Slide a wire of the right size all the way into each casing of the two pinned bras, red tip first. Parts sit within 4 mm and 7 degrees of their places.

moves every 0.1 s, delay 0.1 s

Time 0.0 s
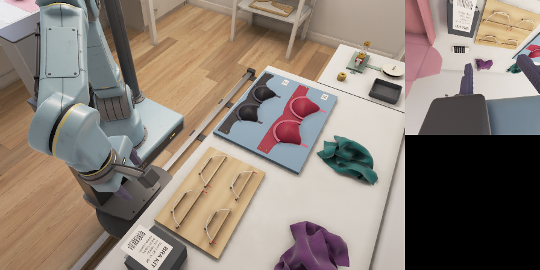C549 R460625320524597501511497599072e430563398

hold
B500503500
B500511500
B500523500
B500535500
B500544500
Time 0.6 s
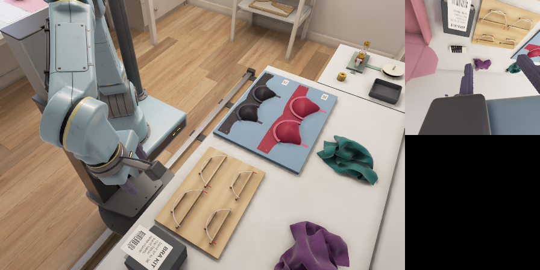C549 R465625327524597501511497599072e435563406

B500551499
B500557499
B499561500
B499563500
B500563500
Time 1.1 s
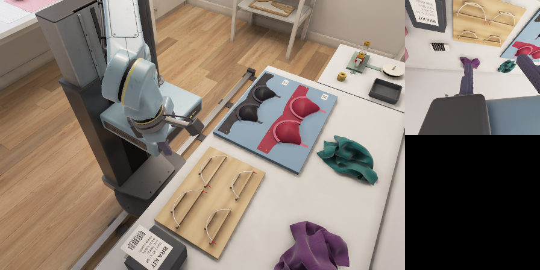C549 R482625353524597500511497599072e452563432

B500560499
B500556499
B500548500
B500540500
B500530500
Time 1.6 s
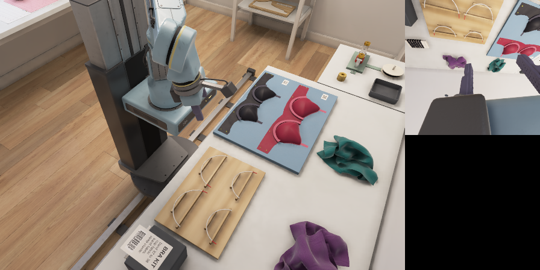C549 R498625377524597500511497599072e468563456

B500519500
B500508500
hold
hold
R500501500 B500501500
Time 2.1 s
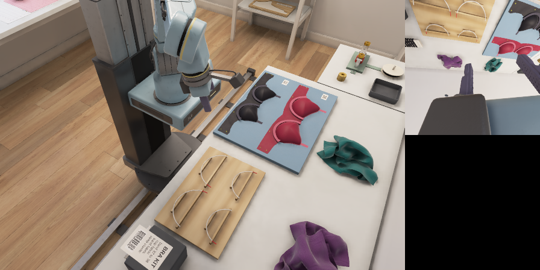C549 R501625381524597500511497599072e471563460

R500505500e500505500
R500512500e500512500
R500518500e500518500
R500522500e500521500
R500526500e500521500
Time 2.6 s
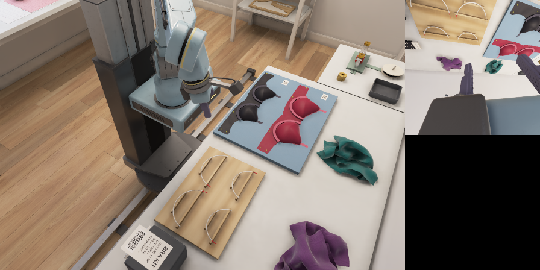C549 R501633381524597500511497599072e471570460

R500525500e500521500
R500521500e500521500
R500519500e500521501
R500520500e500521500
R501520500e500520500
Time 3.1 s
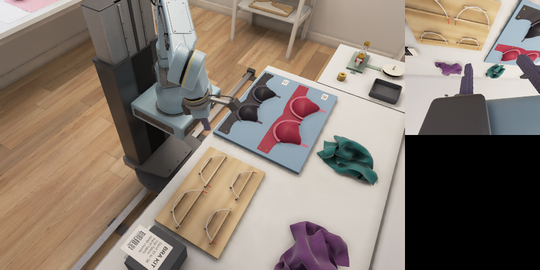C549 R501645381524597500511497599072e471581460

R500521500e500520500
R500520500e500520500
R500520501e500520501
R500519500e500520501
R500520500e500521500
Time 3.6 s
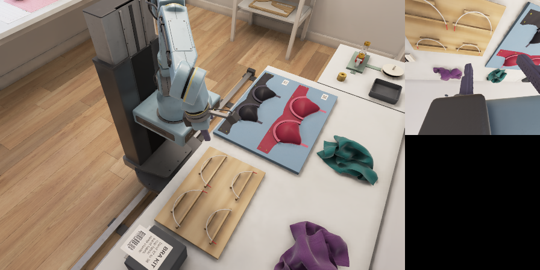C549 R501657382524597500511497599072e471592460

R500520500e500521500
R500519500e500521500
R500515500e500521501
R500509500e500514501
hold
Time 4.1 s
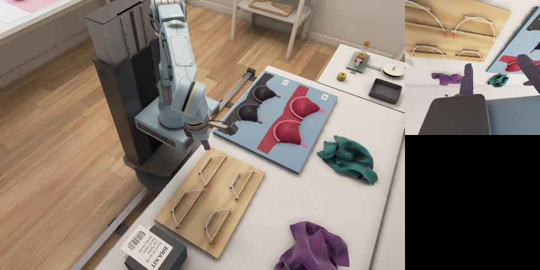C549 R501665382524597501511497599072e471603460

hold
R502502498495497500460
R504504495489493501460
R506504492480489502460
R507505489473485503460
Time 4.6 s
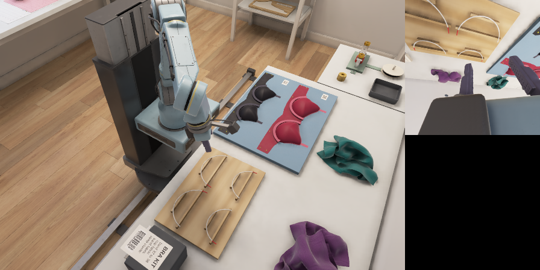C549 R503667379523596487501514599046e471602464

R508504488469482505463
R509504487468480507500
R509503487469479510500
R510504487471478513500
R512505487475476516500
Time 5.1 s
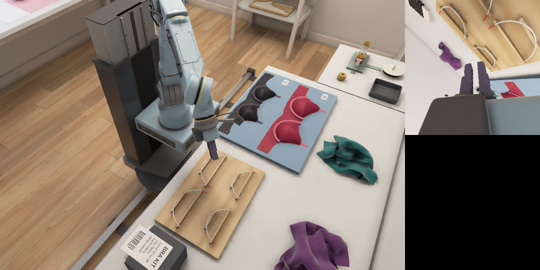C549 R508669372523580444461560570009e470600473

R514505487479473519500
R515506487484472521500
R514507487488472523500
R514506487489472523500
R514506488490472523500
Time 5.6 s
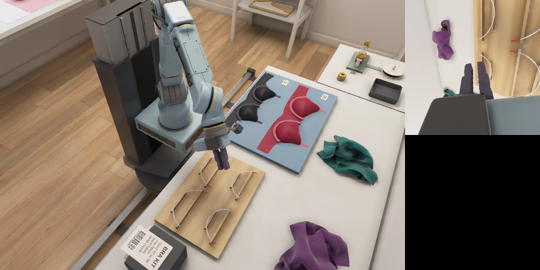C549 R515672365526571435414548518009e472601467

R514507489493472524500
R514508489498472525500
R513510491506472525500
R510511493512474524500e501513464
R508512495517476522500
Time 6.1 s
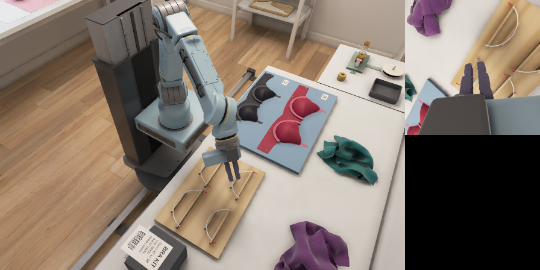C549 R523677360522585452405507468009e474606452

R507512496519478520500
R507514498521480517500
R505517498522482515500e521526460
R505521499520484512500
R505525500514488508500
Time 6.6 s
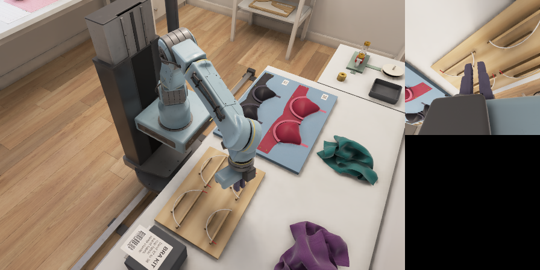C549 R526685358504600492423498436009e482618431

R501525499508493504500
R500519500
R500511500
R500504501500500500500
hold
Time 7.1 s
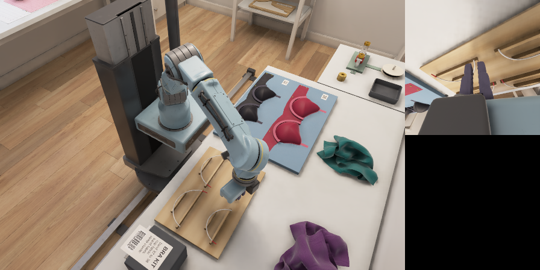C549 R526694358500600500427500431009e484623426

R500500500
hold
R500503500
R501509500
R501512499
R500511500
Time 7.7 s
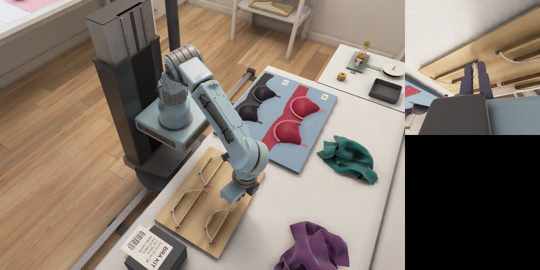C549 R526697358500600500427500431009e484624425

R500507500
R500505500
hold
hold
R500502500501500501491
hold
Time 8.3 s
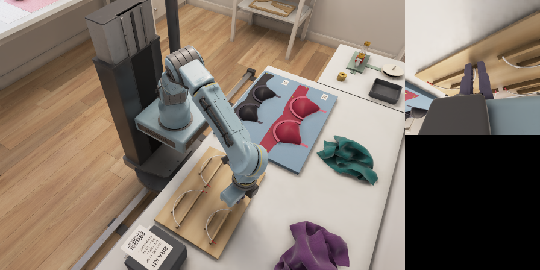C549 R526699358500600500427500431009e484624424

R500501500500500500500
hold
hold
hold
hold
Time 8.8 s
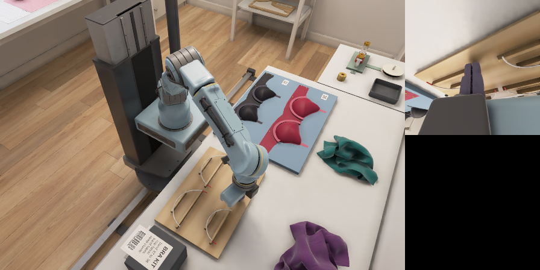C549 R526699358500600500427500431001e484624424

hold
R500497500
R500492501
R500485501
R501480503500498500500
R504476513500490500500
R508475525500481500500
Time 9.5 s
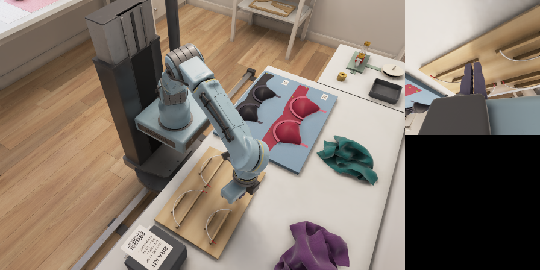C549 R527692359500600500429500429002e484621428

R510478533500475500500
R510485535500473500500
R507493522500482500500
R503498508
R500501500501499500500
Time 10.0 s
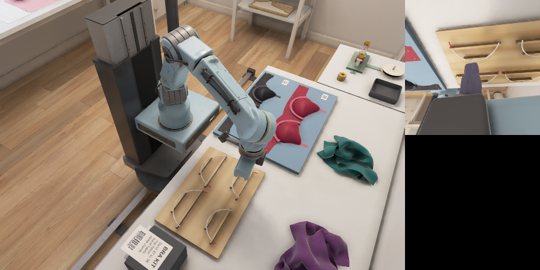C549 R531684373500600499461499408000e482615437

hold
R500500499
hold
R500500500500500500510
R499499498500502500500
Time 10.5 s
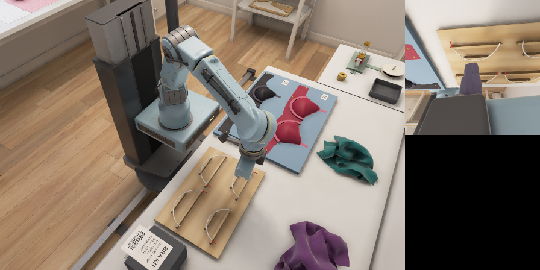C549 R531684373500600500461500408000e482615436

R498497493500505500500
R496497485500512500500
R493499478500518500500
R492503474500521500500
R492508473500522500500
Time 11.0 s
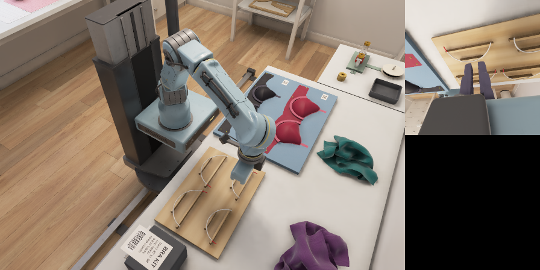C549 R529683366500600500443500418010e483618431

R494514480500517500500
R496521487500510500500
R499520494500504500500
R500514498
R500507500
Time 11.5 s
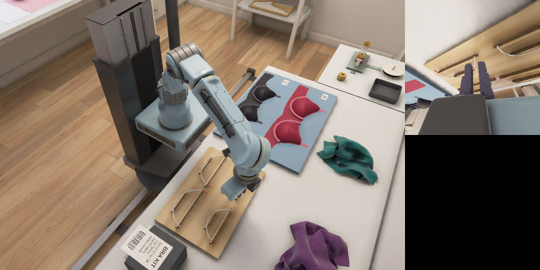C549 R527691358500600501426500432010e485623426

hold
hold
R499505501499501500500
R499509501
R499510501
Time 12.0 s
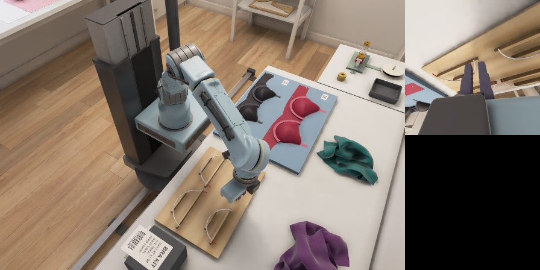C549 R526694358500600500426500433010e485623426

R500511500
R500510500
R500508500
R500505500
R500504500
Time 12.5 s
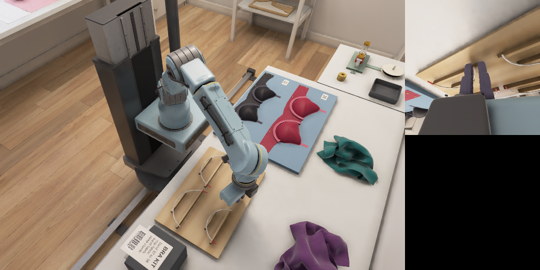C549 R526699358500600500426500433010e485624425

R500503500500500500495
R500503500500500500495
hold
hold
hold
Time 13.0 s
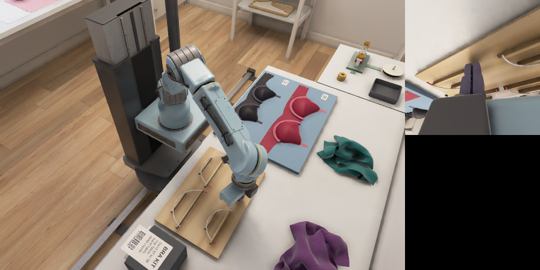C549 R526699358500600499426499433001e485623425

hold
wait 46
R500498500
R500494500
R500494500
hold
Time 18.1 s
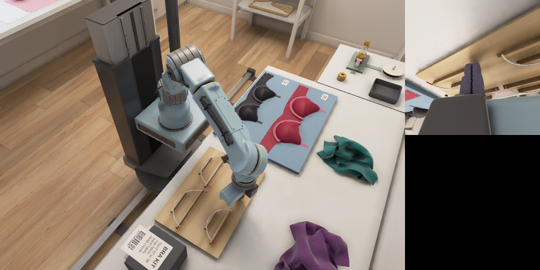C549 R526697358500600499426500433001e485623426

hold
R501490501
R502480503500498500500
R504474513500489500500
R507474524500481500500
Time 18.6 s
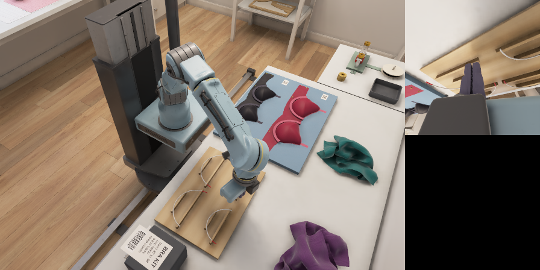C549 R527692360500600499428500430001e484620429

R510478533500475500500
R511485536500472500500
R511491537500470500500
R511494537500469500500
R512496537501469501500e493489517
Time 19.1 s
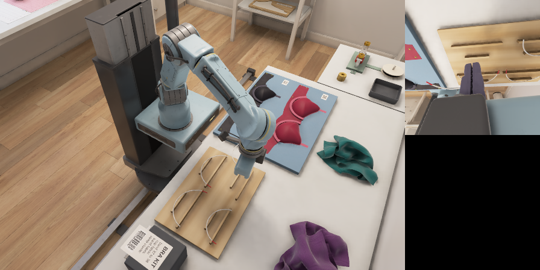C549 R532683378500600499471499404001e481612441

R512497536501470500500e494491516
R511498536500470500500e495491518
R511499537500470500500
R511500537500470500500
R511500537501469500500
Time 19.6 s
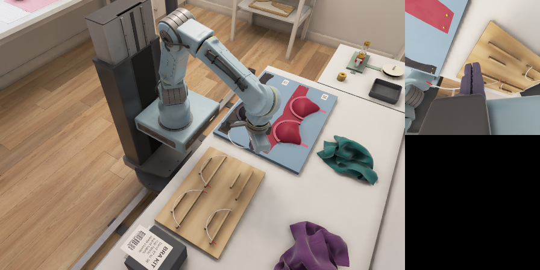C549 R539681398500600500529500404001e479607451

R511500537501469500500
R511500536500470500500
R512500537500470500500
R512500537501469500500
R511501536501470500500
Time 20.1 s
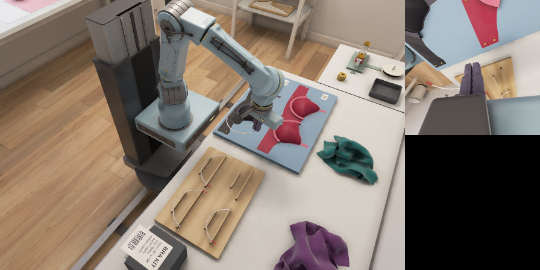C549 R545681419500600500577500437001e479604459

R511500537500470499500
R511501537500470499500
R511502537501469500500
R512503536501469500500
R511504536500470500500
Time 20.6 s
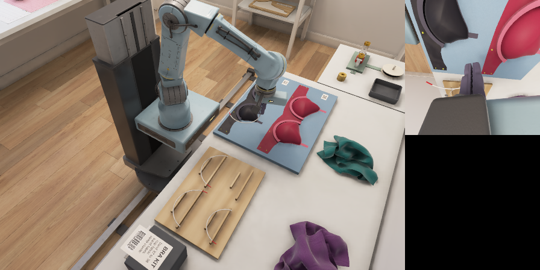C549 R551682439500600500600500490001e479602465

R511506536500471500500e503501499
R510509534501473500500
R509512528501478500500
R507513522500484499500
R504513512500491500500
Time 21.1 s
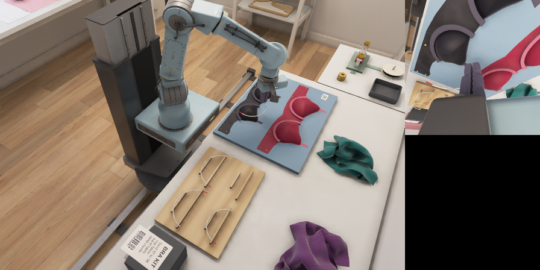C549 R557687457500600500592500538001e482603464

R501511505
R500507501
hold
hold
hold
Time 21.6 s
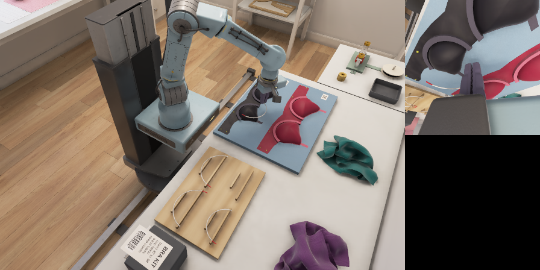C549 R557691459500600500590500543001e484604462

R502507500
R503515500
R503518499
R501516500
R500513500
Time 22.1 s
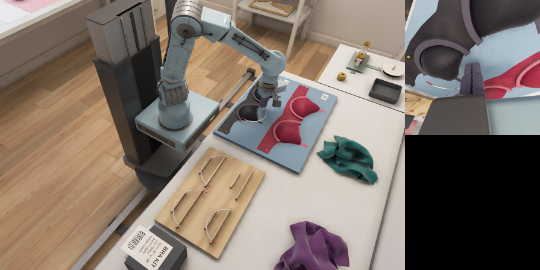C549 R559698459500600501590500543001e487606458

R500509500500501499500
R501505499500503499500
R501502498500504500500
R501500497500507500500
R502500496500509500500
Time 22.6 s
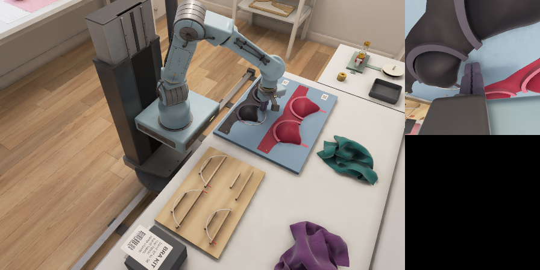C549 R559700458500600501593499537001e489607457

R502500495500511500500
R503500494500514500500
R503499493500517500500
R503500491500520500500
R502500489500523500500
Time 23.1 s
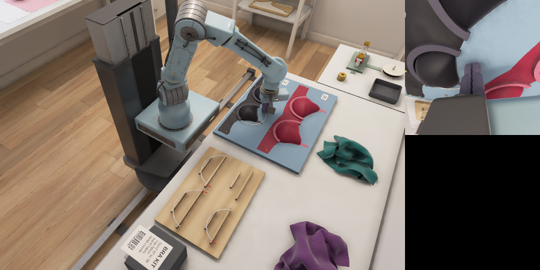C549 R560700454500600501600500508001e490607457

R501500488500525500500
R500500487500526500500
R499500487500526500500
R498500488500526501500
R496500488499526501500
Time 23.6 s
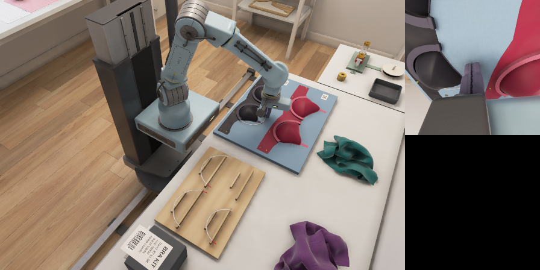C549 R560700448500600501592500461001e490607458

R495500488499527500500
R494500489500526500500
R493500490500526500500
R492500491500526500500
R491500492500526500500
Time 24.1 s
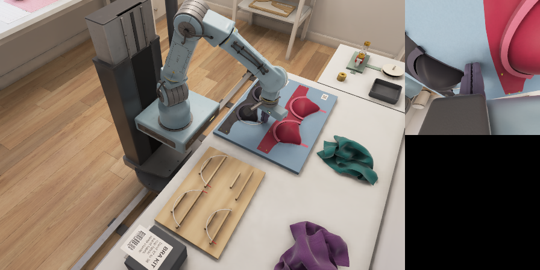C549 R557700442500600500561500421001e489606460

R490501492500526500500
R489500493500526500500
R489500494500526500500
R488500495500526501500
R488500497500526501500
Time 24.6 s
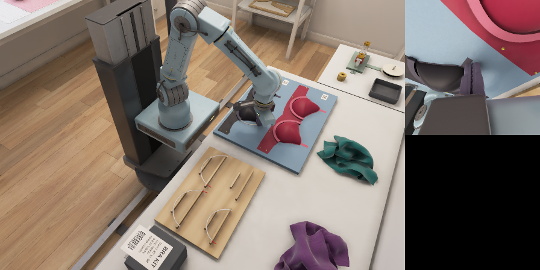C549 R551700438500600500516500401001e487604464

R488500498500527500500
R488500500500526500500
R487500501500526500500
R487500502500526500500
R488500503500526500500
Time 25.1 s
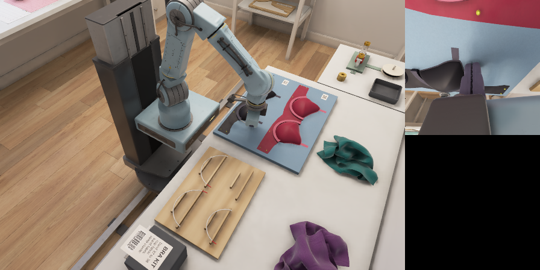C549 R544700438501600500465501406001e483602469

R489500504500525501500
R489500504500523501500
R491500504500520500500
R493500503500516500500
R495500503500512500500
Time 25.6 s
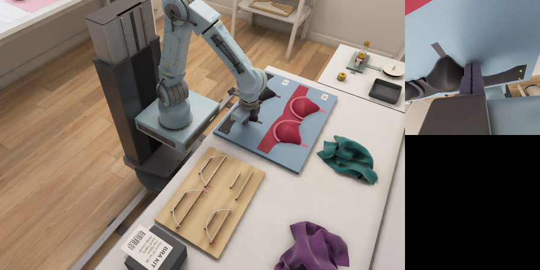C549 R538700440501600500431500428001e481601473

R497500503500508500500
R497500503501506500504
R497500503501504501500
R498501502
hold
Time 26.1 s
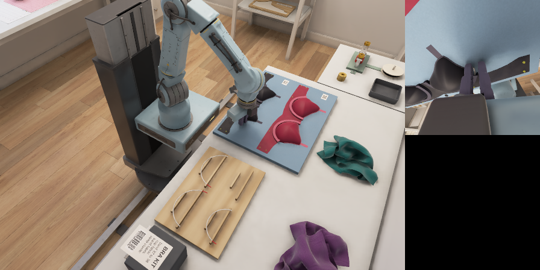C549 R537700441500600500423500436010e480601475

hold
R500501501500499500500
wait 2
R501497500
R501492500
R501485499
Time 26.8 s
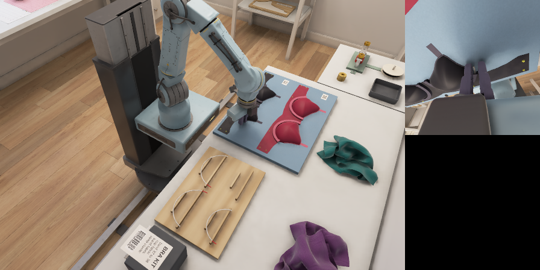C549 R537698441500600500424500435010e479601475

R500480497500500499500
R496471488496500495500
R492465478492499489500
R488468469486499485500
R486476463482500483500
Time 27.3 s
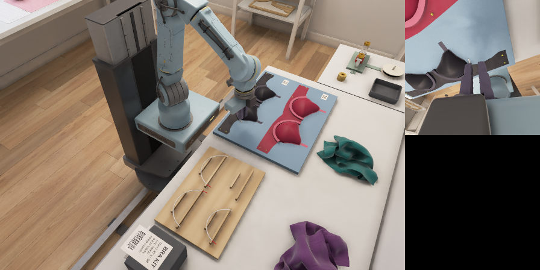C549 R534683432515598488425503434010e470599486

R483482459479500484500
R481486455477501486500
R479490452478501490500
R477493450480502494500
R475496449484502499500
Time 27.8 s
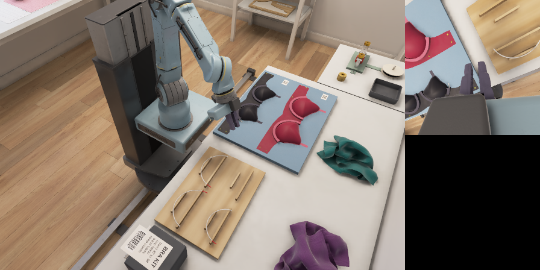C549 R523676407535581452424494435010e464599492

R472499448488503503500
R471500445491503506500
R471500446493503507500
R470501445494503507500
R470501445495502507500
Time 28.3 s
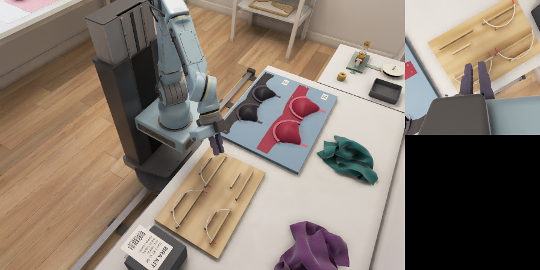C549 R508675378524574438423476441010e469599478

R471502447500502508500
R471503449505502509500e505509455
R474506453513501509500
R474509458519501508500
R480511466521500507500
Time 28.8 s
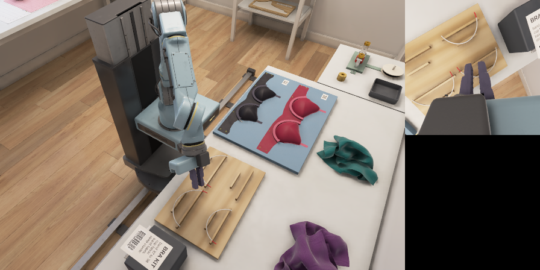C549 R493678351511586451425474439010e472605452

R482510472522500506500
R485512476523500505500
R486514479522500505500
R488516481521500504500
R490520485517500502500
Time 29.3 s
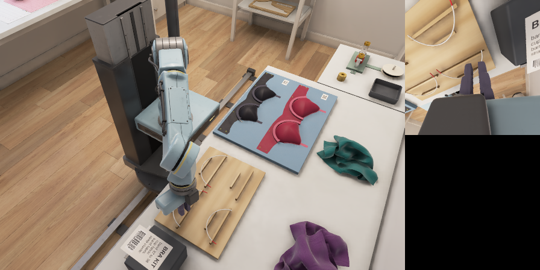C549 R484685338501599489427493431010e474622424

R492525488511500501500
R496521494505500501500
R499515498502500500500
R501507500
hold
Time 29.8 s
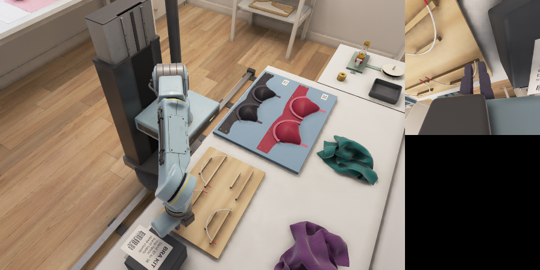C549 R482694335500600501427501431010e474630415

hold
hold
R498505501
R497510502499500501500
R498511501
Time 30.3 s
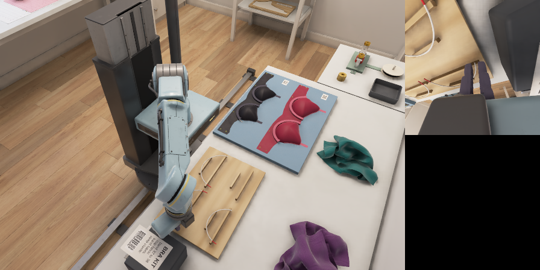C549 R481697335500600500428500431010e474630416

R500508500
R500506500
R500504501
hold
hold
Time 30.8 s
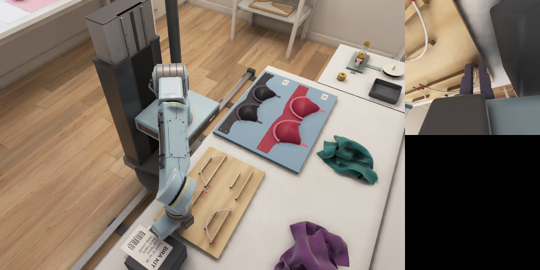C549 R481699336499600499427499431010e474630416

R500501500500500500490
hold
hold
hold
hold
hold
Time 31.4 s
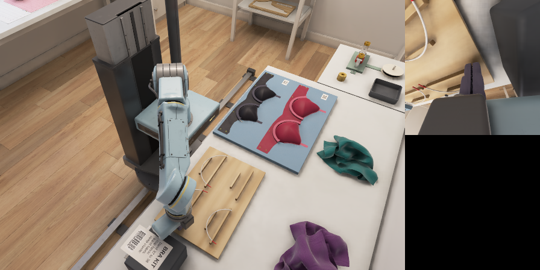C549 R481699336499600499427499431001e474630416

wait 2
R500497500
R500492500
R500485500
R503480503500498500500
R514476512501491500500
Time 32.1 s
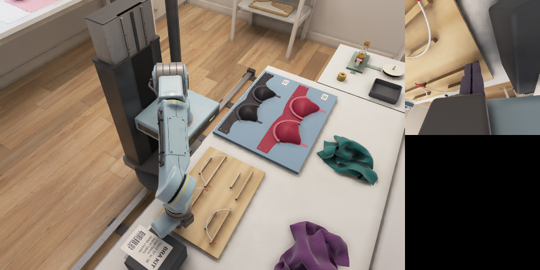C549 R481694336499600499428499431001e474629417

R525475521500483500500
R533479528500478500500
R535485531500476500500
R536490531501474500500
R536492531501474500500
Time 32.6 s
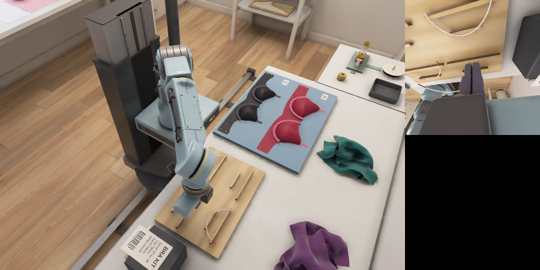C549 R497684349499600499457499410001e478619429

R537494531500474500500
R536496532500474500500
R536498532500474499500
R536498531501474499500
R536498531500474500500
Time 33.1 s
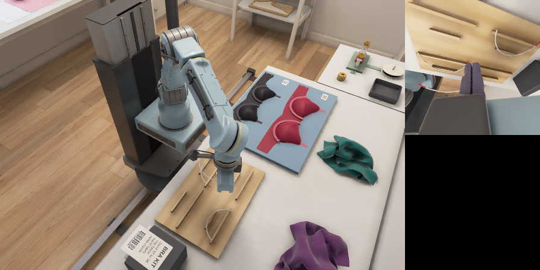C549 R517681366500600500506500400001e482613439

R536500531500474500500
R535500531500475500500
R536500530500474500500
R537500531501474500500
R536499531501474499500
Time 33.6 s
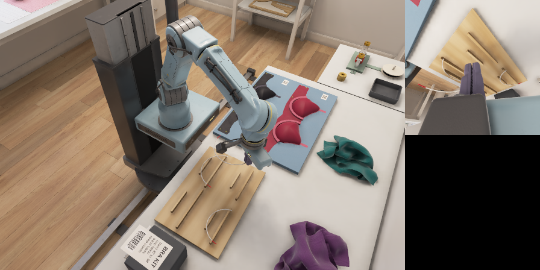C549 R537681383500600500553500415001e486611445

R535500531500474499500
R535500531500474499500
R536500531500474500500
R536500531500474500500
R536500531500475500500
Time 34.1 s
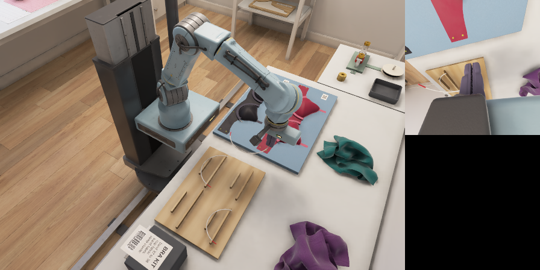C549 R556681400500600500587500451001e493611448

R537501531500474499500
R537501531500474499500
R535502530500475500500
R535504530501475500500
R537505531501474499500
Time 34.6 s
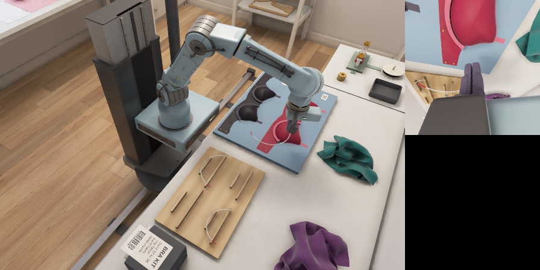C549 R576682417500600500600500498001e503615447

R535506530500475499500
R533507529500477499500
R529510525500480500500
R522513519500486500500
R512513511500492499500
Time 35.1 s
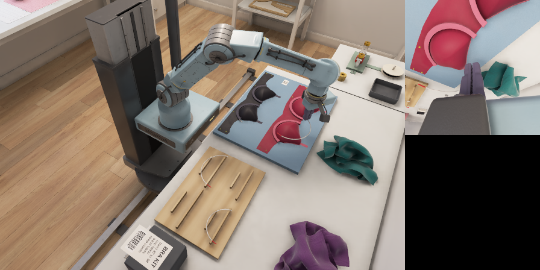C549 R594686433500600501592499539001e515622447

R504511504
R501506500500500500500
hold
hold
hold
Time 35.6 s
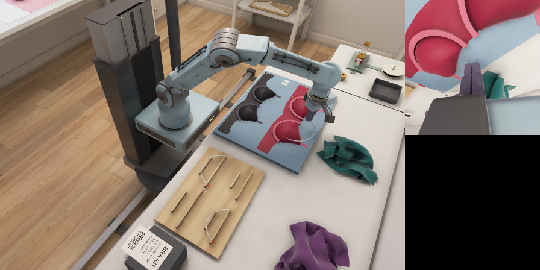C549 R596690434501600501590499543001e516623447

R499509499
R498518498499501500500
R499521498e501505493
R500518500
R500513499500501500500
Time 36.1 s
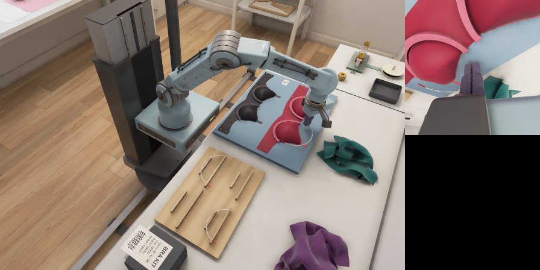C549 R596698434501600500590499543001e517625444

R500508499
R501504498500502500500
R501503498500504500500
R502501497500507500500
R502500496500509500500
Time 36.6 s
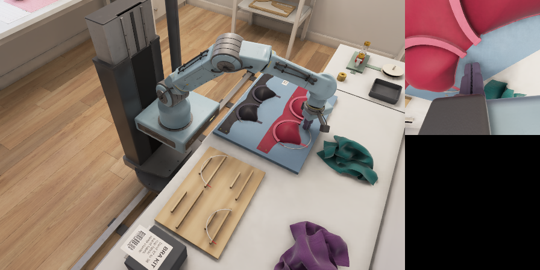C549 R596700433501600500593499536001e518626444

R503500494500511500500
R503500492500514500500
R503500491500517500500
R503499489500520500500
R502500486500523500500
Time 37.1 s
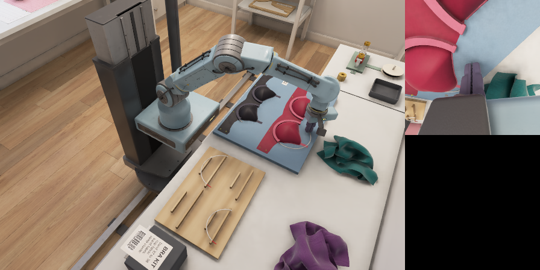C549 R598700428501600500600499508001e520627444

R501500485500525500500
R500500485500526500500
R499500485500527500500
R496500485500526500500
R495500486499526500500
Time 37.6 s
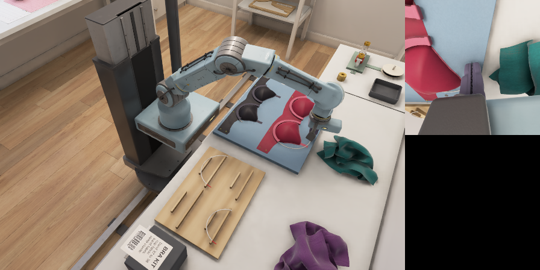C549 R597700420501600500592499460001e521628444

R494500486499526500500
R493500487500526500500
R491500487500526500500
R490500489500526500500
R488500490500526500500
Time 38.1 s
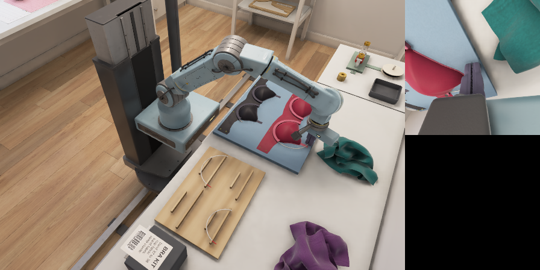C549 R593700413501600499561499421001e520627444

R487500490500526500500
R487500492500526500500
R487500494500526500500
R486500495500526501500
R485500496500526501500
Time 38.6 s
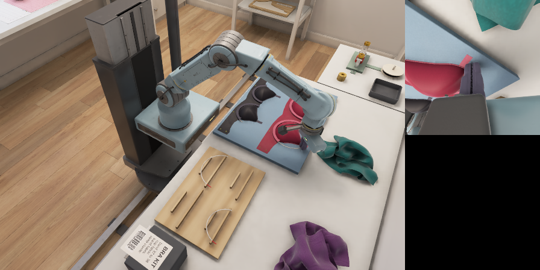C549 R586700409500600499515499401001e517624446

R485500498500526500500
R484500500500526500500
R485500501500527500500
R485500503500526500500
R485500504500526500500
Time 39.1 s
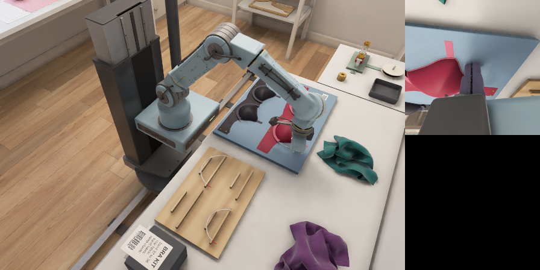C549 R577701409500600499466499406001e513619450

R485500505500526500500
R488500506500523500500
R490500505500520500500
R492500504500516500500
R494500504501512501500
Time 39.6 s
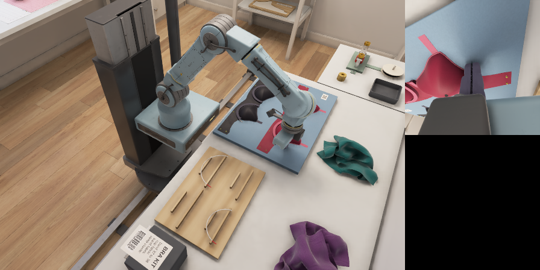C549 R571700411500600498431499428001e510615455

R496500503501509501500
R497500503500506500510
R498500502500503500504
R499500500500501500500
hold
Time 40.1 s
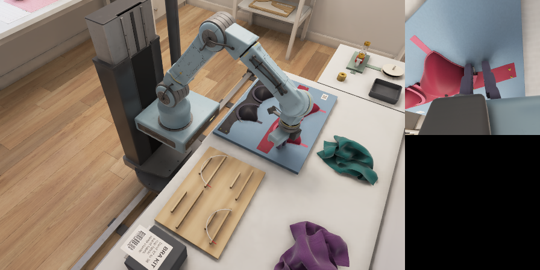C549 R570700412500600499424499435010e509615457

hold
hold
R500496500
R501491499
R501484499
R500479498499500499500
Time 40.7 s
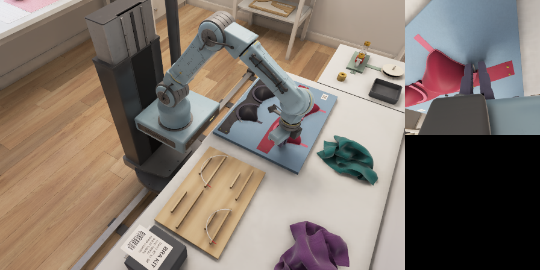C549 R570697412499600499424499435010e509614457

R497470492495498493500
R493464485490497487500
R489467480484496483500
R488476476480495480500
R485481472478494480500
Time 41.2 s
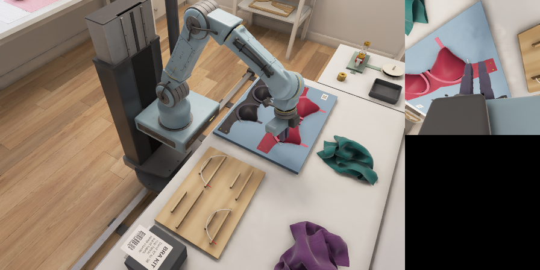C549 R566681404525594478428502430010e494606465

R483485470476494482500
R479489466476494488500
R473492461477495494500
R469496457480495501500
R466498455485494508500
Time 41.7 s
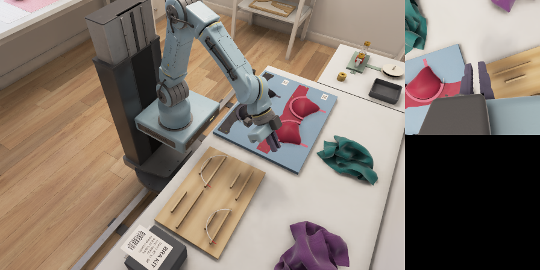C549 R553675384544572447436483425010e482602468

R464500454489494512500
R463500454491495514500
R466503459498495516500
R468506463508494519500
R473508471516494519500
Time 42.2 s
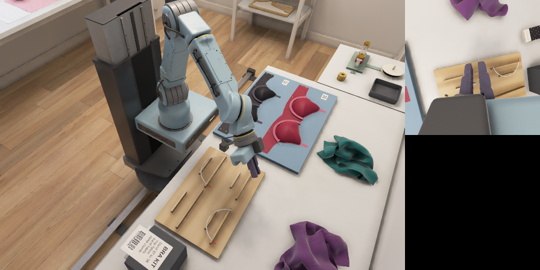C549 R534676360529579446454462420010e481606455

R479509479519495517500
R482510484520496515500
R484513486521496513500
R485516487522496512500
R486518489522496511500
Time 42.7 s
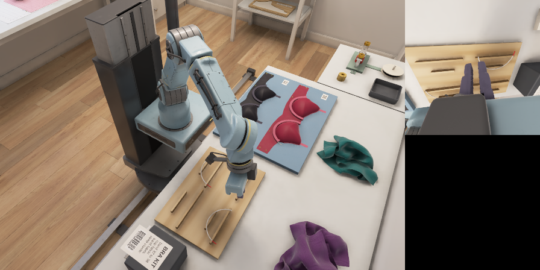C549 R523682351507598482470485406010e486618433

R489523491517497508500
R493525494510499504500
R496521497
R499514500501500500500
R500506501
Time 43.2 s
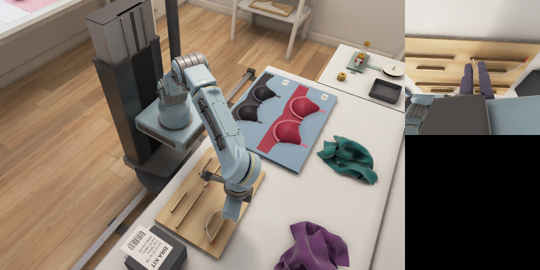C549 R520693348500600500473500404010e488627422

hold
hold
hold
R500505501
R499510502
R499511501e497502497
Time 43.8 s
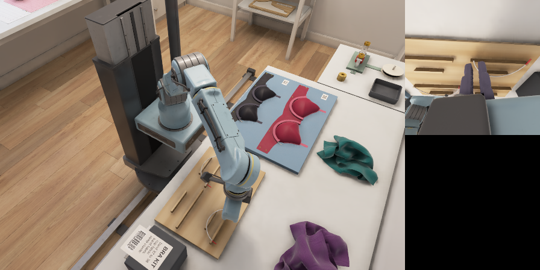C549 R520695348500600500473500404010e488627422

R500509500e497503496
R500507500500500501500
R500504500
hold
hold
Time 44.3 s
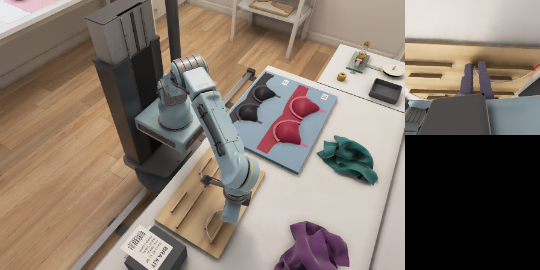C549 R520699348499600500473500404010e488628421

R500500500500500500490
hold
hold
hold
hold
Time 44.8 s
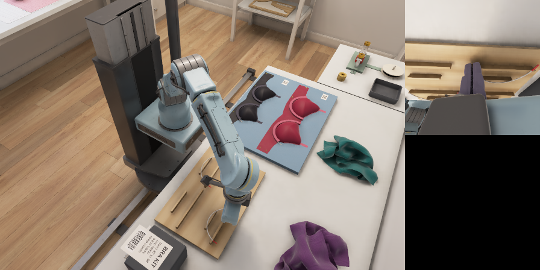C549 R519699348499600500473500404001e488628421

hold
hold
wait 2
R500495500
R500490500
R500485501
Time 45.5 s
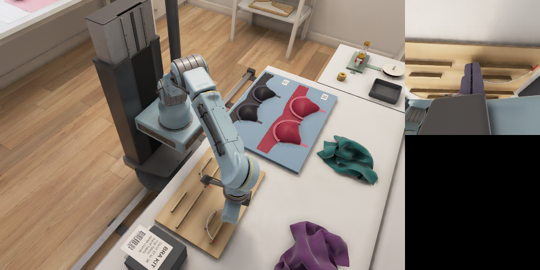C549 R519697348499600500473500404001e488627422

R501481504500502500500
R505476515500509500500
R510474527500518500500
R513478536500524500500
R514485539501527500500
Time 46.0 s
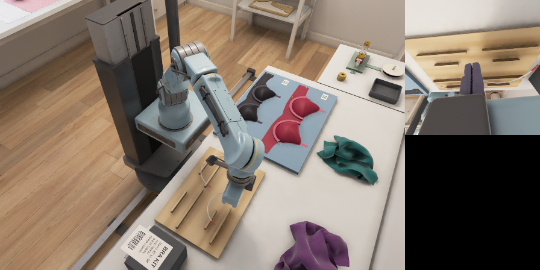C549 R523685359500600499450499413001e489619432

R514491540501527500500
R515493541500528500500
R515495540500529500500
R515497540501529500500
R514498540501529500500
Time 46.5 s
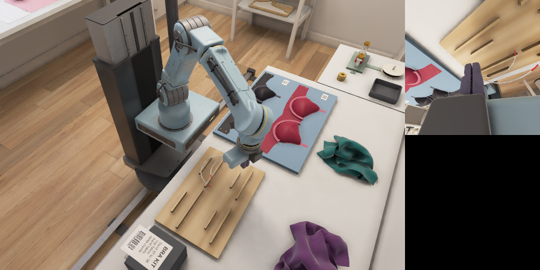C549 R531681381500600500413500451001e490610449

R514499541500529501500
R514499540500529501500
R514500540501529500500
R514500541501529500500
R515500540500529500500
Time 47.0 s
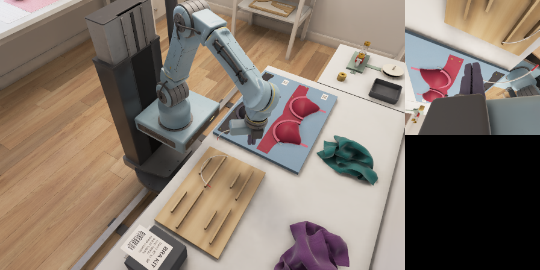C549 R539681403500600500400500503001e489605463

R515500540500529500500
R514500540501529500500
R514500540501529500500
R514499540500529500500
R515500540500529500500
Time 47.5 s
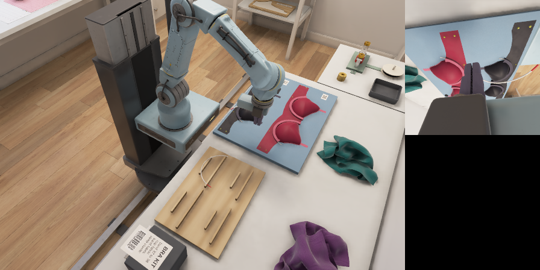C549 R547681426500600500417500556001e487602474

R515501540501529500500
R515501541501530500500
R514502540500529500500
R514503540500529500500
R514504540501529500500
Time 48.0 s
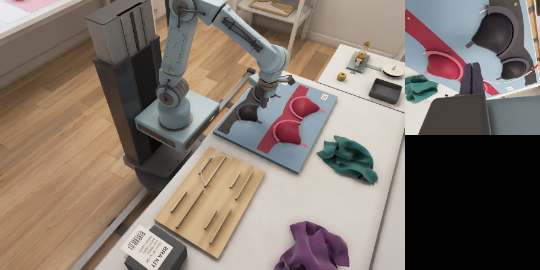C549 R555682448500600500458500591001e486601480

R514506539501528500500
R514509537500526500500
R511511531500522500500
R508513524500516500500
R505514514501509500500
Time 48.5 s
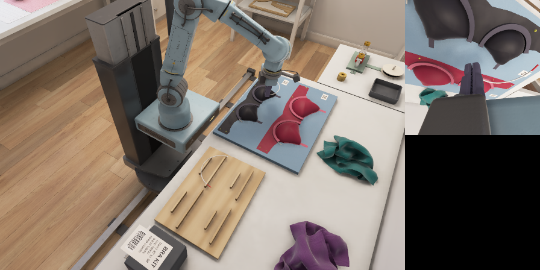C549 R562687466500600500501500600001e489602484

R502511505
R500506500
hold
hold
R500500500
R500502500
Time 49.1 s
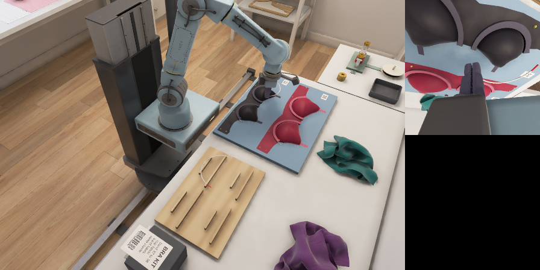C549 R562690467501600501503499600001e491602484

R502509500499502499500
R504517500499503499500
R503520500
R501518499
R500512499
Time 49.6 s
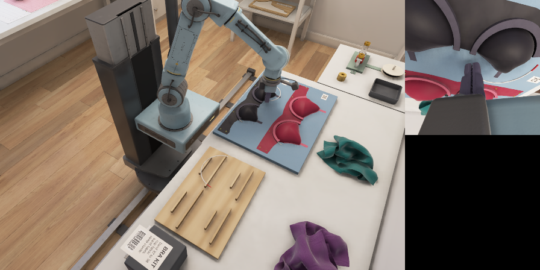C549 R563698467501600500505500600001e495603483

R501508500500499500500
R501505500500497500500
R502502500500496500500
R503500500500494500500
R504500500500491500500
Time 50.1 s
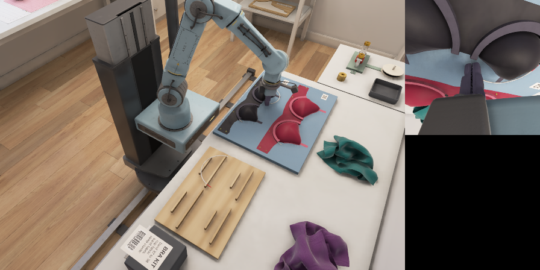C549 R564700467501600500499500600001e497604482

R506500499500488500500
R507500500500486500500
R509500501500483500500
R510500501500480500500
R511500502500477500500
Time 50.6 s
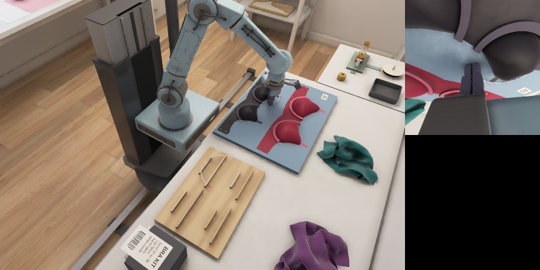C549 R569701467501600500470500595001e500605481

R512500504500475500500
R511500505500474500500
R511500506500474500500
R511500507500474500500
R510500508500474500500
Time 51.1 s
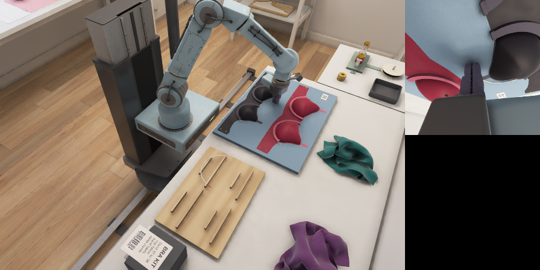C549 R575701470501600501429500570001e505607479

R508500509500474500500
R508500510500474500500
R507500511500474500500e505502495
R506500512500473500500
R505500512500473500500
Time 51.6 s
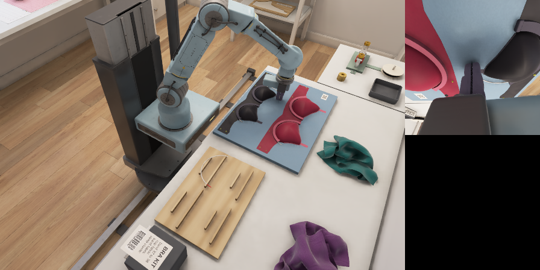C549 R579700476500600501404500527001e508608478

R504500513500473500500
R502500513500474500500
R500500513500474500500
R499500513500474500500
R498500513500474500500
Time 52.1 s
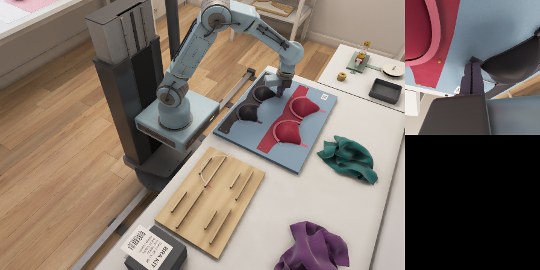C549 R580700483500600501403500477001e508609477

R497500512500474500500
R496500511500475500500
R496500509500480500500
R497500507500486500510
R499500504500493500500
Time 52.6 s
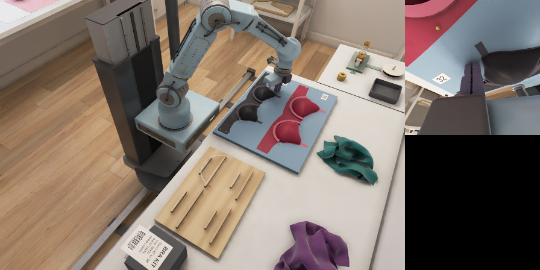C549 R578700488500600500420500440001e508609478

R500500500
R503501495500500501500
R505502490500501501500
R508502493499505500494
R506502499499507499500
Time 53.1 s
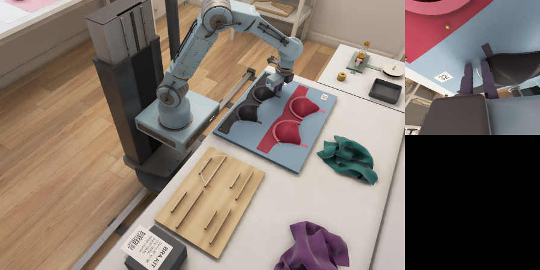C549 R580700487499600500419500441015e510610477

R502501505499501499500
R497500509499493500500
R493500511500484500500
R491500512500477500500
R489500512500472500500
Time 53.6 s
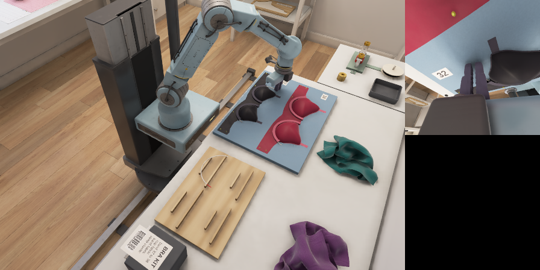C549 R579701492500600500432500427005e509609478

R488500512500472500500
R490500508500479500500
R494500504500487500500e496499496
R497500501
R499500500500499500500
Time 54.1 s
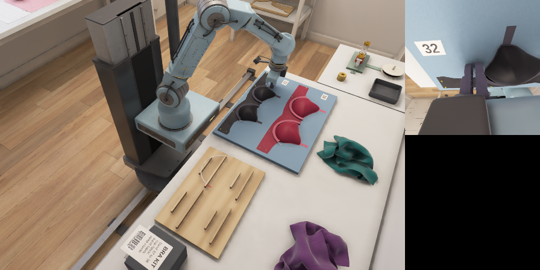C549 R574701495500600500460500408005e506608477

R500500501
hold
hold
R501496500
R502491499
R501484499
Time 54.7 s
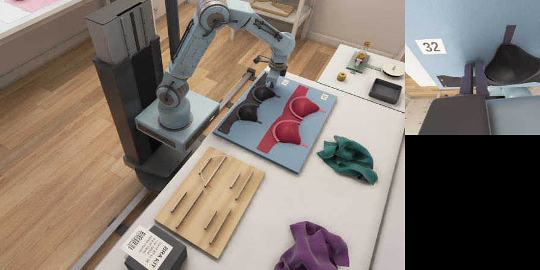C549 R575699496500600500460500408005e505608477

R499479498500499499500
R496470491500499493500
R493463481500500485505
R488466472499499477500
R486475466497499473500
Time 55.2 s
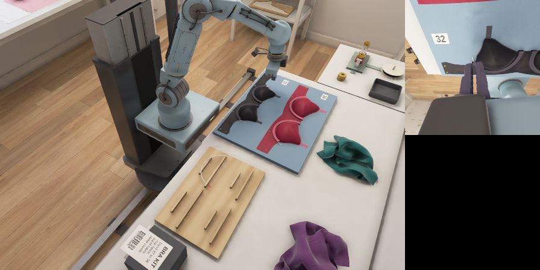C549 R572683488521598499462508408010e486601483

R484481461495499473500
R482485458492500475500
R478489453489501480500
R475493450487501486500
R473497447487501494500
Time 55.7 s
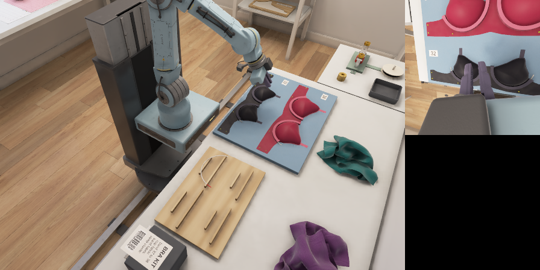C549 R561675464558580485466507406010e461599496

R470499446487502501500
R469500445487503505500
R469500445488503507500
R469501445490502509500
R469502446492502511500
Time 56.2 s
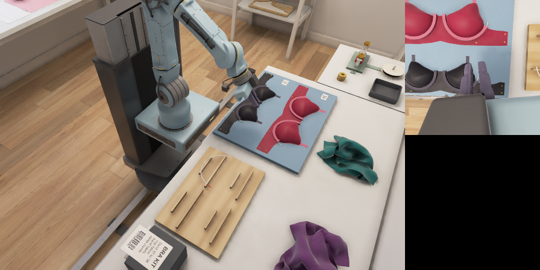C549 R544675434551578465463483408010e458599496

R470504449498502515500
R471506454505501520500
R472510458511500522500
R473513461516500523500
R476517466520499521500
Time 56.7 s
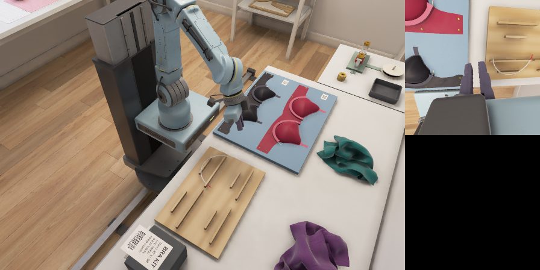C549 R527679409520595475470482406010e471599481

R479520472521499518500
R484524479516499513500
R490527487509499507500
R495522494504500503500
R498515498
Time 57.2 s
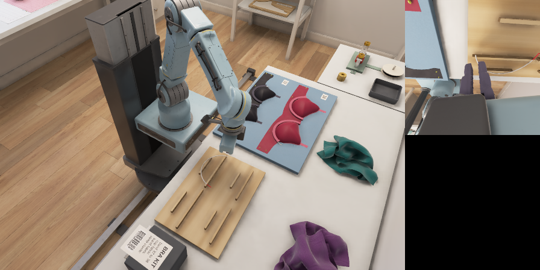C549 R520692399500600500473500404010e483604463

R500507500500500500500
R500502500
hold
hold
R500506499
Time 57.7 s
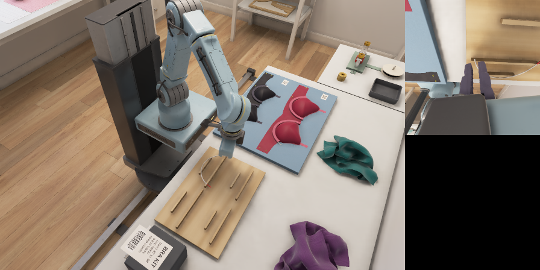C549 R520693399500600500473500404010e484604462

R500512499
R500512499
R500509500
R500506500
R500503500
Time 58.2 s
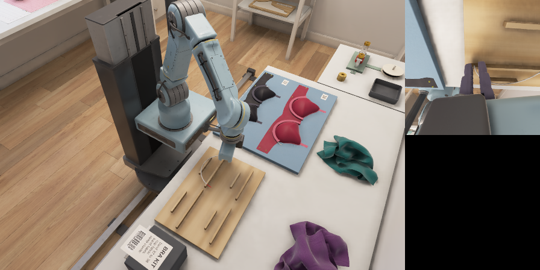C549 R520698399500600500473500404010e485605460

R500501500
R500501500500500500490
hold
hold
hold
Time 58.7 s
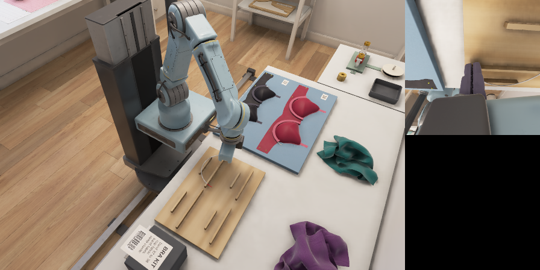C549 R520699399500600500473500404001e485605460

hold
R500500500
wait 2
R500495500
R500490500
R501485501
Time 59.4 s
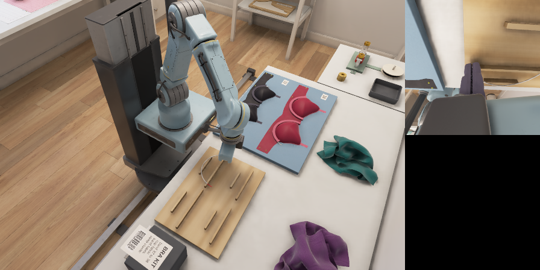C549 R520697399500600500473500404001e485605461

R503480501500502500500
R512475506500511500500
R522474512500521500500
R529478516500528500500
R531485517500532500500
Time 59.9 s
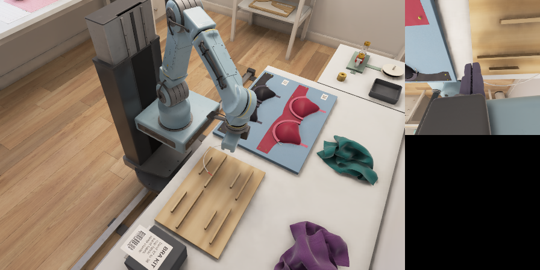C549 R526685402500600499453500412001e484603466

R533491517501533500500
R533494517501533500500
R533496517500534500500
R532498518500534500500
R532500518500535500500
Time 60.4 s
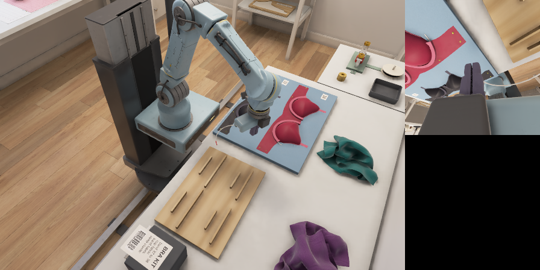C549 R544681412500600500410500457001e491604468

R533500517500535500500
R533500517501534500500
R532500517501534500500
R532500517500534500500
R532500518500534500500
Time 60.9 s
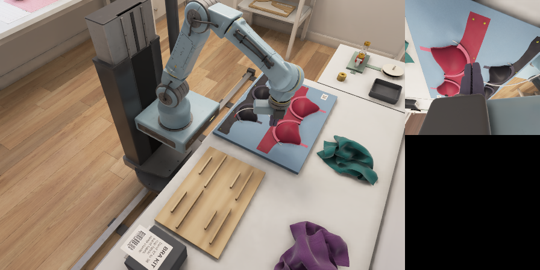C549 R562681422500600500402500520001e501607470

R533501517500535500500
R533501517500535500500
R533501517500534500500
R533501518500534500500
R532503518500534500500
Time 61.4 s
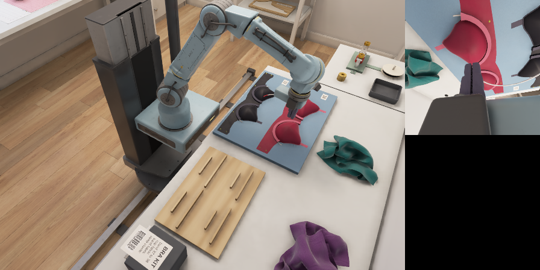C549 R580681431499600500435500576001e514613474

R532505517500534500500e523513506
R532507516500533500500
R530509516500531500500
R525512514500525500500
R519514510500519500500
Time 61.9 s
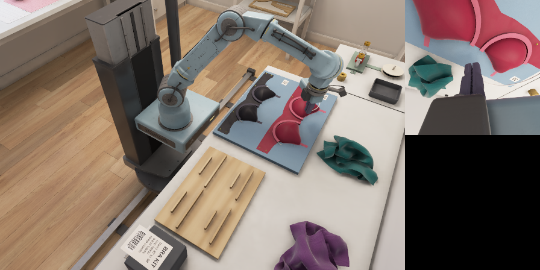C549 R597685441499600500490500600001e527621478

R511514505500510499500
R504512502
R500507500
R500503500500500500500
R500500500
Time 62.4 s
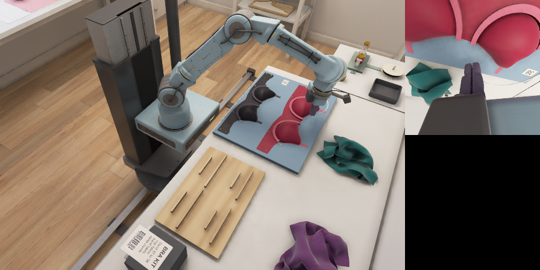C549 R601691443500600500503500600001e530623479

hold
R500501500
R499508499500501500500
R498516499500502500500
R499518500
R500517500
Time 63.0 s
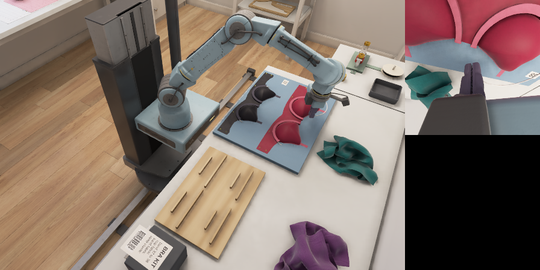C549 R601695442500600500505500600001e531624480

R500513500
R500509500500499500500
R501504500500497500500
R503502499500495500500
R504500499500494500500
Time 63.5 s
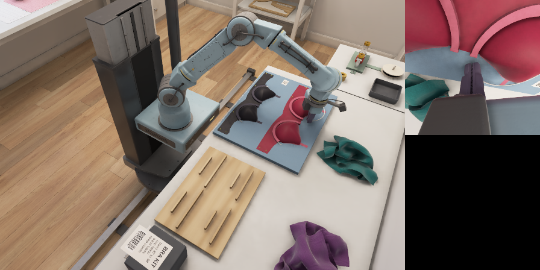C549 R601700442500600500502500600001e533625479

R505500500500492500500
R507500500500488500500
R509500500500485499500
R510500501500483499500
R512500502500480500500
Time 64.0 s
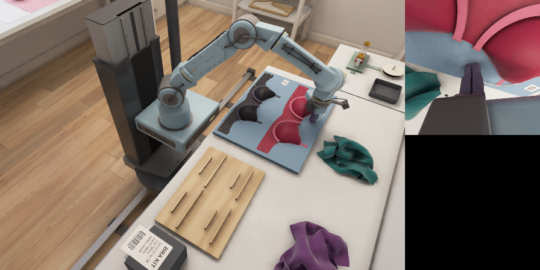C549 R605701442501600500480500598001e535627477

R514501503500477500500
R515500505500474500500
R515500507500472500500
R515500508500472500500
R513500510500472500500
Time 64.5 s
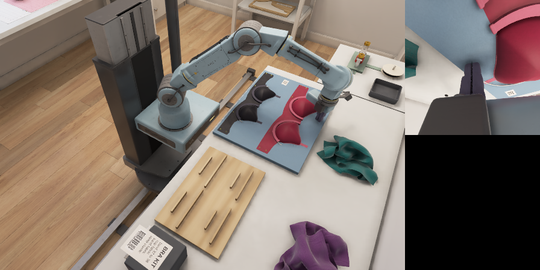C549 R613701445500600500438500578001e539632474

R512501511500472500500
R511500513500472500500
R510500513500473500500
R508500515500473500500
R506501515500472500500
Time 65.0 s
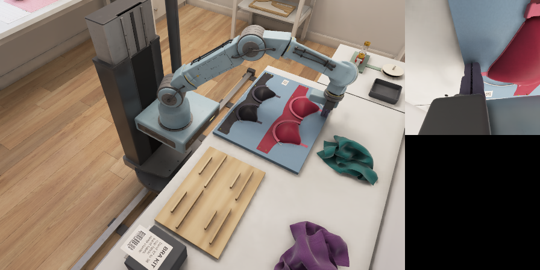C549 R619701452500600500407500536001e542635473

R505500516500472500500
R504500516501472500500
R501500517501472500500
R499500517500472500500
R498500517500473500500
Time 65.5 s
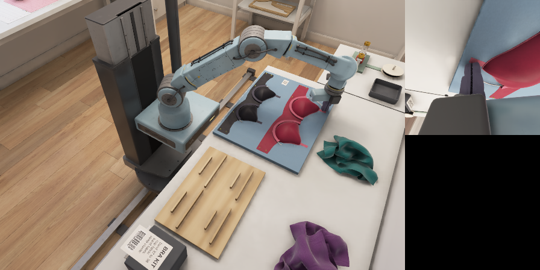C549 R621701460499600500401499483001e541635474

R496500516500473500500
R494500515500472500500
R493500515500473500500
R494500511500479500500
R496500507500486500510
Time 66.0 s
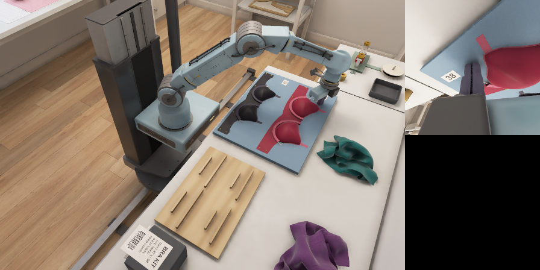C549 R618701469499600500422499437001e538631475

R498500503500493500500
R500500501500498500504
R503501496
R507501492500501500500
R509500497500505500500
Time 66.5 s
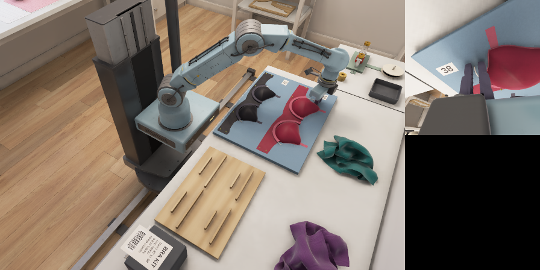C549 R618701469499600500428499430006e539632475

R507500504500507500500
R501500508500502500500
R495500509500494500500
R492500511500486500500
R491500511500481499500
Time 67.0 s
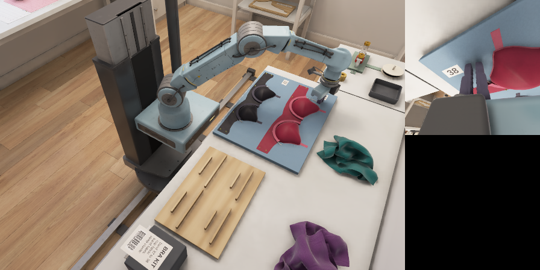C549 R619701472499600500429499429006e539632476

R489500510500479500500
R488500510500479500500
R491501507500484500500
R494500504500489500500
R497500502500494500500
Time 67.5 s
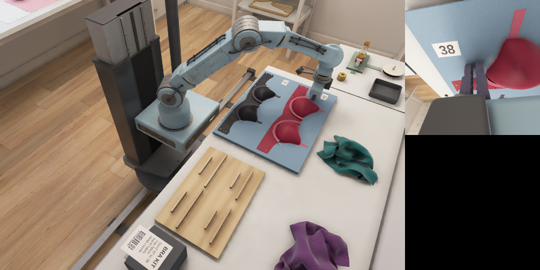C549 R614701477500600500457500410006e535627476

hold
hold
R501496499
R501491499
R501485499
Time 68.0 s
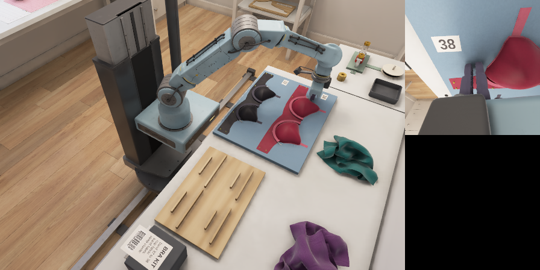C549 R614700477500600500460500408006e534627476

R500478500
R499463500
R498450501500500497540e487488500
R497448500499500487540
R496455500498500478540
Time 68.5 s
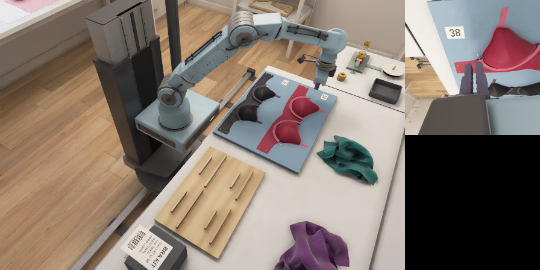C549 R613681477505600499460501408009e527620477

R496466501498500474540
R497479500498500474540
R497485500498500474531
R497486501498500474500
R497489500499500477500
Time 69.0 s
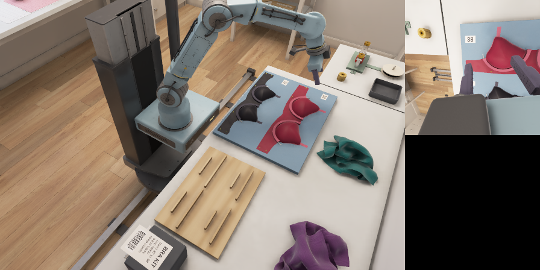C549 R611666477550586496465516408072e503606479

R497494500499500484500
R498497499499500491500
R500498500499500496500
R500499500
R500501500500500500500
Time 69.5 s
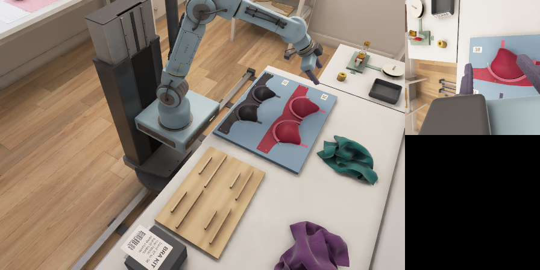C549 R610663477568573495469522407072e497604481

hold
R500500500
hold
hold
hold
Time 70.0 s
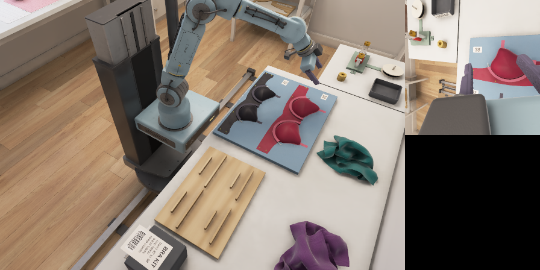C549 R610663477568574495469522407072e497604481

hold
hold
hold
hold
hold
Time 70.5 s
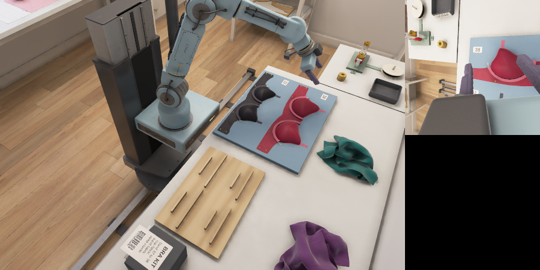C549 R610663477568574495469522407072e497604481

done
